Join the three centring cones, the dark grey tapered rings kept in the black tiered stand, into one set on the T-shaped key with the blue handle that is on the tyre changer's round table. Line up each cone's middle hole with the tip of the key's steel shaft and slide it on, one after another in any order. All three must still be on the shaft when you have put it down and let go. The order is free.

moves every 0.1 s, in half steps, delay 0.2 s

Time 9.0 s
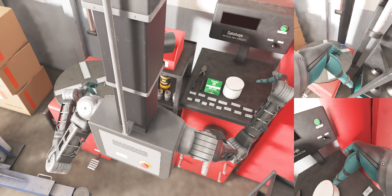C550 R657720469471563572593500538096t515488623i521606624m504606625r487607622e607762386 L424772489564573522533499405096t515512623i521394624m504394625r487393622e397761367

hold
R497504490500498497500
R493508472499496493500
R486516447497490487500
R480524424496486480500
R476528409496484475500
R473530403497484474500
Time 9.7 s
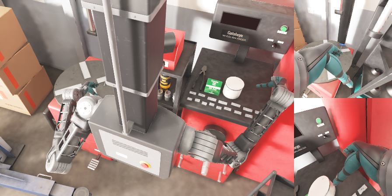C550 R654723459472566569590493543096t515488623i521606624m504606625r487607622e605767379 L424772489564573522533499405096t515512623i521394624m504394625r487393622e397761367

R473532403496482473500
R473534403496480473500
R473536406496480473500
R471538410495480471500
R470544419493480469500
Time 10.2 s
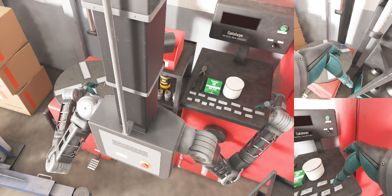C550 R647732434479574564578473557096t515488623i521606624m504606625r487607622e594776361 L424772489564573522533499405096t515512623i521394624m504394625r487393622e397761367

R472546427493480469500
R472548440495478471500
R475550450495478471500
R477552462496478470500
R477554472496480470500
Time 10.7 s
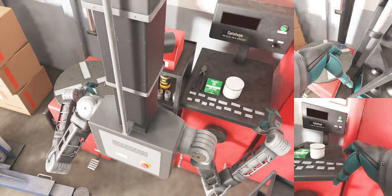C550 R640744416489581557556457571096t515488623i521606624m504606625r487607622e578782348 L424772489564573522533499405096t515512623i521394624m504394625r487393622e397761367

R476558480493480469500e438508483
R477558488493478469500
R480556491495478471500
R481554492496480473500
R484546493497484477500
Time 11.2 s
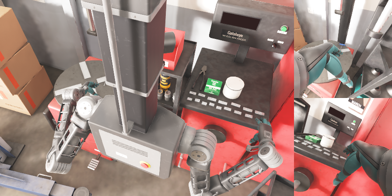C550 R635758411502585553529448581096t515488623i521606624m504606625r487607622e562783343 L424772489564573522533499405096t515512623i521394624m504394625r487393622e397761367

R488534494498490481500
R493518498498494488500
R497508500
hold
hold
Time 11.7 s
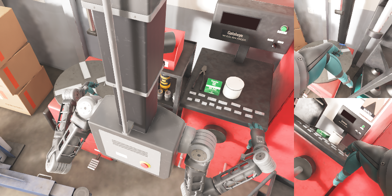C550 R632766410509585552514447584096t515488623i521606624m504606625r487607622e555783341 L424772489564573522533499405096t515512623i521394624m504394625r487393622e397761367

hold
B500502500
B500508499
B500516497
B500525495
B500533493
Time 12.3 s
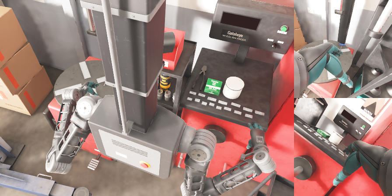C550 R632765410509585552514447584096t515488623i521606624m504606625r487607622e552783342 L423772490565573521532499405096t515512623i521394624m504394625r487393622e394761369

B499541492
B499548491
B499554490
B498559489
B497564488
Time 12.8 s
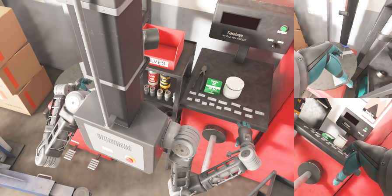C550 R614766413511585552516447583096t515488623i521606624m504606625r487607622e531783348 L408772499565573520530499405096t515512623i521394624m504394625r487393622e374761380

B497568487
B496572486
B495574486
B494574486
B493574486
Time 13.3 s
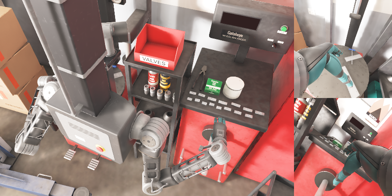C550 R582766420513585552520447582096t515488623i521606624m504606625r487607622e496783358 L381772514566573517525499403096t515512623i521394624m504394625r487393622e340761397

B493573486
B493572486
B492569487
B491565487
B491560488
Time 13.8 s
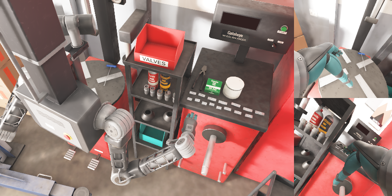C550 R548766426516585551524447581096t515488623i521606624m504606625r487607622e459783369 L351772531567573513520499402096t515512623i521394624m504394625r487393622e305761415

B492555489
B493549491
B493542492
B494535493
B495527495
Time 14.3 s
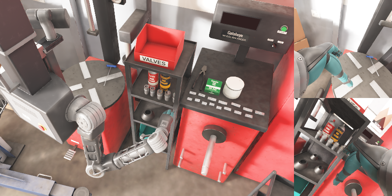C550 R521766432518585550528447580096t515488623i521606624m504606625r487607622e431783376 L328772544567573511517499401096t515512623i521394624m504394625r487393622e279761429

B497519497
B498511498
hold
hold
hold
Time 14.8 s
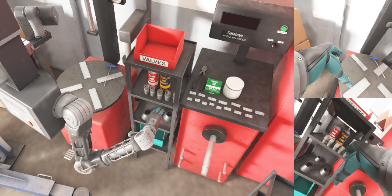C550 R510766433518585550529447580096t515488623i521606624m504606625r487607622e422783379 L319772549567573510515499401096t515512623i521394624m504394625r487393622e271761433

hold
hold
hold
hold
hold
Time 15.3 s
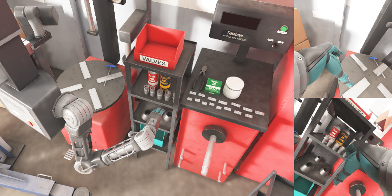C550 R511766433518585550529447580096t515488623i521606624m504606625r487607622e422783379 L320772548567573510515499401096t515512623i521394624m504394625r487393622e271761433

hold
hold
R500504500 L500504500
R500514500e500514500 L500514500e500514500
R500530500e500532500 L500530500e500532500
R500544500e500544500 L500544500e500544500
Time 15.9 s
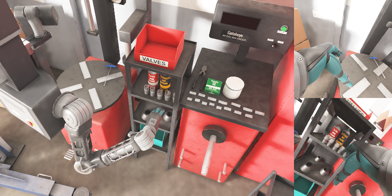C550 R511767433518585550529447580096t515488623i521606624m504606625r487607622e422784379 L320773548567573510515499401096t515512623i521394624m504394625r487393622e271762433

R500554500e496544501 L500554500e503546497
R500554500e494544502 L500552500e503544497
R500548500e497544500 L500548500e502544499
R500542500e502544499 L500542500e500542500
R500540500e502544499 L500542500e500542500
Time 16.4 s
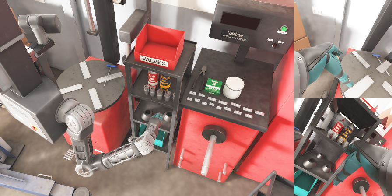C550 R511780433518585550529447580096t515488623i521606624m504606625r487607622e421795379 L320786548567573510515499401096t515512623i521394624m504394625r487393622e272773433

R500540500e501544502 L500540500e500542500
R500534500e504544499 L500534500e497542503
R500522500e509534498 L500520500e495532504
R500506500
hold
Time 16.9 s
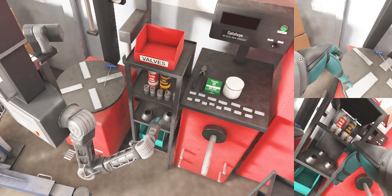C550 R511789433518585550529447580096t515488623i521606624m504606625r487607622e422806379 L320795548567573510515499401096t515512623i521394624m504394625r487393622e271784433

hold
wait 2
Lm500502500
Li498500500m500519499r500511501
Li496500500m500544485r500542494
Li495500500m502554462r502563467
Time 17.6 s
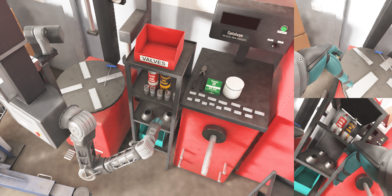C550 R511789433518585550529447580096t515488623i521606624m504606625r487607622e422806379 L320795548567573510515499401096t515512623i521394624m504396625r487394622e271784433

Lm502539457r503549448
Li498500500m502516471r502521457
Lr501502478
Lm500501494r500499492
Lm500500495
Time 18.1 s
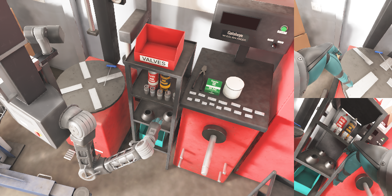C550 R511789433518585550529447580096t515488623i521606624m504606625r487607622e422806379 L320795548567573510515499401071t515512623i516395624m506456580r490461571e271784433

Rt500499499i500502499 Lr500500499
Rt500492497i500509496m500505498r500502499
Rt499485492i500518489m500512493r500509495
Rt501480487i500521486m500520486r500516490
Rt501484487i500514489m500514489r500517488
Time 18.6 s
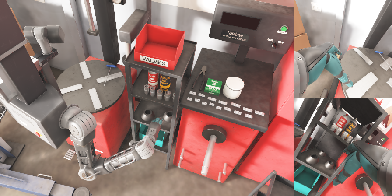C550 R511789433518585550529447580096t515483621i521610623m504609624r487608621e422806379 L320795548567573510515499401072t515512623i515394624m506456574r490460566e271784433

Rt500491492i500508492m500510492
Rm500506495r500507493
Rt499499498r500505495
Rt500501500i500499501m500499500r500501499 Lt500499500i500501500
R496508508501500502500t500508508i500488510m500488510r500489509e492498491 L508502504501504502500t500488502i500511502
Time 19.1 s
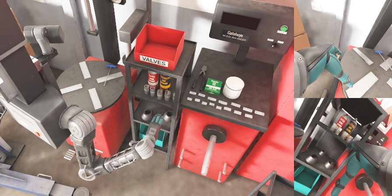C550 R511789433518585550529447580096t515464608i521629608m504629609r487628607e422806379 L320795548567573510515499401072t515512623i515394624m506456574r490460566e271784433

R488518520503498503500t500512510r500489509e482492478 L520504509502510506500t500486501i500513501
R480528529502498506500t500511508i500487509m500488509r500489509e476488470 L536508520505518509500t500487499i500515496
R476534534502498506500t500508504i500493504m500494504r500496503e475488469 L551512528506524513500t500490493i500512490
R476538537503498507500t500505502i500494503m500494503r500495503e476488470 L562514532507530515500t500488485i500512483
R477538539503496507500t500504502i500497502m500496502r500495503e481486469 L566514534507532518500t501490484i501510487
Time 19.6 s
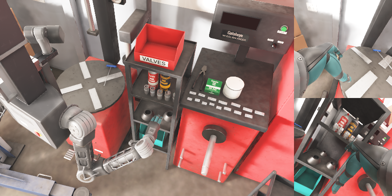C550 R508793437515585551530447579096t515476617i521615619m504616620r487617616e418804374 L325796551564576505506502400047t515496624i515413623m506456574r490460566e268785442

R477538539503496507500t500504503e485486471 L569514534507534518500t501489489i501510493
R476538537505496506500t500503501i500496502m500496501e487486472 L570514533508534517500t501491497i501503500
R476538537505498506500t500496497i500499500m500500501e492488471 L570514533508534517500t500494498i501505498m500500499r500500499
R476538537503498507500t500504501i500499500e497488471 L570514533508532517500t500497499i500504500m501500500r500501500
R476536540503498507500t500501501i500502500m500501500e503488475 L570516533508532517500i500504500m500500501r500500501
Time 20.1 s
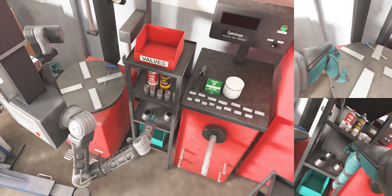C550 R501803447508584554531446579096t515483620i521609622m504610623r487612619e414801366 L342800559552585494476507403022t517479607i517427608m506456574r490460566e262785467

R476536540503496507500t501502501i500501500e507488477 L570516533508534517500t500499500m500500501r500500501
R476538537503496507500t500499500e510488477 L570516533508534517500
R476538537503496507500e514490479 L570514533508532517500t500493498i501508497m500500498r500500498e531486599
R476538537503498507500e516490479 L569514532508532517500t500499500i500501500m500500499r500500499e542492590
R477538539503498507500e519492482 L569514532508534517500t501496499i501504499m500500499r500500499e554498583
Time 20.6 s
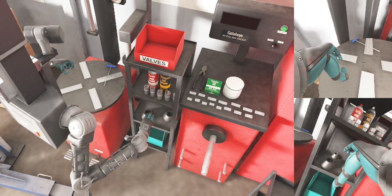C550 R495813457501583556532446578096t515483620i521610622m504611623r487612619e416798360 L360805567534593487447508415017t516476606i517432608m506457575r490460567e266780494

R479534535505498506500e523492484 L569516532510534515500t500502501i499496501m500500501r500500501
R481528531504498505500e527492483 L571516530511532514500t500501501
R487520518501498504500e521494485 L571516528511532514500t500502501
Re511496494 L571516528513532513500
L568516530513532510500
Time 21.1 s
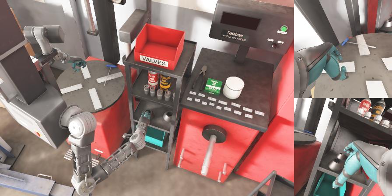C550 R489821466496581558534446577096t515482620i521611621m504611623r487612619e422796356 L377809575516598488424504435015t517474606i517432607m506457574r490460566e282781513

L565516530515532509500
L564516528516532507500
L565516527516532507500
L564514525517530505500
L563514527517530505500
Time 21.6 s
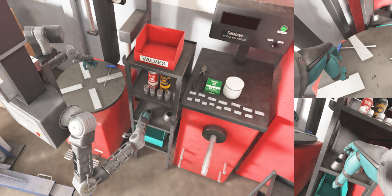C550 R488822467495581558534446577096t515482620i521611621m504611623r487612619e422796355 L394813583505600497408503460015t517474606i517432607m506457574r490460566e300781523

L560516526517530505500
L561516525517530502500
L561516525517532502500
L561516525518532503500
L560514526518530503500
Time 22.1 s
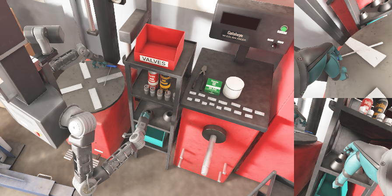C550 R488822467495581558534446577096t515482620i521611621m504611623r487612619e422796355 L410817590502599511401503487015t517475606i517432607m506457574r490460566e318779528

L559514525517528502500
L548514521514524502500
L535510515510518502500
L520506509507512502500
hold
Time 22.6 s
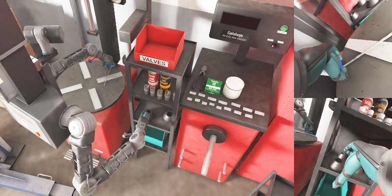C550 R488822467495581558534446577096t515482620i521611621m504611623r487612619e422796355 L424821597504597524401501512015t517475606i517431607m506457574r490460566e334773531

hold
hold
hold
L498502501
L494504502
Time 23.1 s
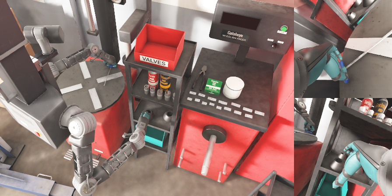C550 R488822467495581558534446577096t515482620i521611621m504611623r487612619e422796355 L426821598504597526401500516015t517475606i517431607m506457574r490460566e335773531

L491508502
L490508503500498500500
L493508503
L493506503
L493508503
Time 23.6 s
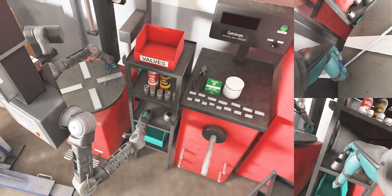C550 R488822467495581558534446577096t515482620i521611621m504611623r487612619e422796355 L424823598504597526401500515015t517475606i517431607m506457574r490460566e334773531

L494510502
L498512501
L502512499
L502512499
L500512500
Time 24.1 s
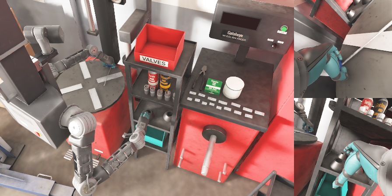C550 R488822467495581558534446577096t515482620i521611621m504611623r487612619e422796355 L423825599504597526401500515015t517475606i517431607m506457574r490460566e334774530

L500512500
L500512500
L500512500
L500512500
L500500500
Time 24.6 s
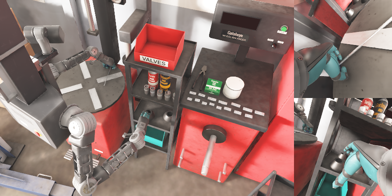C550 R488822467495581558534446577096t515482620i521611621m504611623r487612619e422796355 L423828599504597526401500515015t517475606i517432607m506457574r490460566e335774530

hold
L499500498i500499501
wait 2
Li500500501
Lt500495500i500504501
hold
Li501505500
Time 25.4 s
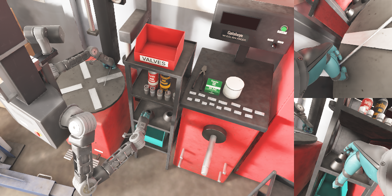C550 R488822467495581558534446577096t515482620i521611621m504611623r487612619e422796355 L423828599504597526401500515015t517474606i517432607m506457574r490460566e335774530

L497502500i501505500
Lt501499500i501505500
Lt500498500i500505500
Lt500497500i500504501
Lt500497500i500504501
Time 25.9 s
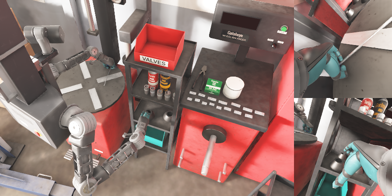C550 R488822467495581558534446577096t515482620i521611621m504611623r487612619e422796355 L423828599504597526401500515006t517469606i518439607m506457574r490460566e335774530

Lt500497500i500505500
Lt500497500i500505500
Lt500497500i500505500
Lt500497500i500500501
Lt500499498i500502498
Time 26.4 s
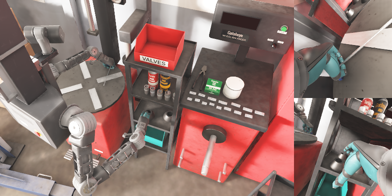C550 R488822467495581558534446577096t515482620i521611621m504611623r487612619e422796355 L423828599504597526401500515000t517465607i519446608m506457574r490460566e335774530

Lt501494496i501506496m500500497r500500497
Lt501490493i502511493
Lt501489494m500500497r500500497
Lt501491496i501509496m500500497r500500497
L500502500t501495498i499505498m500500497r500500497
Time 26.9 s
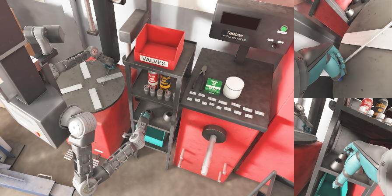C550 R488822467495581558534446577096t515482620i521611621m504611623r487612619e422796355 L423828599504597526401500515000t517463605i521448606m506457571r490460563e335774530

Lt501496498i498503499m500500497r500500497
Lt502494497i499504498m500500497r500499497
L500502500t502492496i501505498m500500497r500499497
Lt502490495i501506497m500500497
L500504500i501507496m500500497r500499498
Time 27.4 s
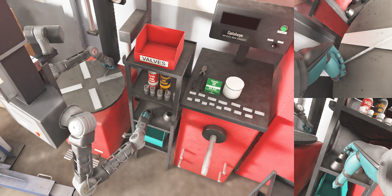C550 R488822467495581558534446577096t515482620i521611621m504611623r487612619e422796355 L423828599504597526401500515000t517464606i520448606m507456566r490459558e335774530

Lt503488494i502508496m500499498
Li502509496r500499499
Lm500499499r500499499
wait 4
L496486501500496500500
L490470500500490500500
L478464502500480500500t503490495i502507496
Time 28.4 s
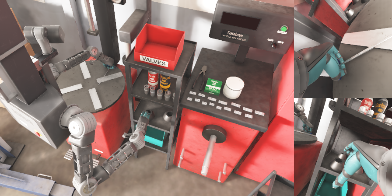C550 R488822467495581558534446577096t515482620i521611621m504611623r487612619e422796355 L423828599503597526401500515000t517463606i519448607m507455563r490457556e334774530

L467470504500472500500t502494497i501505497
L460474504500464500500t502493496i500506495
L460474501500462500500t502492496i498508494
L461476503500462500500t502491495
R503500503 L461480503500462500500t501490495i501511493
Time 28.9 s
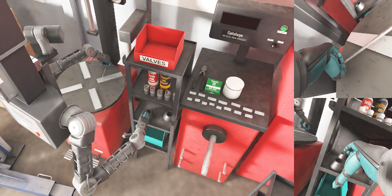C550 R488822467495581558534446577096t515482620i521611621m504611623r487612619e422796355 L414820599497597526401500489000t519463605i520447608m507455562r490457556e323777529

R508502519497500497500 L464486503500462500500
R517502540494500492500 L468492502500462500500t502489494i501512492
R528504567491498489500 L477496503500462500500t502489495
R538504588490496485500 L484502503500462500500
R535504598492492483500e564530577 L493504503500462500500
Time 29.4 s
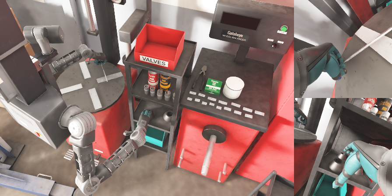C550 R491823474498583555531448579096t515482620i521611621m504611623r487612619e428799361 L405817600489597523410500456000t518462605i519448608m507455562r490457556e316780527

R528502593494486487500e562522576 L497506503498466501500
R518502573497486490500e553512560 L500504500498474501500
R511500552499488493500 L500504500501482502500
R503500526
hold
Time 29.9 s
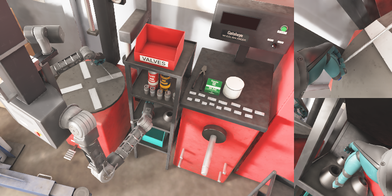C550 R498823495502586552517449584096t515482620i521611621m504611623r487612619e443804377 L404818600483597519425500434000t518462605i519448608m507455562r490457556e319782525

L500500500500500500500
R500500500500500500500
R501502502 L503498500
R501508502493500501500 L503498500499504498500
R498514501487500500500 L500498500499508498500
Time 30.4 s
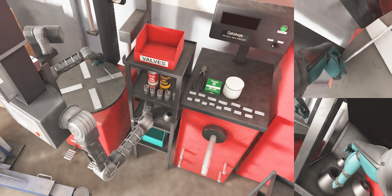C550 R498823496502586552516449584096t515482620i521611621m504611623r487612619e444804378 L404818600483597520426500433000t518462605i519448608m507455562r490457556e319782525

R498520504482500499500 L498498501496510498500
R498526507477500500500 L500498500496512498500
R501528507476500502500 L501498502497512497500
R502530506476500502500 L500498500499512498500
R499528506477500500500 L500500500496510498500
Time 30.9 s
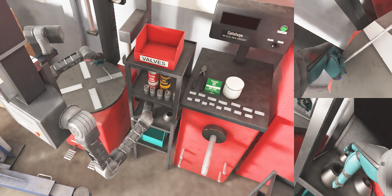C550 R498829496501593537516464592096t515482620i521611621m504611623r487612619e447804381 L404818600486597519420500440000t518462605i519448608m507455562r490457556e318782525

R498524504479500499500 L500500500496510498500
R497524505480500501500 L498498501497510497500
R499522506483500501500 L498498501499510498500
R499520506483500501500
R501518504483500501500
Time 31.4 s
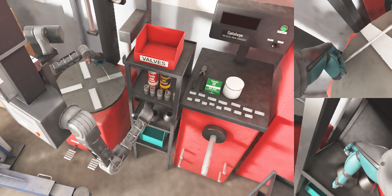C550 R498836497501598519516481597096t515482620i521611621m504611623r487612619e451804387 L404818600489598518415500448000t518462605i519448608m507455562r490457556e316781526

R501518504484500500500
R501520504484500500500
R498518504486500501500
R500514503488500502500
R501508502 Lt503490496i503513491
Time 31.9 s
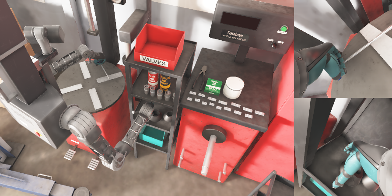C550 R498841497500600504516496599096t515482620i521611621m504611623r487612619e454803392 L404818600489598518414500448000t518462605i519448608m507455562r490457556e317781526

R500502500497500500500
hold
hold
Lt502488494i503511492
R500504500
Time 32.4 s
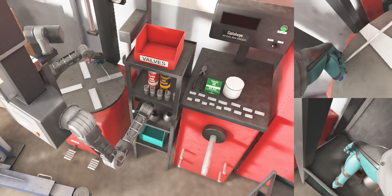C550 R498842497500600501516499599096t515482620i521611621m504611623r487612619e455803393 L404818600489598518414500448000t519463606i519448607m507455562r490457556e317781526

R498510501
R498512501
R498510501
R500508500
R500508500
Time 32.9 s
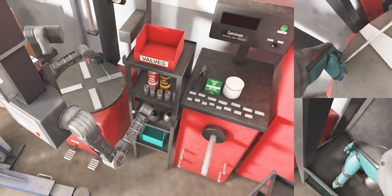C550 R498844497500600501516499599096t515482620i521611621m504611623r487612619e454803393 L404818600489598518414500448000t519463606i519448607m507455562r490457556e317781526

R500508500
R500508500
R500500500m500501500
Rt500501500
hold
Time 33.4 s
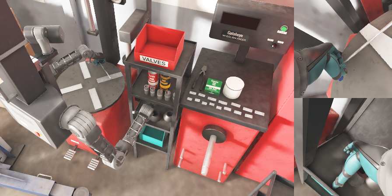C550 R498845497500600502516498599096t515482620i521611621m504611623r487612619e454804393 L404818600489598518414500448000t519463606i519448607m507455562r490457556e317781526

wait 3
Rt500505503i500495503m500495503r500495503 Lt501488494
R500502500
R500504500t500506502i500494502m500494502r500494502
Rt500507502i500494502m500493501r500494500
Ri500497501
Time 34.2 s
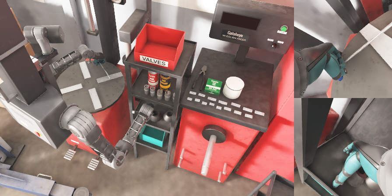C550 R498845498500600502516498599096t515485622i521606624m504610624r488607622e454803393 L404818600489598518414500448000t518463606i519448607m507455562r490457556e317781526

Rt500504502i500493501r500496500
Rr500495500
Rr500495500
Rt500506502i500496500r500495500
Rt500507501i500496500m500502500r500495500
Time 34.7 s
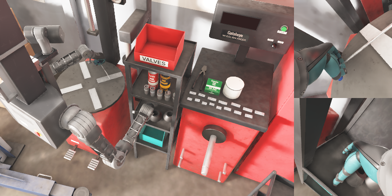C550 R498844498500600502516498599096t515488623i521597626m504606625r488599622e454803393 L404818600489598518414500448000t518463606i519448607m507455562r490457556e317781526

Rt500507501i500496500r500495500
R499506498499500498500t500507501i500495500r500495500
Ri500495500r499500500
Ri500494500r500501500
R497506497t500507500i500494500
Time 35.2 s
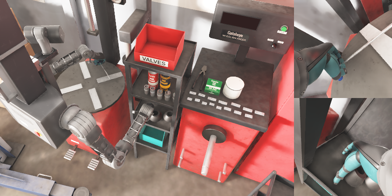C550 R498844498501600502516498599095t515491624i521594625m504608625r488593621e454803393 L404818600489598518414500448000t518463606i519448607m507455562r490457556e317781526

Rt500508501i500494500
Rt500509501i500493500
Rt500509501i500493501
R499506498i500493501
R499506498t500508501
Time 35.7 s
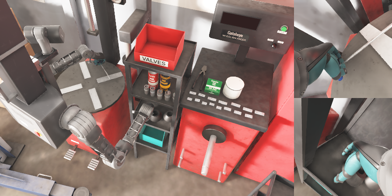C550 R498844497501600501516499599088t515495624i521587625m504608625r488595621e454803393 L404818600489598518414500448000t518463606i519448607m507455562r490457556e317781526

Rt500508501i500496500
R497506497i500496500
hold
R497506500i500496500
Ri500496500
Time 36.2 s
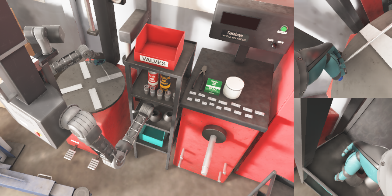C550 R498844497501600501516499599081t514500624i521582626m504608625r488594621e454803393 L404818600489598518414500448000t518463606i519448607m507455562r490457556e317781526

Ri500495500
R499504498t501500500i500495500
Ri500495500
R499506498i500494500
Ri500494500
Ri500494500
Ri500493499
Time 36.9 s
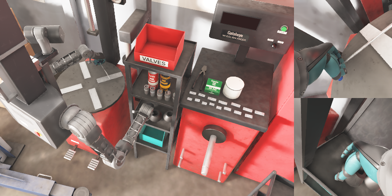C550 R498844498501600502516498599077t515500624i521575626m504608625r488594621e455803393 L404818600489598518414500448000t518463606i519448607m507455562r490457556e317781526

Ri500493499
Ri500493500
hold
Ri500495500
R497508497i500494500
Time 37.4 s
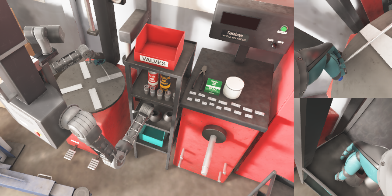C550 R498844498501600502516498599072t515500624i521566626m504608625r488594621e455803393 L404818600489598518414500448000t518463606i519448607m507455562r490457556e317781526

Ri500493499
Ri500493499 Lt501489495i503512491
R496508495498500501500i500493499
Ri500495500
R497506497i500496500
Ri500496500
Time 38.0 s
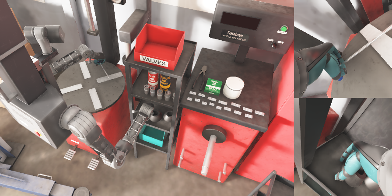C550 R498844498500600501517499599066t515501624i521557625m504608625r488594621e455803393 L404818600489598518414500448000t517463606i519448607m507455562r490457556e317781526

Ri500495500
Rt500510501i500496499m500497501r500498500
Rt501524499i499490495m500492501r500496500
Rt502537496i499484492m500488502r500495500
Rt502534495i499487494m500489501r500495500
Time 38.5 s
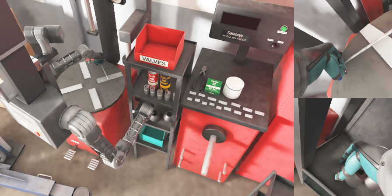C550 R498844498500600501517499599061t515503625i521551625m504606625r488593621e455803393 L404818600489598518414500448000t517463607i519449607m507455562r490457556e317781526

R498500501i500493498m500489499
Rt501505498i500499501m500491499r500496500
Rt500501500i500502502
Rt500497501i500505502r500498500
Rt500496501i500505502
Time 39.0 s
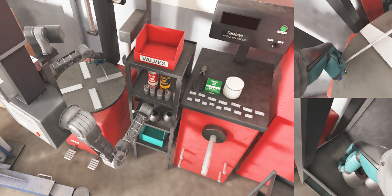C550 R498844498500600501516499599020t515530622i520541621m504589625r488589621e455803393 L404818600489598518414500448000t517463607i519449607m507455562r490457556e317781526

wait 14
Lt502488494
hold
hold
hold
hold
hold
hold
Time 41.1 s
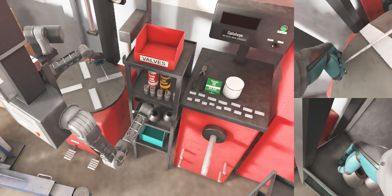C550 R498844498500600501516499599026t515526623i520546624m504589625r488589621e455803393 L404818600489598518414500448000t517463606i519449607m507455562r490457556e317781526

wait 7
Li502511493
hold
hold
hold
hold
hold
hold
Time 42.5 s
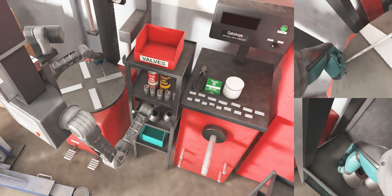C550 R498844498500600501516499599026t515526623i520546624m504589625r488589621e455803393 L404818600489598518414500448000t517463606i520448608m507455562r490457556e317781526

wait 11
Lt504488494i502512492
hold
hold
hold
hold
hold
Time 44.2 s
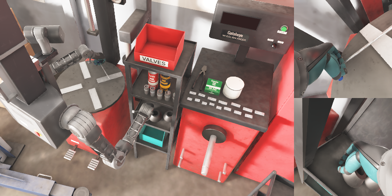C550 R498844498500600501516499599026t515526623i520546624m504589625r488589621e455803393 L404818600489598518414500448000t519463607i519448607m507455562r490457556e317781526

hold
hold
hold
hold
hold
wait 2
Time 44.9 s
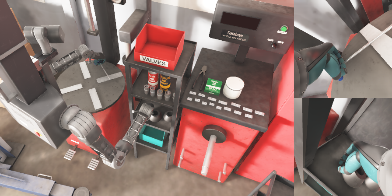C550 R498844498500600501516499599026t515526623i520546624m504589625r488589621e455803393 L404818600489598518414500448000t519463607i519448607m507455562r490457556e317781526

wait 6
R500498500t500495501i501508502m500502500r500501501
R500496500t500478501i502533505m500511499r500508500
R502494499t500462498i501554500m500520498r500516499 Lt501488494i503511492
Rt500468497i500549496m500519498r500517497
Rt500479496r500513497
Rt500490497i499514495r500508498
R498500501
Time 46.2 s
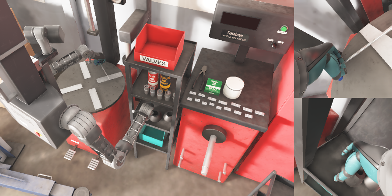C550 R498843497500600501516499599096t515490622i521602625m504609623r488606620e455803393 L404818600489598518414500448000t518463607i519448607m507455562r490457556e317781526

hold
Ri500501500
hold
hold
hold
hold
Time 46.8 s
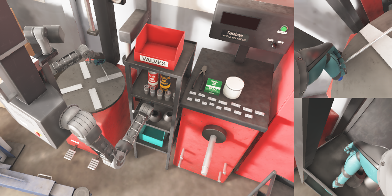C550 R498843497500600501516499599096t515483620i521611622m504611623r488612619e455803393 L404818600489598518414500448000t518463606i519448607m507455562r490457556e317781526

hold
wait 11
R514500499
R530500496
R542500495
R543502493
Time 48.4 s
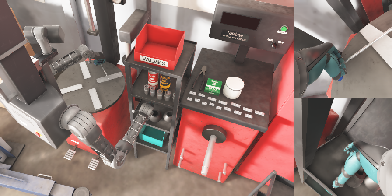C550 R499843497500600501516499599096t515483620i521611622m504611623r488612619e456803394 L404818600489598518414500448000t518463606i519448607m507455562r490457556e317781526

R543502493
R543502493
R539502494
R533502496
R519502498
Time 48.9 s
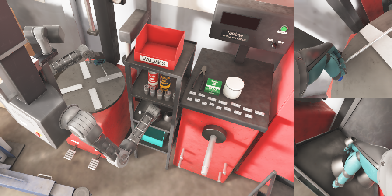C550 R510843495500600501516499599096t515483620i521611622m504611623r488612619e462800395 L404818600489598518414500448000t518463606i519448607m507455562r490457556e317781526

hold
hold
hold
R496500501
R493500503
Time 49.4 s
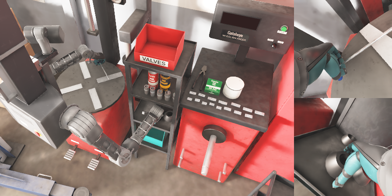C550 R514844495500600501516499599096t515483620i521611622m504611623r488612619e463800395 L404818600489598518414500448000t518463606i519448607m507455562r490457556e317781526

R491502505
R494506502
R498508501
R500508500
R500508500
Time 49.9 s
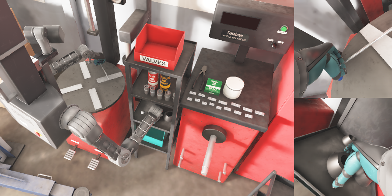C550 R512844496500600501516499599096t515483620i521611622m504611623r488612619e462800395 L404818600489598518414500448000t518463606i519448607m507455562r490457556e317781526

R500508500
R500500500
Rm499500500
hold
hold
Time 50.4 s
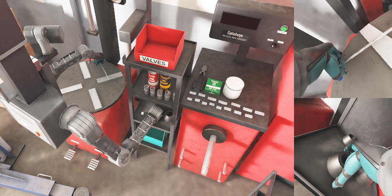C550 R513845496500600502516498599096t515482620i521611622m504612623r488612619e462800395 L404818600489598518414500448000t518463606i519448607m507455562r490457556e317781526

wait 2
Rt500504502i500495503m500495503r500496502
R500502500t500505503i500494503r500496503
Ri500494503m500494502r500496503
R499506498t500506502i500495502m500492501r500495501
Rt500507502i500496501r500493500
Rt500502501i500494501m500495501
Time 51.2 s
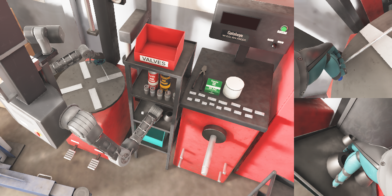C550 R513845496501600502516498599096t515485622i521605625m504609625r488608622e462800396 L404818600489598518414500448000t518463606i519448607m507455562r490457556e317781526

Rt499500500i500495500r500495500
Ri500495500r500494500
R497508497t500501500i500496500r500494500
Ri500495500m500494500r500495500
Ri501500500r500494500
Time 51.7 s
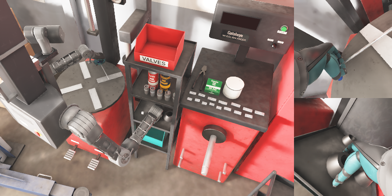C550 R513844496501600502517498599096t515485622i521597625m504606625r488597621e462800396 L404818600489598518414500448000t518463606i519448607m507455562r490457556e317781526

R497506497m500493500r500494500
Rm500493501r499495500
Rm500493501r499495500
R497508497i500499500m500493501r500495500
R497508497m500493501r500495500
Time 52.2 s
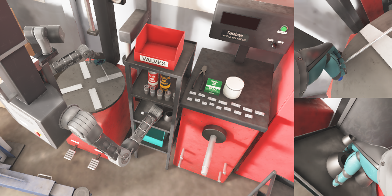C550 R513844496501600502517498599096t515486622i521597625m504600624r487588621e462800395 L404818600489598518414500448000t518463606i519448607m507455562r490457556e317781526

Rm500493501r501500500
Rr500501500
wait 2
Rt500520505i499493501m500496501r500504500
Rt500534505i499485502m500492501
Rt501545502i499478500m500487500
R497508497i499475501m500487500r500498500
R497506500t501540501r500496500
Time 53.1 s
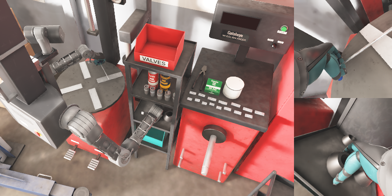C550 R513844496501600502517498599092t515491624i521598625m504598625r487591621e462800395 L405818600489598518414500448000t518463606i519448607m507455562r490457556e317781526

Ri499474501m500487500
Rt502539501r500499500
Rr500501500
hold
Rr500498500
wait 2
R497492497i499473500r501500500 L500498500499500498500
R497480497501500502500 L500498500496500498500
R499470498510500500500
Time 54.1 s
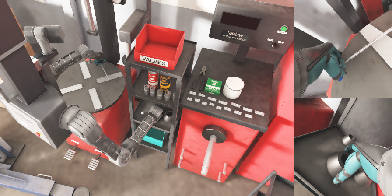C550 R512844495500600501516499599091t515492624i521598625m504598625r487590621e462800395 L405818600490598517414500448000t518463606i519448607m507455562r490457556e317781526

R502470499516500497500r500499500 L501498502496500498500
R502470496517500496500
R499472496517500496500
R499474496517500496500 L500500500499500498500
R500476497517500496500
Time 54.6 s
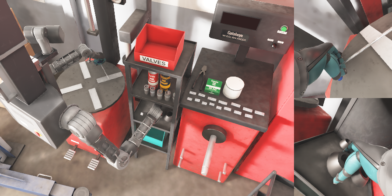C550 R512837495502599513516487598091t515491624i521597625m504597625r488590621e460801390 L404818600491598515414500448000t518463606i519448607m507455562r490457556e317780527

R502476496519500495500
R501478492522502495500
R500476490523500494500
R498478491523500494500
R498476491525500496500t501538501r499500501
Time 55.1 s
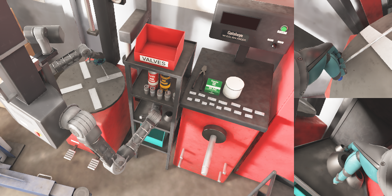C550 R512832494506595531516468594091t515491624i521597625m504597625r488590621e455802384 L404818600492599514414500448000t518463606i519448607m507455562r490457556e317780527

R498478491525500496500 L501498502
R500478490523500494500m501488500r500499500
R497480490523500494500i499475501r501496500
R485482481522508498500
R468486470518516503500r500501500
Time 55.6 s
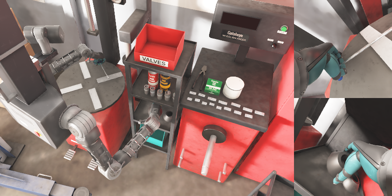C550 R511826492511586551514448585091t515490623i521597625m504596625r487589622e449802378 L404818600492599514414500448000t518463606i519448607m507455562r490457556e317780527

R443492451513524510500
R432496434510528515500e394492442
R435494416508522519500t502538502r500498500e415472420
R446488407510510522500e440454407
R442482416516500526500e454446408
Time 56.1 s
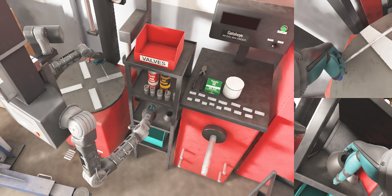C550 R498824479514580558534441573091t515490623i521597625m504596625r487590622e428801364 L404818600491599514414500448000t518463606i519448607m507455562r490457556e317780527

R429478434520494528500r500501500e457446421
R408478469521490529500e469450435
R397476496521490529500e466460458
R392476513519490531500m501489500r500499500e468466470
R393476514521492532500e467470475
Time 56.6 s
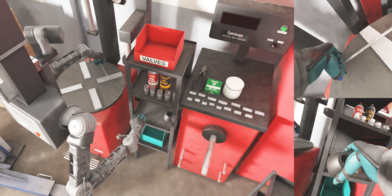C550 R477818466493571570546440565091t515490623i521596625m504596625r487590622e417788346 L404818600492599514414500448000t518463606i519448607m507455562r490457556e317780527

R393478514521492532500e472474479
R396480517521492532500e461484493
R408482536519492533500e468500511
R424486559516494536500e489518524
R447490584510498538500e536540532
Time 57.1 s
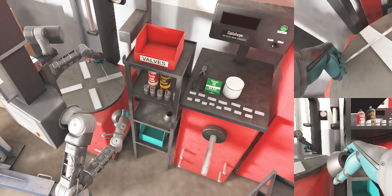C550 R449812471471552580559444558091t515490623i521596625m504597625r487589622e407783343 L404818599492599514414500448000t518463606i519448607m507455562r490457556e317781527

R468494600507500538500e584554540
R482496612506500539500e637556549
R488496615505500537500e682546566
R492498617503502536500e678536587
R494502613500504536500e631530602
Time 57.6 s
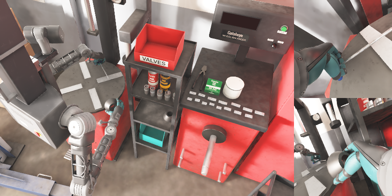C550 R439810497455533583575463555091t514491623i521597625m504597625r487589622e431796355 L404818600491599514414500448000t518463606i519448607m507455562r490457556e317780526

R492504612499502537500e575532612
R489504614502502537500t504537502i500474500m500488500e533532615
R489502614503502536500e509528613
R490502611502502534500e491522610
R485510599500502526500e477518598
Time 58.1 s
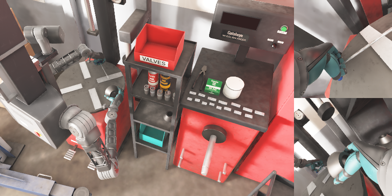C550 R436811526449515584584489553091t514490623i521596625m504597625r487589622e448804383 L404818600491599514414500448000t518463606i519448607m507455562r490457556e317780527

R479516586501502517500t505537502r501500500
R480518565499502508500
R482516545
R493510523
hold
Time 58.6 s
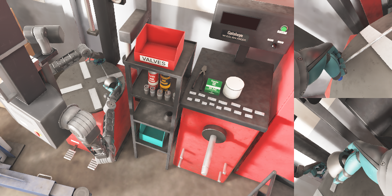C550 R430814546448508585585500553091t515490623i521596625m504596625r488590622e440808403 L404818600491599514414500448000t518463606i519448607m507455562r490457556e317780526

R503498500500500500500
hold
R498498504
R495498517
R491500533499500498500
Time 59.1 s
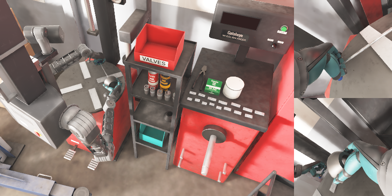C550 R430815547448508585585500553091t515490623i521596625m504596625r488590622e438808404 L404818600492599514414500448000t518463606i519448607m507455562r490457556e317780527

R487500541
R484500541 Lt501488493
R482498538500498500500
R480500539500496500500
R480498545500492500500
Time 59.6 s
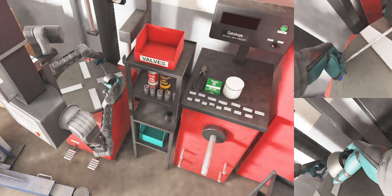C550 R427815556447509584585500553091t515490623i521596625m504596625r488590622e435807413 L404818600491599514414500448000t517463606i519448607m507455562r490457556e317780527

R476498550500488500500
R474496554500484500500t505536502i499474500
R473498553500482500500
R476500547498484501500
R479502540498486501500
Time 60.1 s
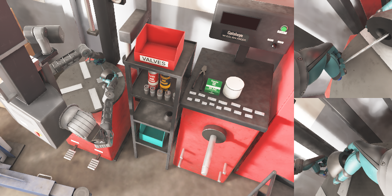C550 R420815568438508578578500562091t516490623i521596625m503596625r488590622e436803426 L404818600491599514414500448000t517463606i519448607m507455562r490457556e317780526

R484504534499492498500
R486504527499494498500
R493504516
hold
Rt502536502
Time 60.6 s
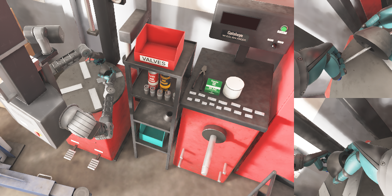C550 R416816576432509573573500568091t516490623i521596625m503596626r488590622e435800436 L404818600491599514414500448000t517463606i519448607m507455562r490457556e317780526

hold
Rt501527503i499480501m501492500
Rt501509502i500493501m500497500
Rt501499500i500501500m500501500r500501500
Rt502498500i500504500m500503500r500504500
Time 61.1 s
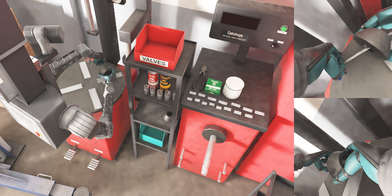C550 R416816576432509573573500568092t514489623i520596625m503596626r488590622e435800436 L404818600492599514414500448000t517463606i519448607m507455562r490457556e317780527

Rt503497499i500505500m500505500r500506500
Rt501491495i501513496m501514497r500517498
Rt500494496i501510496
Rt499499499m501507498r500512498
Rt501502502i500501500m500501500
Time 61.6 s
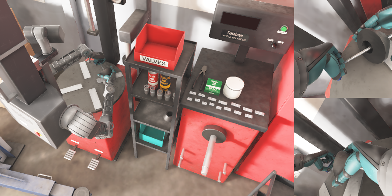C550 R416816576432509573573500568096t516481619i521609622m504610623r488605620e435800436 L404818600492599514414500448000t517463606i519448607m507455562r490457556e317780526

hold
Rt501501500
Rt498502500
R503500497
R514498486
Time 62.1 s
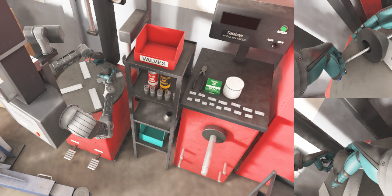C550 R416816576432509573573500568096t517484621i521610622m504611623r488610620e435800436 L404818600492599514414500448000t517463606i519448607m507455562r490457556e317780526

R527494470502500499500
R535486451507498492500
R533478440510498484500
R518470442514498476500
R501466450517496471500e488520450
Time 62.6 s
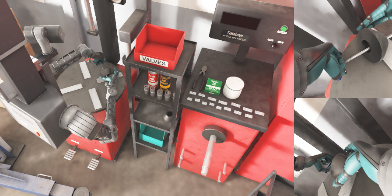C550 R422813567432510573573494569096t515484621i521610622m504611623r488610620e443802426 L405818600492599514414500448000t517463606i519448607m507455562r490457556e317780526

R492464458520494468500e469520455
R492466458522496467500e465518459
R493464457522496467500e466514461 L500502500497500500500
R492466455522496467500e469510461 L500504500496500498500
R490466456519496467500e471508464 L500506500495500497500
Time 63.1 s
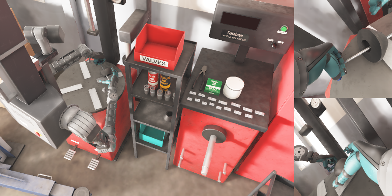C550 R421805555434517573564462567096t515484621i521610622m504611623r488610620e439807414 L404818600492599514414500448000t517463606i519448607m507455562r490457556e317781527

R492466455519496467500e477508465 L500506500495500497500
R494468451520494468500e483506463 L500506500493500498500
R498474440520494468500e489506455 L500506500493500498500
R506486421518494468500 L501506502495500497500
R513498405515492467500e510498417 L500506500495500497500
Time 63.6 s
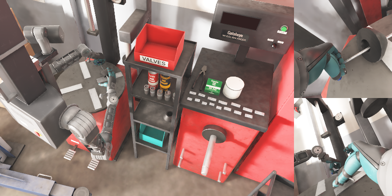C550 R420797542437523574546434560096t515484621i521610622m504611623r488610620e434808404 L404820600494599508414499448000t517463606i519448607m507455562r490457556e318780527

R517510394511492473500e521490408 L500506497495500497500
R523516392510492477500e506488408 L502506499495500497500
R524520393508492478500e491484409 L501506502495500497500
R521520393508492478500 L498504501495500497500t503488494
R521520393508492478500
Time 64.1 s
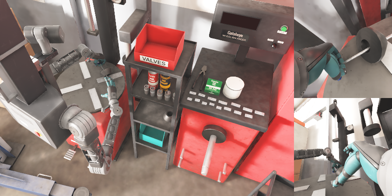C550 R425799516439531573524420554096t515484621i521610622m504611623r488610620e435806381 L405821599497600504414499448000t517463606i519448607m507455562r490457556e318781526

R525520390506492479500
R525520390506492479500
R526522392506492479500e495462424
R530522396505494478500e499460429
R541522401502496478500e501458435
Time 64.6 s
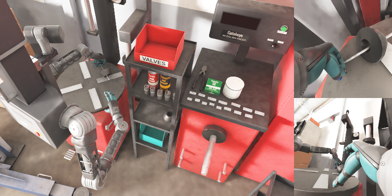C550 R431805487441538571504413550096t515484621i521610622m504611623r488610620e432798359 L405822599498600502414499448000t518463606i519448607m507455562r490457556e318781526

R556522411498500478500e504458445
R573522425494504479500e512462457
R590522446489510480500e522470470
R601522462486514483500
R605520474482516484500
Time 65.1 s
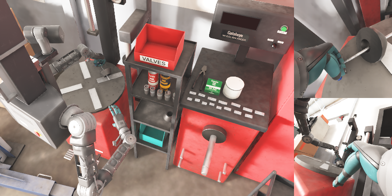C550 R447811466451551571488415552096t515484621i521610622m504611623r488610620e433788345 L405822599498600502414499448000t518463606i519448607m507455562r490457556e318781526

R606520479480518485500
R606520479482518484500e542482492
R607520480482518484500
R606520481482518484500
R604518483482518484500
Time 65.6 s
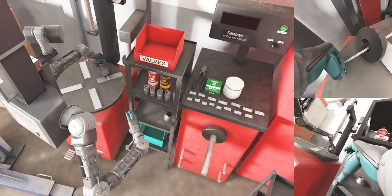C550 R475817459470568567486427567096t515484621i521610622m504611623r488610620e443784343 L405822599498600502414499448000t518463606i519448607m507455562r490457556e318781526

R600518481483518485500e540484499
R594516483483518485500e540482499
R574514487486514488500e531486501
R551510490491510492500e520490502
R525506496
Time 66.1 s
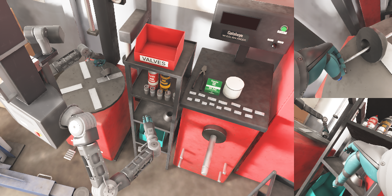C550 R500822455489580559488440579096t515484621i521610622m504611623r488610620e453780343 L405822599498600502414499448000t518463606i519448607m507455562r490457556e318781526

hold
hold
L500500500
R500500503499500498500t500503502i500496502m500496502r500497502
R499504511493498498500t500504501m500498500
R499508524485496497500t500516504i500489504m500494501
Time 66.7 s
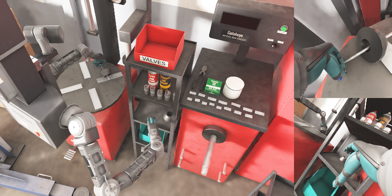C550 R504823454491581558489441580096t515484621i521610622m504611623r488610620e454779344 L405822599498600502414499448000t518463606i519448607m507455562r490457556e318781526

R500512538478492495500t500503501i500497501m500499500
R500514551471490493500t500510503i500494502m500496501
R500518557465490492500t500494499i500504499m500501501
R499520560462492492500
R506522562465498492500i500505498m500501500
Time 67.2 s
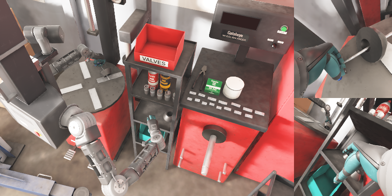C550 R503826462492591542482457589092t515495625i521600626m504605625r488607622e472771348 L405822599498600502414499448000t518463606i519448607m507455562r490457556e318781526

R516520559471508493500
R528514547482520494500
R533510535492528493500
R535508528498532494500
R537506527501532494500
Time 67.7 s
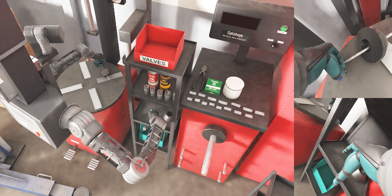C550 R508831475500598518486482597096t515488623i521601626m504606625r488607622e489762361 L405822600498600502414499448000t518463606i519448607m507455562r490457556e318781526

R539506525502532496500
R539506525502532496500
R539506525501534494500
R539506525502534493500
R539506525502534493500
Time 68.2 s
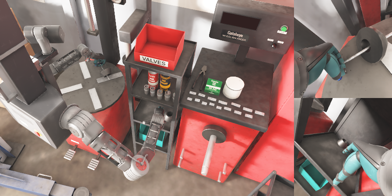C550 R518833481509598517513482598096t515488623i521601626m504606625r488607622e486771366 L405822599498600502414499448000t518463606i519448607m507455562r490457556e318781526

R539506525501534494500
R539506525501532494500
R539506525501532494500
R539506525501532494500
R539508525499532496500
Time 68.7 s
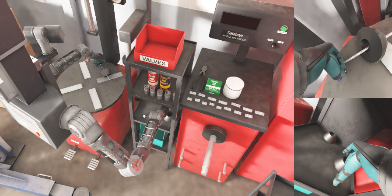C550 R529835488518597514540480589096t515488623i521601626m504606625r488607622e478785376 L405822599498600502414499448000t518463606i519448607m507455562r490457556e318781526

R536512522497528500500
R529514520495524507500
R520516512496514514500
R509518505494504518500
R506518501494500521500
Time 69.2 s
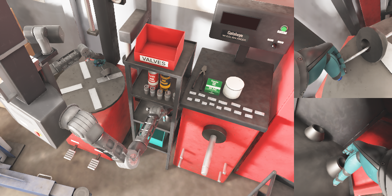C550 R537837494519598506561483577096t515488623i521601626m504606625r488607622e475792390 L405822600498600502414499448000t518463606i519448607m507455562r490457556e318781526

R504516502494500518500
R504514502495500517500
R501510502496500514500 Lt501488494
hold
R500502500500500503500
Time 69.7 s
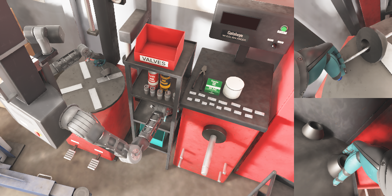C550 R538842494503600501563497577096t515488623i521601626m504606625r488607622e478790395 L405822600498600502414499448000t518463606i519448607m507455562r490457556e318781526

hold
hold
hold
R500504500
R499508498
R499512498
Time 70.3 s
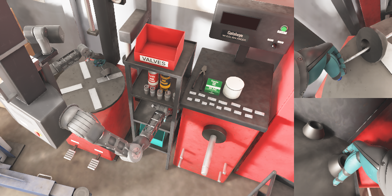C550 R538842494501600501563499577096t515488623i521601626m504606625r488607622e478789395 L405822599498600502414499448000t518463606i519448607m507455562r490457556e318781526

R499512498
R500512500
R500510500
R500500500
hold
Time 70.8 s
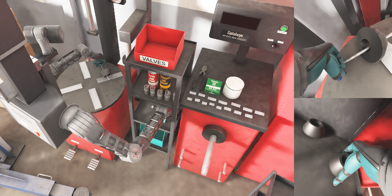C550 R538845494501600501563498577096t515488623i521601626m504606625r488607622e478790396 L405822599498600502414499448000t518463606i519448607m507455562r490457556e318781526

hold
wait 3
Rt500503501i500500499m500496500r500496500
Rt500504501i500498500m500494500r500494500
R500504500m500494500
Rt500503501m500494501r500495500
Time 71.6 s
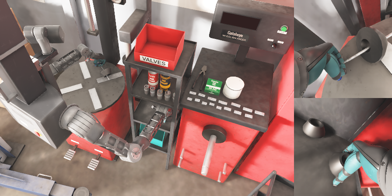C550 R538844494501600501563499577096t515489623i521599626m504604625r488605622e478790396 L405822599498600502414499448000t518463606i519448607m507455562r490457556e318781526

Rt500507501m500494501r500495500
R497506500m500494500r499495500
Ri500508498r499495500
Rt500499500m500495500r500495500
Rt500499500m500494500r500495500
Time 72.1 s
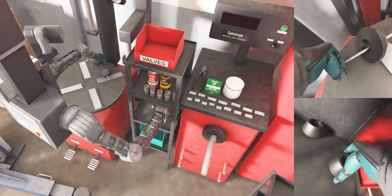C550 R538844494501600501563498577088t515493624i521596627m504596625r487596622e478790396 L405822599498600502414499448000t518463606i519448607m507455562r490457556e318781526

Rr500495500
Rm500495501r500495500
R497508497t501513502i500495501m500497500r500503500
Rt501527503i500487503m500493500
Rt502540501i500481504m500489500
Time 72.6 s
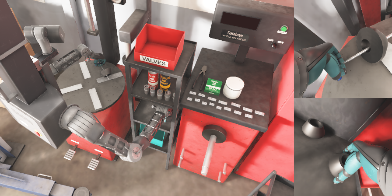C550 R538844494501600501563498577091t514492624i521603625m504593625r487588622e478790396 L405822600498600502414499448000t517463606i519448607m507455562r490457556e318781526

Ri500485502
R497508500t501537499m500486499r500499500
R497506500t501536499
Ri499487502m501485499
R498504501t501535499
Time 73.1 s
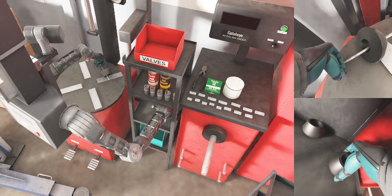C550 R538844494501600501563499577082t515497625i521595627m503594625r487593622e478790396 L405822599498600502414499448000t517463606i519448607m507455562r490457556e318781526

hold
hold
hold
R498490501502500499500
R497480500503502497500
R497476500508502494500
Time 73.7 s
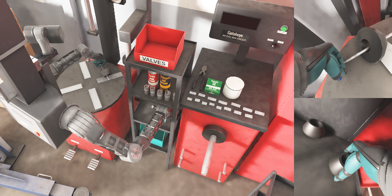C550 R538844494501600501563499577082t515498625i521595627m504594625r487592622e478790395 L405822599498600502414499448000t518463606i519448607m507455562r490457556e318781526

R499478498512500490500
R500480497514500489500
R500482497515500490500
R500482497515500490500
R497484497514500489500
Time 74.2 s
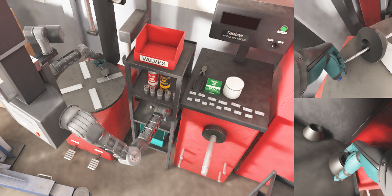C550 R537839493507599509564488576082t515498625i521595627m504595625r487592622e476791390 L405822599498600502414499448000t518463606i519448607m507455562r490457556e318781526

R497482497516500487500t500534499i500486502
R496482495517500486500
R495480494519500485500
R494482492519500485500
R486480483519500485500
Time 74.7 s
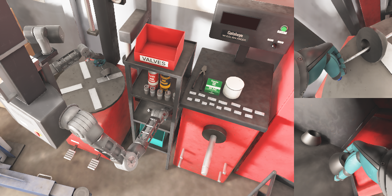C550 R537835493518596523561471573082t515498625i521595627m504595625r487592622e470794383 L405822599498600502414499448000t518463606i519448607m507455562r490457556e318781526

R473480470516498487500
R453486448
R435492429499498498500t502520495i499490498m500493499r500496500
R426498421496498501500t503521491i500480494m500483498r500484500
R426498424495498504500t500496501i501518497m500497501r500496500
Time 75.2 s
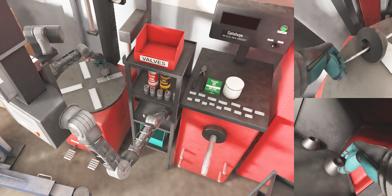C550 R530830485527590535557456569035t515530625i521582629m504580624r487592622e459795369 L405822600498600502414499448000t517463606i519448607m507455562r490457556e318781526

R451500452t499492503i501513498m500497501r500495500
R481500482t498490504i500500499m500498502r500495500
Rt499499501i500501499m500496501r500495500
Ri500495500m500495500r500495500
Rt500503500i500495500m500494500r500495500
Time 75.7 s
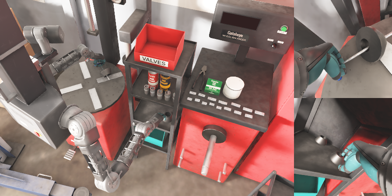C550 R517830473525591533557458571029t515531624i521581626m504570626r487579622e451793358 L405822599498600502415499448000t518463606i519448607m507455562r490457556e318781526

Rt500503500i500496500m500494500r500495500
Rt500503500i500495500m500495500r500495500
Rt500503500i500494500m500494500r500494500
Rt500503500m500494500r500494500
Rt500503500i500494500m500494500r500494500
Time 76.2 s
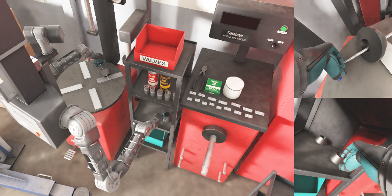C550 R518830473525591533557459571019t515535624i521576626m504562626r487572622e451793358 L405822599498600502414499448000t518463606i519448607m507455562r490457556e318781526

Rt500503500i500494500m500494500r500494500
Rt500503500i500493500m500494500r500494500
Rt500504500i500493500r500494500
Rt500504500i500493499r500494500
Rt500496500m500509499r500499500
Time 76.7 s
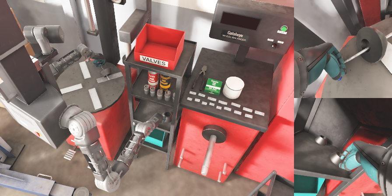C550 R518830473525591533557459571004t515540624i521566626m504552626r487562622e451793358 L405822599498600502414499448000t518463606i519448607m507455562r490457556e318781526

R506500508t500480500i500510500m499522501r500509499
R515500519500498500500t500470500i500522500m500532500r500524500
R521500526499496498500t500463499i500532500m500530500r500531501
R521500526497496500500t500464498i500531499m500531499r501529501
R521500526i500520499m500523499r501520500
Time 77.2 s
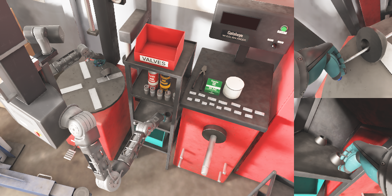C550 R519830475525591533556459572045t515518625i521577626m504578626r487576622e455793361 L405822599498600502415499448000t518463606i519448607m507455562r490457556e318781526

R520500525497498500500m500514499r500513499
R520502525497496500500i500504499r500509499
R521502526
R521502526500496500500
R521500526500496500500i500501500
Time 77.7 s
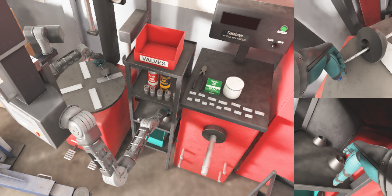C550 R525830482524592532554460574096t515488623i521604624m504606625r488606622e462792367 L405822599498600502415499448000t518463606i519448607m507455562r490457556e318781526

R521500526497496500500
R521502526
R519506526496498501500
R517508525494498502500
R515508519494498505500
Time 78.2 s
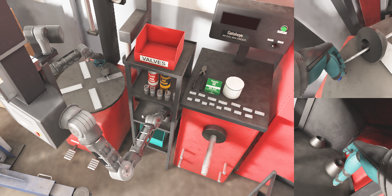C550 R531831488523592531552461576096t515488623i521606624m504606625r488607622e469791374 L405822599498600502414499448000t517463606i519448607m507455562r490457556e318781526

R511508514492498506500
R506510508492498506500
R504510505492500506500
R503510503492500506500
R501508504492500506500
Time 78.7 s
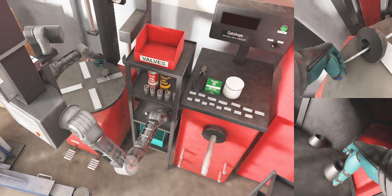C550 R533834492519595525552469580096t515488623i521606624m504606625r488607622e474789379 L405822599498600502414499448000t517463606i519448607m507455562r490457556e318781526

R503510503492500506500
R503510503492500506500
R501510502492500506500
R501508502492500506500
R501510502492500506500
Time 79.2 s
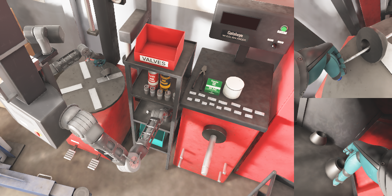C550 R534836492513597518554478581096t515488623i521606624m504606625r488607622e477788382 L405822599498600502414499448000t517463606i519448607m507455562r490457556e318781526

R501508504493500503500
R500508503494500505500
R501508502494500505500
R501508502494500505500
R501508502494500505500
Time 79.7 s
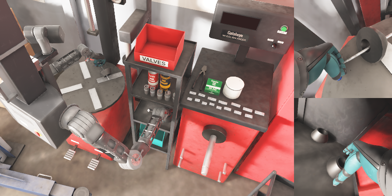C550 R534838493508599512555486582096t515488623i521606624m504606625r488607622e479787385 L405822600498600502414499448000t518463606i519448607m507455562r490457556e318781526

R500508503494500505500
R501508502494500505500
R501508502492500506500
R501508502492500506500
R500506503494500505500
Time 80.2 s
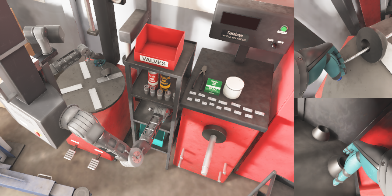C550 R534841493504600506555493583096t515488623i521606624m504606625r488607622e480787388 L405822599498600502414499448000t518463606i519448607m507455562r490457556e318781526

R501508502495500504500
hold
R500502500 Lt503489495i503512491
hold
hold
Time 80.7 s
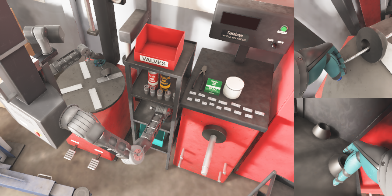C550 R534842493501600502555498583096t515488623i521606624m504606625r488607622e481786391 L405822599498600502414499448000t518463606i519448607m507455562r490457556e318781526

R500506500
R500510500499500498500
R500512500
R500510500
R500510500
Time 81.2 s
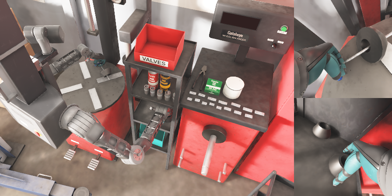C550 R534843493501600501555498583096t515488623i521606624m504606625r488607622e481787391 L405822599498600502414499448000t518464607i519449607m507455562r490457556e318781526

R500508500
hold
hold
Rt500504501i500495501m500495500r500495500
hold
R500506500m500494500
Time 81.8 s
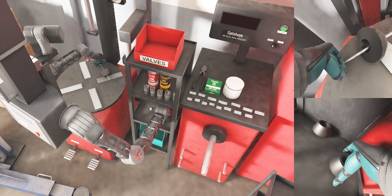C550 R534845493502600501555498583096t515487623i521604625m504605625r488605622e481787391 L405822599498600502414499448000t518464607i519449607m507455562r490457556e318781526

R499508498t500510501i500494500m500494500r499497499
Rm500493500r499496500
Rt500510502i500495500m500493501r500496500
Rt500510501i500495500m500494501r500495500
Ri500499500m500494501r500496500
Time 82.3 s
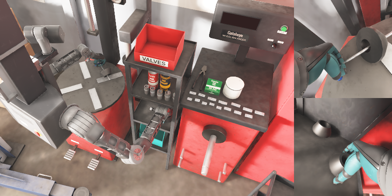C550 R534845493501600501555499583089t516493623i521596625m504598625r487598622e481787391 L405822599498600502414499448000t518464607i519449607m507455562r490457556e318781526

R496508498i500501500r500495500
Rt500503501m500495500r500495500
R499508498t500504501i500498500m500499500r500496500 Lt501488494
Rt500517502i500490501m500496500
Rt501532500i499484501m500493500
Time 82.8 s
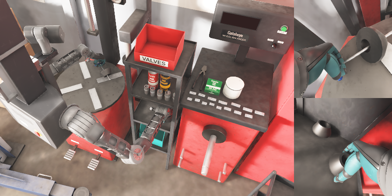C550 R535844493501600501555499583086t515494624i521596625m504594625r487590622e481787391 L405822600498600502414499448000t518463607i519449607m507455562r490457556e318781526

Rt502543498i499479501m500490500
Rm500490500
Ri499479500m500489500r500499500
R497506500t502540497
hold
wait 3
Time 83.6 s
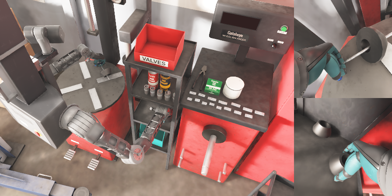C550 R534844493501600500555499583082t515498624i521595625m504595625r487589622e481787391 L405822599498600502414499448000t518463606i519448607m507455562r490457556e318781526

hold
R498500501500500500500
hold
R500498500
R500494500t502538497i500477500m500488499
R500488500
R501484502
hold
R501492502
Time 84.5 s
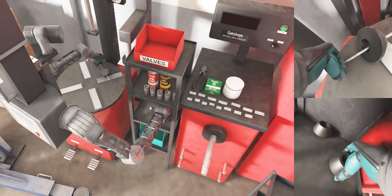C550 R534843493501600501555499583082t515499624i521595625m504595625r487589622e481787391 L404822599498600502414499448000t518463606i519448607m507455562r490457556e318781526

R501494502
hold
hold
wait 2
R501496502
hold
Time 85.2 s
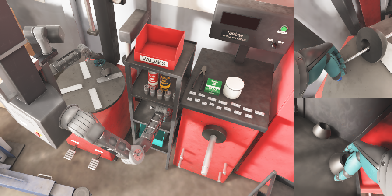C550 R534842493501600501555499583082t515499624i521595625m504595625r487589622e481786391 L405822599498600502414499448000t518463606i519448607m507455562r490457556e318781526

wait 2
R502494499505500496500
R502488499511500494500
R499484496514500492500
R497482497515500490500
R497484497514500489500
R499482498514500489500t501537497
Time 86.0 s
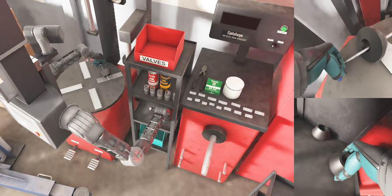C550 R534840493506600508555490583082t515499624i521595625m504595625r487589622e480787386 L405822599498600502414499448000t518463606i519448607m507455562r490457556e318781526

R497482497516500487500
R497480497517500486500
R497482493517500486500
R497478493520500486500
R494480492520500486500
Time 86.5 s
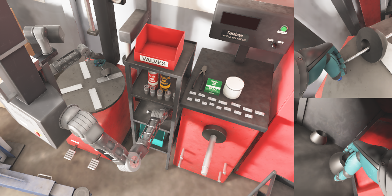C550 R534835492517596522553473580082t515499624i521595625m504595625r487589622e475789379 L405822599498600502414499448000t518463606i519448607m507455562r490457556e318781526

R489480486519500485500
R469484461512502490500
R447488435506504498500
R433492417500506503500
R429492416497506505500
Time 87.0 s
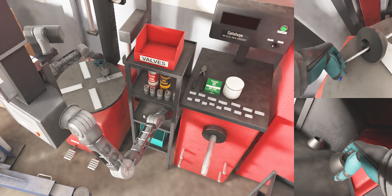C550 R529831487526590535550456575082t515499624i521595625m504595625r487589622e464792368 L405822600498600502414499448000t518463606i519448607m507455562r490457556e318781526

R423492423499506508500
R416492437502506512500
R405490459506506513500
R396488479510506515500
R391486495512506518500
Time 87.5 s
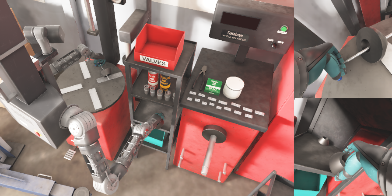C550 R509829468522591534557459572082t515499624i521595625m504595625r487589622e443791351 L405822599498600502414499448000t518463606i519448607m507455562r490457556e318781526

R392486503516504520500
R393486504516504520500
R393486504516504520500e412486489
R394482509518502519500e435478483
R397478516518500519500e460472476
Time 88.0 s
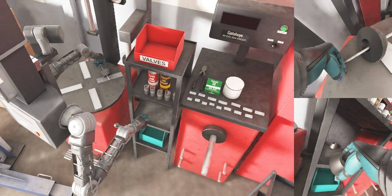C550 R481825467509589545567461563082t514499624i521595625m504595625r487589622e418790348 L405822599498600502414499448000t518463606i519448607m507455562r490457556e318781526

R403470527519496521500e478478482
R409464537523490522500e503488487
R419458550526486523500e523504497
R430454559526482523500e534516511
R443458569526484526500e537530530 Li503511492
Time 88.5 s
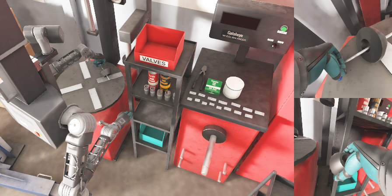C550 R454818474492579560572462559082t514499624i521595625m504595625r487589622e413786345 L405822599498600502414499448000t518463606i519448607m507455562r490457556e318781526

R452468577524486527500t504537498i499476500m500487500e535540544
R463482581524492530500e528546557
R475492584521496532500e518548567
R485502587520498535500e512546575
R489506588518500535500
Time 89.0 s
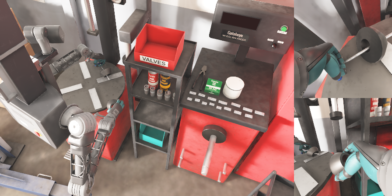C550 R440809494469560574574467558082t515498624i520595625m503595625r487589622e420796357 L405822599498600502414499448000t518463606i519448607m507455562r490457556e318781526

R492510589518502535500
R492510589518502535500
R493512587516502536500
R493512587516502536500
R492512589516502536500
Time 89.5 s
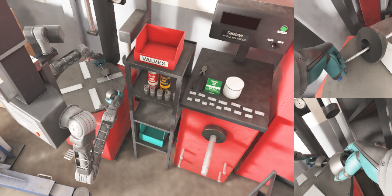C550 R437810517454535582582482554082t515498624i520595625m503595626r487589622e421806378 L405822599498600502414499448000t518463606i519448607m507455562r490457556e318781526

R488512590515502531500
R484516585512502524500
R479520576508500517500
R478522559505500509500
R481518541
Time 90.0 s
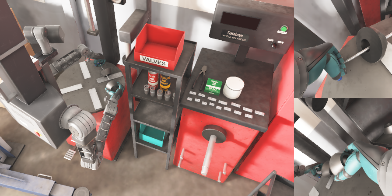C550 R433813539448511585585498552082t515498624i520595625m503595626r487589622e423809399 L405822599498600502414499448000t518463606i519448607m507455562r490457556e318781526

R489510522
hold
hold
hold
hold
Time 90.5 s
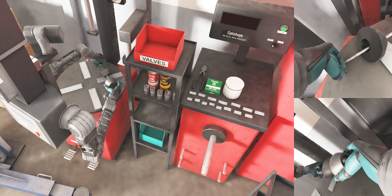C550 R430816547448508585585499552082t515498624i520595625m503595626r487589622e422808404 L405822599498600502414499448000t518463606i519448607m507455562r490457556e318781526

R491496515498500501500
R484494528
R480494536e488496533
R480498536e492496532
R482498535e495494535
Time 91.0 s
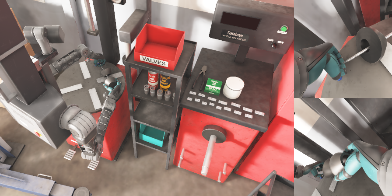C550 R428816550448508585585500552082t514498624i520595625m503595626r487589622e420808409 L405822599498600502414499448000t518463606i519448607m507455562r490457556e318781526

R480498539498498501500e496494537
R478496543500492500500e513494541
R478496549500488500500e531492545
R477496552500486500500
R477498552500484500500
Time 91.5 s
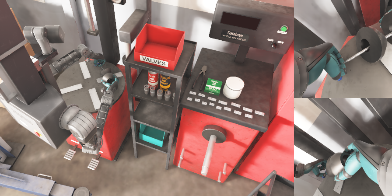C550 R422816560445508583583500555082t514498624i520595625m503595626r487589622e422806419 L404822599498600502414499448000t518463606i519448607m507455562r490457556e318781526

R478500546500484500500
R480500539500486500500
R482500532500490500500t502537497
R487502526500492500500
R493502516
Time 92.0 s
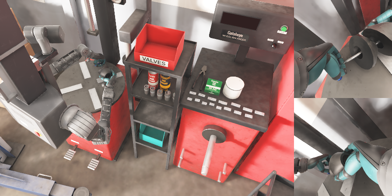C550 R417816571435508575576500565082t514498624i520595625m503595626r487589622e434802431 L405822599498600502414499448000t518463606i519448607m507455562r490457556e318781526

hold
hold
hold
hold
hold
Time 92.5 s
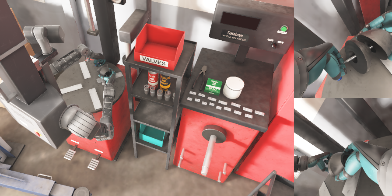C550 R415817574433508574574500567082t513499624i520595625m503595626r487589622e436801433 L405822599498600502414499448000t518463606i519448607m507455562r490457556e318781526

R497498503t504536498
hold
hold
R498498501
hold
Rt504528500i500482501m501490500
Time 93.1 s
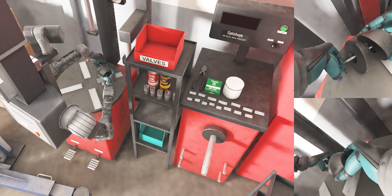C550 R415816574433508574574500567082t513499624i520595625m503595626r487589622e435801433 L405822599498600502414499448000t518463606i519448607m507455562r490457556e318781526

Rt501509501i500494501m500497500
Rt500499500i500501500m500501500r500501500
Rt500497500i500503500m500503500r500504500
Rt501496500i500505500m500505500r500506500
Rt502492499i501508499m500511499r500513500
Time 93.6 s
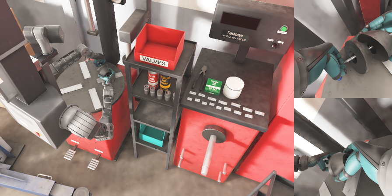C550 R415816574433508574574500567086t513496624i520597625m503597626r487590622e435801433 L405822599498600502414499448000t518463606i519449607m507455562r490457556e318781526

Rm501507500
Rt501497500r500508500
Rr500504500
hold
hold
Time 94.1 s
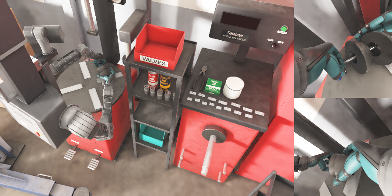C550 R415816574433508574574500567096t515487623i521605624m504606626r487605622e435801434 L405822599498600502414499448000t517463606i519449607m507455562r490457556e318781526

hold
Rt500502501
hold
R503500497
R514498486
R529494469499500498500
R541484449498500494500
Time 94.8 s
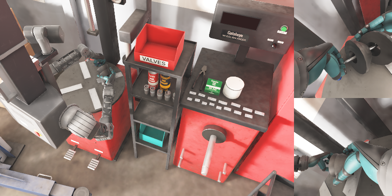C550 R415816574433508574574500567096t515489623i521605624m504606626r487606622e436801432 L405822599498600502414499448000t517463606i519449607m507455562r490457556e318781526

R546470432496502488500t500499500 Lt502487493i502511493
R541456421492504478500
R533446414489506468500
R529454405490506465500e491516409
R528474398490508465500e497510404
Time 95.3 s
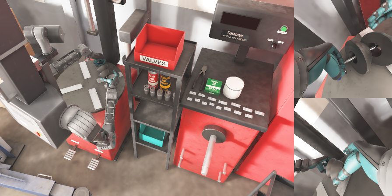C550 R425809558436519575575495566096t515488623i521605624m504606626r487606622e438807413 L405822600498600502414499448000t517463606i520448607m507455562r490457556e318781526

R526496392491508466500e498504399 L502500499499500498500
R523508392492506468500e493498395 L502500499496500498500
R519518392491506469500e489490394 L500500500495500497500
R519520392491506469500e487484392 L500500500495500497500
R520520391493506469500e485476392 L500500500495500497500
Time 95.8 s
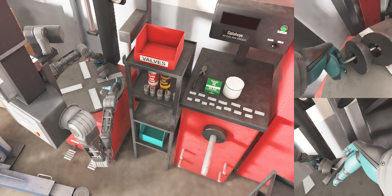C550 R433807531451543576575478562096t515488623i521605624m504606626r487606622e436807387 L405822599499600500415499448000t517463606i520448608m507455562r490457556e319780527

R520520391493506469500e479468391 L500500500493500498500
R520520391491506469500e471458395
R519520392491508469500e464450395 L500500500496500498500
R519520392493508469500e455444400 L500500500495500497500
R521522393492506471500e449436408 L500500500495500497500
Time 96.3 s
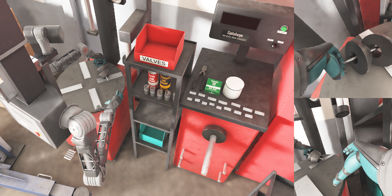C550 R439812503470560574571462560096t515488623i521605624m504606626r487606622e429798359 L405822599501600496415499448000t517463606i520448608m507455562r490457556e319780527

R532520397488506469500e455434418
R547516405485506469500
R565514422482504471500
R582510439480504472500
R597506458477504475500
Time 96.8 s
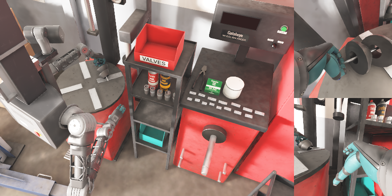C550 R448817476492573568562450560096t515488623i521605624m504606626r487606622e422782339 L405822599503600493415499448000t517463606i520448608m507455562r490457556e320780527

R603504471474504477500
R606502479472504479500
R607502480474504480500e608466500
R603502481475504482500e603460504 Lt504488493i502511492
R596502482476504480500
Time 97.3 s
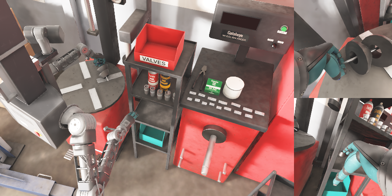C550 R474820466510586551553452570096t515488623i521605624m504606626r487606622e445774335 L405822599503600493415499448000t517463606i520448608m507455562r490457556e320780527

R574502487480502485500
R552502491487502490500
R527500496
R509500498497500497500
hold
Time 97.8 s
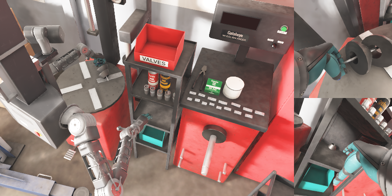C550 R495820461522591536549458576096t515488623i521605624m504606626r487606622e460767337 L405822599503600493414499448000t519463606i519448607m507455562r490457556e320780527

hold
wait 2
R500502500
hold
Lt502488494
hold
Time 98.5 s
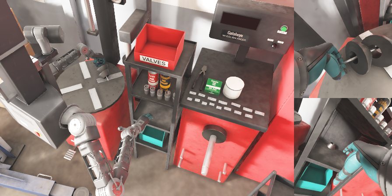C550 R495821461523591535549458577096t515488623i521605624m504606626r487606622e460767337 L405822599503600493414499448000t519463606i519448607m507455562r490457556e320780527

hold
Rt505503501i500502499
Rt534524501i502512495m500508499r500503499
Rt556554489i504527485m500519496r499512496
Rt551578468i505532477m500533487r497528486
Rt513585454i503521483m500536480r496531480
Rt485562463i502510490m500521487r497519486
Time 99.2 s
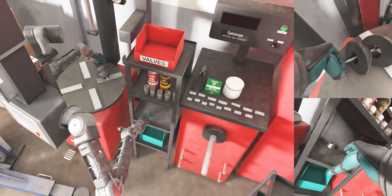C550 R495821461523591535549458577083t564526619i524626614m504621623r487615619e460767337 L405822599503600493414499448000t518463606i519448607m507455562r490457556e320780527

Rm500510491r498510491
Rt490508497i499500500m500502498
Rt496495505i494479516m500480513r500493506
Rt493480511i490447525m500432518r502454521
Rt483467510i493424518m501403484r505412502
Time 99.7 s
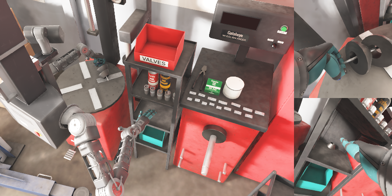C550 R495821461523591535549458577028t560600577i525637605m504649606r483642600e460767337 L405822599503600493414499448000t518463606i519448607m507455562r490457556e320780527

Rt471458501i498434504m502424457r506415462
Rt471463493i501463497m502467458r505452446
Rt482478493r502488465
Rt491490497i500496499m500498493
Rt497498498i500496499m500499495r500499497
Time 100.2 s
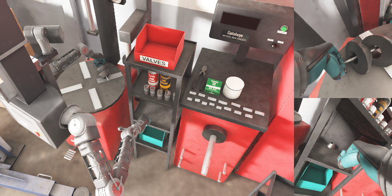C550 R495821461523591535549458577000t527550584i517552626m506544580r490541572e460767337 L405822599503600493414499448000t518463606i519448607m507455562r490457556e320780527

R503502510t498498499i500498500
R511504530500498500500
R520506556500494500500t499499499
R528508580503492500500
R534508593503492500500
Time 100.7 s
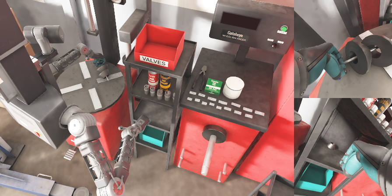C550 R496821465523591536548458577000t521544581i517547624m506543574r490540566e465769342 L405822599503600493414499448000t518463606i519448607m507455562r490457556e320780527

R535510598503492500500
R535510598502490499500
R533512599502490499500
R533512599503490500500
R533512599503492500500
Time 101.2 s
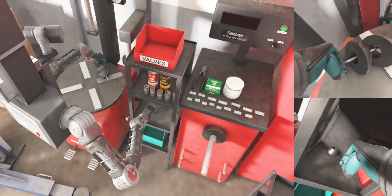C550 R505824489520590538541456580000t521544580i517547624m506543574r490540566e479777363 L405822599503600493414499448000t518463606i519448607m507455562r490457556e320780527

R535512598503492500500
R533512599503490500500
R532512597503490500500
R533510595502490499500
R527510584502492499500
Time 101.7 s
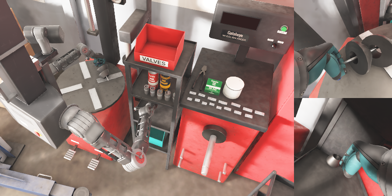C550 R514828514517589542534455582000t521544580i517547624m506543574r490540566e486781388 L405822599503600493414499448000t518463606i519448607m507455562r490457556e320780527

R521506565502494499500
R512506537
R506502513
hold
hold
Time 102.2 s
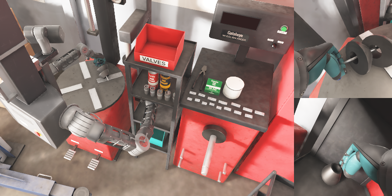C550 R520829531516589543530454584000t521544580i517547624m506543574r490540566e488780403 L405822599503600493414499448000t518463606i519448607m507455562r490457556e320780527

R500500500
R500508500
R499524498501500502500
R499538496
R499542493
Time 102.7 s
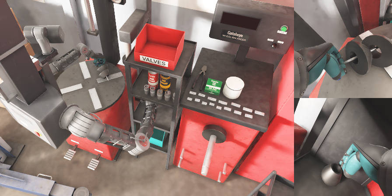C550 R519832531515589543530454584000t521544580i517547624m506543574r490540566e487781403 L405822599503600493414499448000t518463606i519448607m507455562r490457556e320780527

R503532485502506499500
R508516475502514499500
R514506463502520499500
R515502462503522497500
R519502459503522497500e456536471
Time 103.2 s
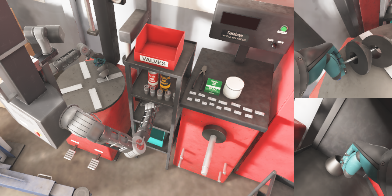C550 R521838526519588543536453580000t521544580i517547624m506543574r490540566e481788400 L405822599503600493414499448000t518463606i519448607m507455562r490457556e320780527

R517500461503522497500e457532475
R517500461503522497500e454530478
R514500460503522497500e451532483
R514498463503522497500i500502501e455528485
R513492469502520499500e464522490
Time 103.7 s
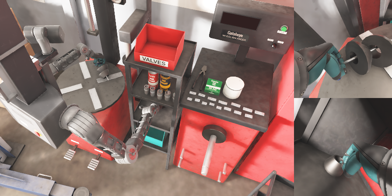C550 R525838516528587541550450571000t521544580i517547624m506543574r490540566e469796394 L405822599503600493414499448000t518463606i519448607m507455562r490457556e320780527

R507476484502514499500
R502460499503508500500
R496456508505508503500i500499500
R495466507509512508500
R493476503513518510500
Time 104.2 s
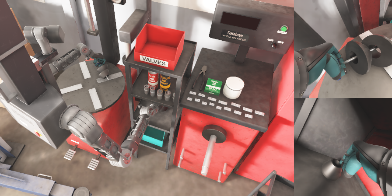C550 R526831512533586540558448563000t521544580i517549625m506543574r490540566e464799393 L405822599503600493414499448000t518463606i519448607m507455562r490457556e320780527

R493482501514520512500
R493484501513518510500
R497486503510514510500
R498490501508510507500
Lt501488494
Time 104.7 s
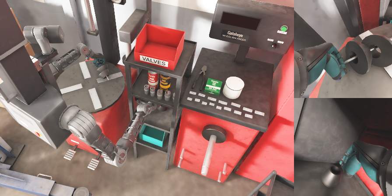C550 R525826513531584545572448547000t521544580i518547624m506543574r490540566e455803397 L405822599503600493414499448000t518463606i519448607m507455562r490457556e320780527

hold
hold
Rt500500502i499504501m500500501
Rt500499515i499517504m500501511r500499505
Rt497483537i499537504m499511532r500502526
Rt495455540i501548501m498540546r498529550
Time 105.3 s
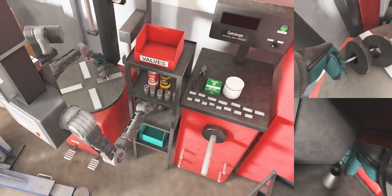C550 R525825513531583545573448545000t521544582i517548625m506543575r490540566e454804398 L405822599503600493415499448000t517463606i519448607m507455562r490457556e320780527

Rt495450525i504542496m498559536r497557547
Rt497463506i502525496m499549516r497556526
Rt499483498i503512497r501532506
Rm500508499r501515498
Rr501509498
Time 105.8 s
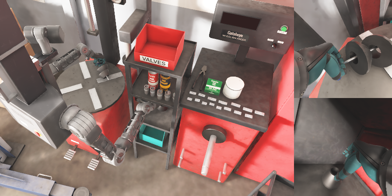C550 R525825514531583545573448545096t515492624i519602625m504602626r487595624e454804398 L405822599503600493415499448000t517463606i519448607m507455562r490457556e320780527

R501504502497500503500t500504501i500496501m500500499r500502498
R503510503491500505500t500516504i500490503m500496501
R502516506486500508500t500507502i500497501m500499500
R503518507482500512500t500498500m500497500
R503522507480500514500
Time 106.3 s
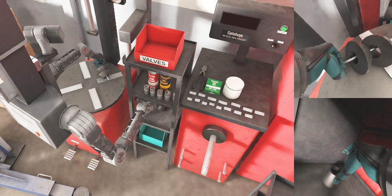C550 R525827514529586542574452547089t515497626i521599626m504604626r488602621e456803399 L405822599503600493415499448000t517463606i519448607m507455562r490457556e320780527

R503522507480500514500
R502524509480498514500
R502522509480498514500
R503520507482500512500
R502520506483500511500
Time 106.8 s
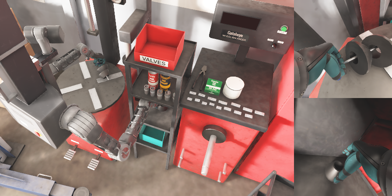C550 R525833515519595526579470554094t515492624i521601626m504602625r488602621e462800405 L405822599503600493415499448000t517463606i519448607m507455562r490457556e320780527

R502520506483500511500
R501518504483500511500
R501516504485500510500
R503518503485500510500
R503518503488500510500
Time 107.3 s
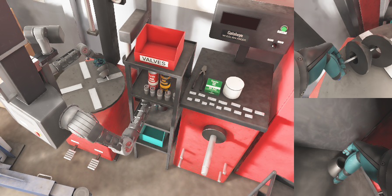C550 R525838516509599511581486557094t515492624i521601626m504602625r488602621e466797412 L405822599503600493415499448000t517463606i519448607m507455562r490457556e320780527

R501514504489500509500
R500510503492500506500
R498504501495500504500
R500500500
hold
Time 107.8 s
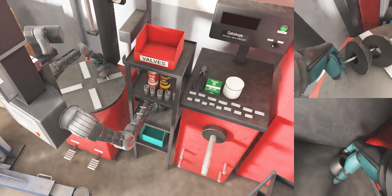C550 R526842516502600502581498558094t515492624i521601626m504602625r488602621e467795417 L405822599503600493415499448000t517463606i519448607m507455562r490457556e320780527

hold
R501506502
R503512503
R501514502
R501510502
R500510500
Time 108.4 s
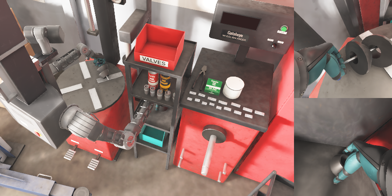C550 R526843516502600501581498558094t515492624i521601626m504602625r488602621e467795418 L405822599503600493415499448000t517463606i519448607m507455562r490457556e320780527

R500508500
hold
hold
Rt500506500i500499499m500495500r500494500
hold
Rt500507500r500494500
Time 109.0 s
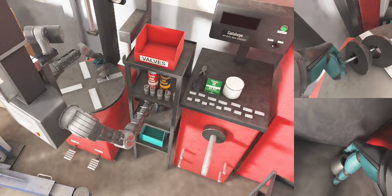C550 R526844517502600501581498558095t515491624i521600626m504601625r488602621e467795418 L405822599503600493415499448000t517463606i519448607m507455562r490457556e320780527

R497508497t501509501m500494501r500494500
Rt501508501m500494501r500494500
Rt500508501i500508498m500495500r500494500
Rt500508501m500495500r500494500
Rt500503501m500495500r500495500
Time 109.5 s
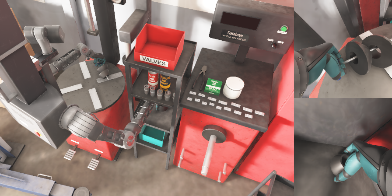C550 R526844517502600501581498558084t515496624i521596627m504595625r488591621e467795418 L405822599503600493415499448000t517463606i519448607m507455562r490457556e320780527

Rm500495500r500495500
R499508498m500495500r500495500
R497508497t500502500m500495500r500495500
Rt500501500m500495500r500495500
Rm500495500r500495500
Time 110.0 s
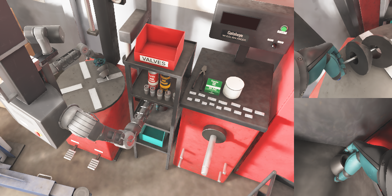C550 R526844517501600501581498558085t515496624i521603625m504589625r488582621e467795419 L405822599503600493415499448000t517463606i519448607m507455562r490457556e320780527

Rt500503501m500500501r499504501
Rt501517502i500493502m500497500r500512500
Rt501531500i500486503m500494499r500511500
R497510497t502540497i500481503m500489498
Rm501488498
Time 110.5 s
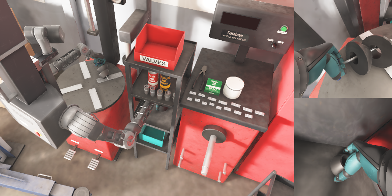C550 R526844517501600501581498558080t515498624i521599626m504587625r488587622e467795418 L405822599503600493415499448000t517463606i519448607m507455562r490457556e320780527

R500510497i500493501m501485498
R500508497
hold
R500506497m501484498
hold
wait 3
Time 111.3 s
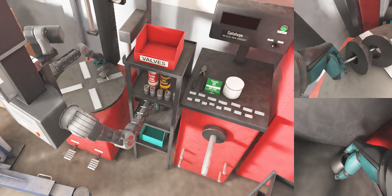C550 R526844516501600501581499558072t515503625i521591628m504589625r488590622e467795418 L405822599503600493415499448000t517463606i519448607m507455562r490457556e320780527

R500500500
hold
R500498500
R502494499
R502488499
R500486500
R501488502t500532497i499491501m501482497
hold
R501494502
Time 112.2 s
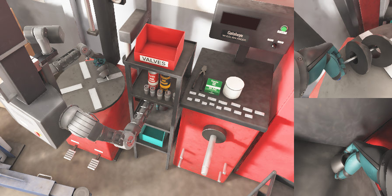C550 R526842516501600501581498558072t516503625i521591628m504590626r488590622e467795418 L405822599503600493415499448000t517463606i519448607m507455562r490457556e320780527

hold
hold
R500496500505500496500 Lt503489495i503512492
R500492497511500494500
R499490496515500496500
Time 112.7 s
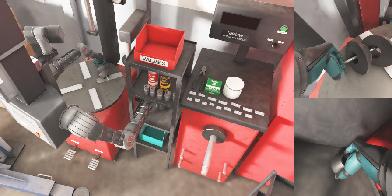C550 R526841516502600501581498558072t515503625i521591628m504590626r488590622e467795417 L405822599503600493415499448000t517463606i519448607m507455562r490457556e320780527

R500488497516500495500
R500488497518500493500
R500490497518500493500
R499490496516500495500
R499488496518500493500
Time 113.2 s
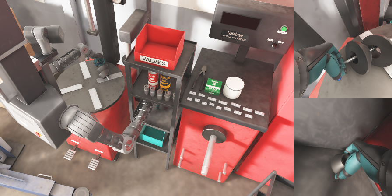C550 R526839516507599515581485557072t515503625i521591628m504590626r488590622e465798410 L405822599503600493414499448000t518463607i519448607m507455562r490457556e320780527

R501486494519500492500
R499486493522500492500
R499486493522500492500
R498486494522500492500
R498488494522500492500
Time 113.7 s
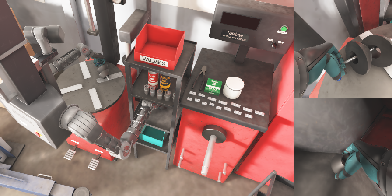C550 R525836515513594532580471553072t515503625i521591628m504590626r488590622e460801403 L405822599503600493414499448000t518463607i519448607m507455562r490457556e320780527

R497486487521500491500
R488486463517500489500
R480482437509500485500
R471484413497500484500t499533497e459504415
R467484401491502482500e462496408
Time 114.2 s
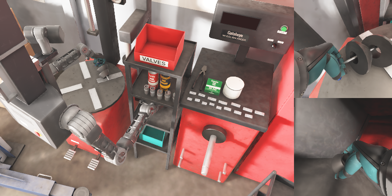C550 R524832510520586548576456547072t515503625i521591628m504590626r488590622e452804393 L405822599503600493414499448000t518463607i519448607m507455562r490457556e320780527

R466484397488502482500e459490405
R464486398486500483500
R462486399486500486500
R457488401487500487500
R439492418493500495500
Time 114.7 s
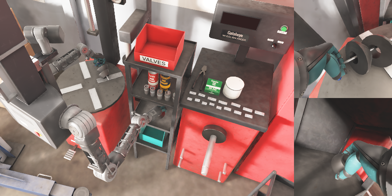C550 R515828485533585540569449551072t514503625i521591628m504590626r488590622e441801368 L405822599503600493414499448000t518463607i519448607m507455562r490457556e320780527

R418496440499498506500
R402500468507496518500e439472447
R395504487512494524500e448472457
R395508497514494527500t502533497i498492501
R395506500515492529500
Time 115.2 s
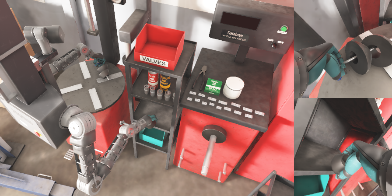C550 R495827468529587540570452552072t514503625i521591628m504590626r488590622e424794353 L405822599503600493414499448000t518463607i519448607m507455562r490457556e320780527

R393502504515490529500
R394494511517488527500
R401480524517484525500
R408466533519478523500
R420454544521472519500
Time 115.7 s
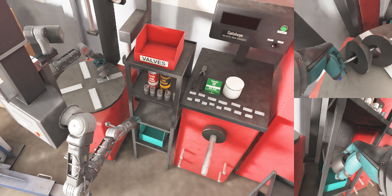C550 R467827470505584554576462552072t514503625i521591628m504590626r488590622e414788346 L405822599503600493414499448000t518463607i519448607m507455562r490457556e320780527

R426448552522470518500
R433448564522474518500
R440454572523478522500e566530534
R452468580521484526500e550542552
R465482584521492529500e524548568
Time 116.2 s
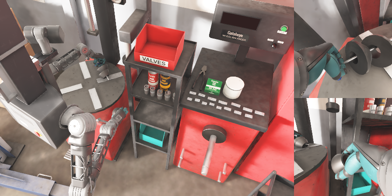C550 R446815484478571566570464562072t514503625i520591628m504590626r488590622e427791348 L405822599503600493414499448000t518463607i519449607m507455562r490457556e320780527

R476492588519500533500
R482502589518504535500 Lt502488494
R488506590516506536500
R489508588516508536500
R488508587516508536500
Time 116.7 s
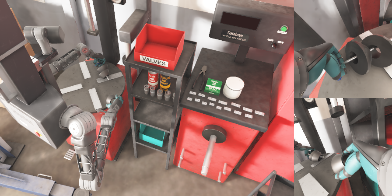C550 R437811506458550576577474559072t514503625i520591628m504590626r488590622e427803368 L405822599503600493414499448000t518463607i519449607m507455562r490457556e320780527

R486508588515508534500
R486508588515508534500
R485510589514508533500
R480516583511506527500e477506580
R476518576507504518500e488502571
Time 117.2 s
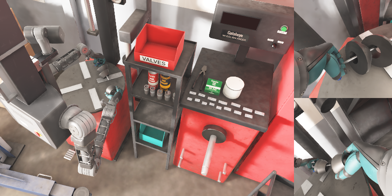C550 R433812530452524584586492551072t514503625i520591628m504590626r488590622e418808390 L405822599503600493415499448000t518463607i519449607m507455562r490457556e320780527

R481520559502502509500e492500558
R484516541e493498542
R491510520500500500500
hold
hold
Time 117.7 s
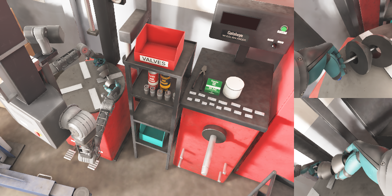C550 R428816546451514586587500549072t514504625i520591628m504590626r488590622e416808403 L405822599503600493415499448000t518463607i519448607m507455562r490457556e320780527

hold
R501500502
hold
hold
Re512502498
Re520502496
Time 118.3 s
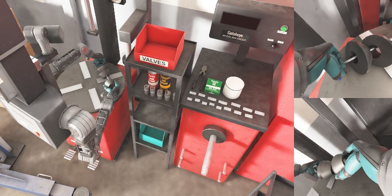C550 R428817546451515586587500549072t514504625i520591628m504590626r488590622e417808403 L405822599503600493414499448000t518463607i519448607m507455562r490457556e320780527

Re523502497
Re523502497
R500498500e526502497
Re527502499
Re530502499
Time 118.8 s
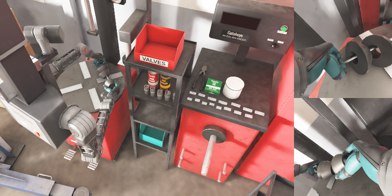C550 R428817546451515586587500549072t514504625i520591628m504590626r488590622e422809403 L405822599503600493414499448000t518463607i519448607m507455562r490457556e320780527

R500498503e533500499
Re538498500
Re544498500
R498496507501500502500e542498507
R492494519e522498521
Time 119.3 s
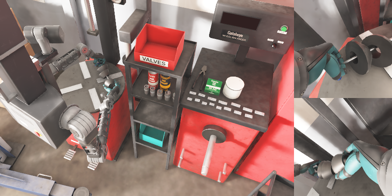C550 R428817546451515586587500549072t514504625i520591628m504590626r488590622e431809402 L405822599503600493415499448000t518463607i519449607m507455562r490457556e320780527

R487494531e499498531
R482496535e486498534
R480496536e485498535
R483498537e485496535
R485498538500498500500e492494538
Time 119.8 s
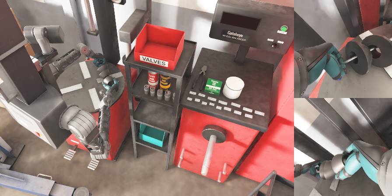C550 R425816553451514586587500549072t514504625i520591628m504590626r488590622e431808409 L405822599503600493414499448000t518463607i519448607m507455562r490457556e320780527

R483498539500494500500e504492540
R481500543500490500500e515490544
R481500546500486500500e523486548
R481498543500486500500e528484547
R485500538500488500500e524486542
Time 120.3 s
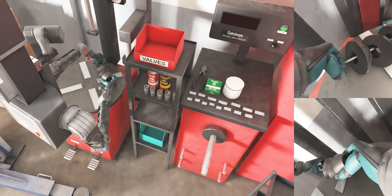C550 R420816563446514583584500555072t514503625i520591628m504590626r488590622e432806421 L405822599503600493415499448000t518463607i519448607m507455562r490457556e320780527

R485502533500488500500
R484502528500490500500
R489502522500492500500
R493502513
R497500505
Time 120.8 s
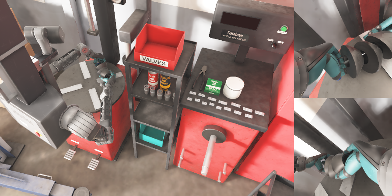C550 R416817571438514577578500562072t514504625i520592628m504590626r488590622e436803429 L405822599503600493415499448000t518463607i519449607m507455562r490457556e320780527

hold
hold
Rt501518500i500495501m501490499
Rt500502500i500499500m500499500
Rt500498500i500502500m500502500r500502500
Rt500496500m500504500r500505500
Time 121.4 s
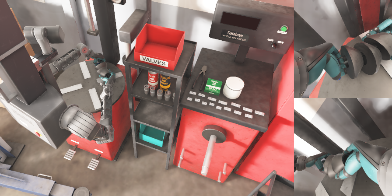C550 R416817571438514577578500563073t514503625i520592628m504590626r488590622e436803430 L405822599503600493415499448000t518463607i519449607m507455562r490457556e320780527

Rt501493500i500505499m500511500r500512500
Rt501491499i500510497m500511499r500509500
Ri501511497m501507499r500506500
Rt501497500i501509498m501502500
Ri501505498
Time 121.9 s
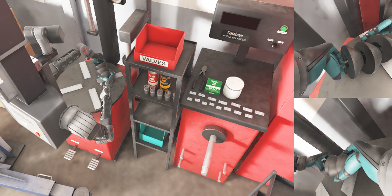C550 R416817571438514577578500563091t514493624i520597627m503602625r488601622e436802430 L405822599503600493414499448000t518463607i519449607m507455562r490457556e320780527

Ri500501500
hold
hold
R505500493
R515498480
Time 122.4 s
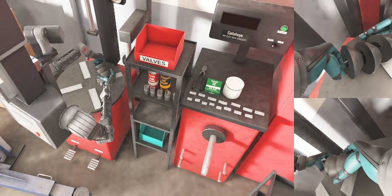C550 R416817571438514577578500563096t515492624i521603625m504603625r488603622e436802430 L405822599503600493414499448000t518463607i519449607m507455562r490457556e320780527

R531496465
R544492449
R549486437499500498500
R548478428496500495500
R542468425492500493500e606472437
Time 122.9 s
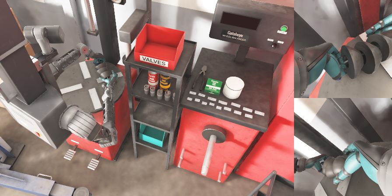C550 R422816563438514577578500563096t515492624i521602625m504603625r488603622e447803420 L405822599503600493414499448000t518463607i519449607m507455562r490457556e320780527

R536458420490498490500e619456440
R532452418486498488500e614444444
R526454420484498487500e599440448
R520458432487498490500e577444458
R517468451491500492500e553458470
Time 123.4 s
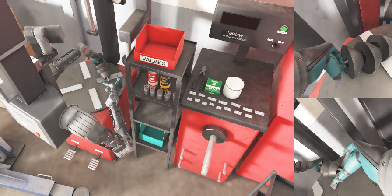C550 R432807542440526575578500562096t515492624i521602625m504603625r488603622e474793404 L405822599503600493414499448000t518463607i519449607m507455562r490457556e320780527

R510480471493500495500
R504490486
R500496497
hold
hold
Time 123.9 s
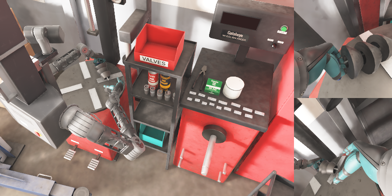C550 R436802533441534573578500562096t515492624i521602625m504603625r488603622e482786400 L405822599503600493414499448000t518463607i519449607m507455562r490457556e320780527

hold
L506500501500506500500
L511500501500510500500
L517500502500514500500
L517500502500514500500
L518500501499516498500
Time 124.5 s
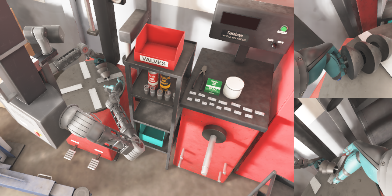C550 R435802533441534573578500563096t515492624i521602625m504603625r488603622e482786400 L406822600502600493412499453000t518463606i519449607m507455562r490457556e322779528

L518502501499516498500
L518502501500516500500
L517502499500514500500
L516500497500514500500
L516500497500514500500
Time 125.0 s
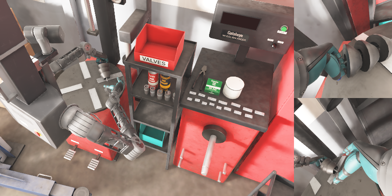C550 R436802533441534573578500562096t515492624i521602625m504603625r488603622e482786400 L411822600502600493406499466000t517463606i519449607m507455562r490457556e328776530

L517500499500516500500
L520502499500516500500
L519502498500516500500
L517502496500514500500
L517504496500514500500
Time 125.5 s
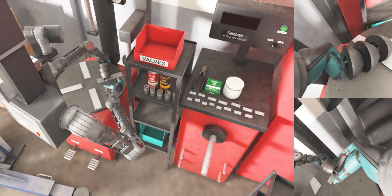C550 R436802533441534573578500562096t515492624i521602625m504603625r488603622e482786400 L415822600500600493402499479000t518463606i519449607m507455562r490457556e334772532

L517504496500514500500
L516502495500514500500
L513502494498512501500
hold
L503502497500502500500
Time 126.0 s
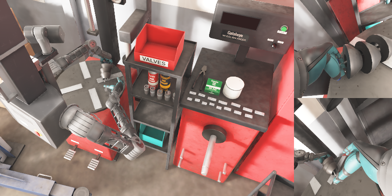C550 R436802533441534573578500562096t515492624i521602625m504603625r488603622e482786400 L419822600499600492400499491000t517463606i519448607m507455562r490457556e342767533

hold
hold
Lt502491495i502509494
Lt501497498i501503498
Lt500501500i500499500
Lt500503501i499497500
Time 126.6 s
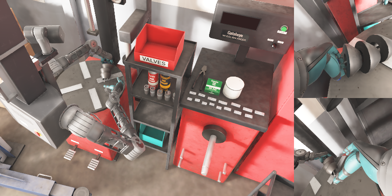C550 R436802533441534573578500563096t515492624i521602625m504603625r488603622e482786400 L419822600499600492400499492000t517464606i519448608m507455562r490457556e342767533

Lt500505502i499496500
Lt499517501i497481499m500501505r500502504
Lt500518499i498482499m500501506r500503506
L499502498t500516498i499489500m500500507r500502508
Lt501510498m500500506
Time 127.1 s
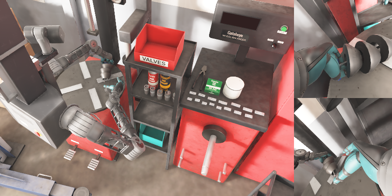C550 R436802533441534573578500562096t515492624i521602625m504603625r488603622e482786400 L419822600499600492400499492015t516475607i517434608m507456565r490459558e342767533

Lt501506499m500500505r500500504
hold
Lt502502498m500500502
hold
Lt503501498
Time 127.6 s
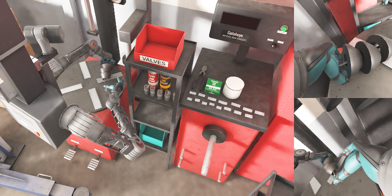C550 R436802533441534573578500563096t515492624i521602625m504603625r488603622e482786400 L419822600499600492400499493027t516484607i517429608m507456574r490460566e342767533

Lt503501498
Lt503500498
hold
Lt503500498
hold
Lt502501498
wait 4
Lt502502499
hold
hold
Lt502502499
hold
hold
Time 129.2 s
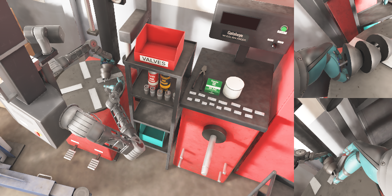C550 R436802533441534573578500563096t515492624i521602625m504603625r488603622e482786400 L419822600499600492400499493023t519481606i517429608m507456574r490460566e342766533

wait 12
Lt502502500
hold
hold
hold
hold
hold
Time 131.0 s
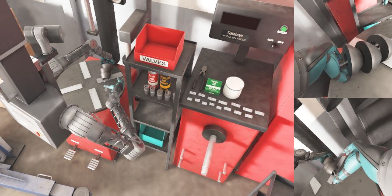C550 R436802533441534573578500563096t515492624i521602625m504603625r488603622e482786400 L419822600499600492400499493024t519481606i517429608m507456574r490460566e342766533

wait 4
Lt502501499
hold
hold
Lt502501500
L500500497
L502484499
L497468503
L477456506t500499500
L449458510t497496500
L421470507t496496501
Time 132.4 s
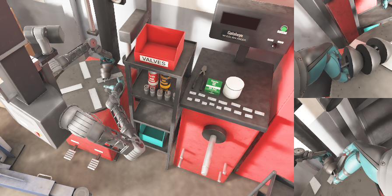C550 R436802533441534573578500562096t515492624i521602625m504603625r488603622e482786400 L418816600499600492400499492024t521481606i517429608m507456574r490460566e340766534

L407482503
L401484495
L402478487t499500500
L403472473
L406468463
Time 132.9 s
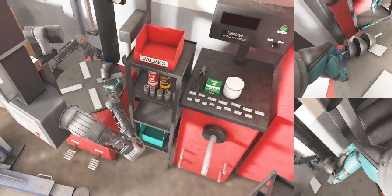C550 R436802533441534573578500563096t515492624i521602625m504603625r488603622e482786400 L395810600500600493400499492020t517478607i517429608m507456574r490460566e319773533

L414466457e402506477
L422466458
L441474465
L460482476
L482490487
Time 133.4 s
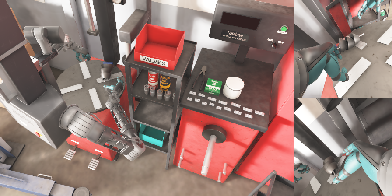C550 R435802533441534573578500563096t515492624i521602625m504603625r488603622e482786400 L374802590499600493400499492020t516478607i517429608m507456574r490460566e295774527

L495496497
hold
hold
hold
hold
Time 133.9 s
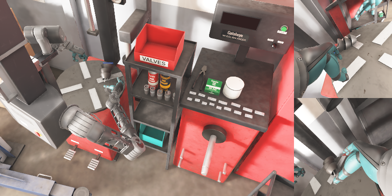C550 R436802533441534573578500563096t515492624i521602625m504603625r488603622e482786400 L371801588499600492400499492020t516478607i517429608m507456574r490460566e293774526

hold
hold
hold
hold
hold
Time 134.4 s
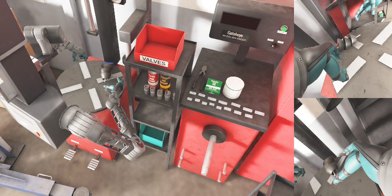C550 R436802533441534573578500563096t515492624i521602625m504603625r488603622e482787400 L371801588499600492400499492020t516478607i517429608m507456574r490460566e293774526

hold
hold
hold
hold
hold
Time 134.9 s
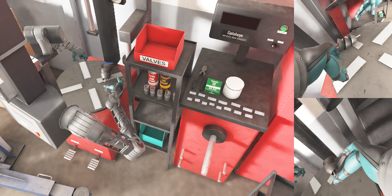C550 R436802533441534573578500563096t515492624i521602625m504603625r488603622e482787400 L371801588499600492400499492020t516478607i517429608m507456574r490460566e293774526

done
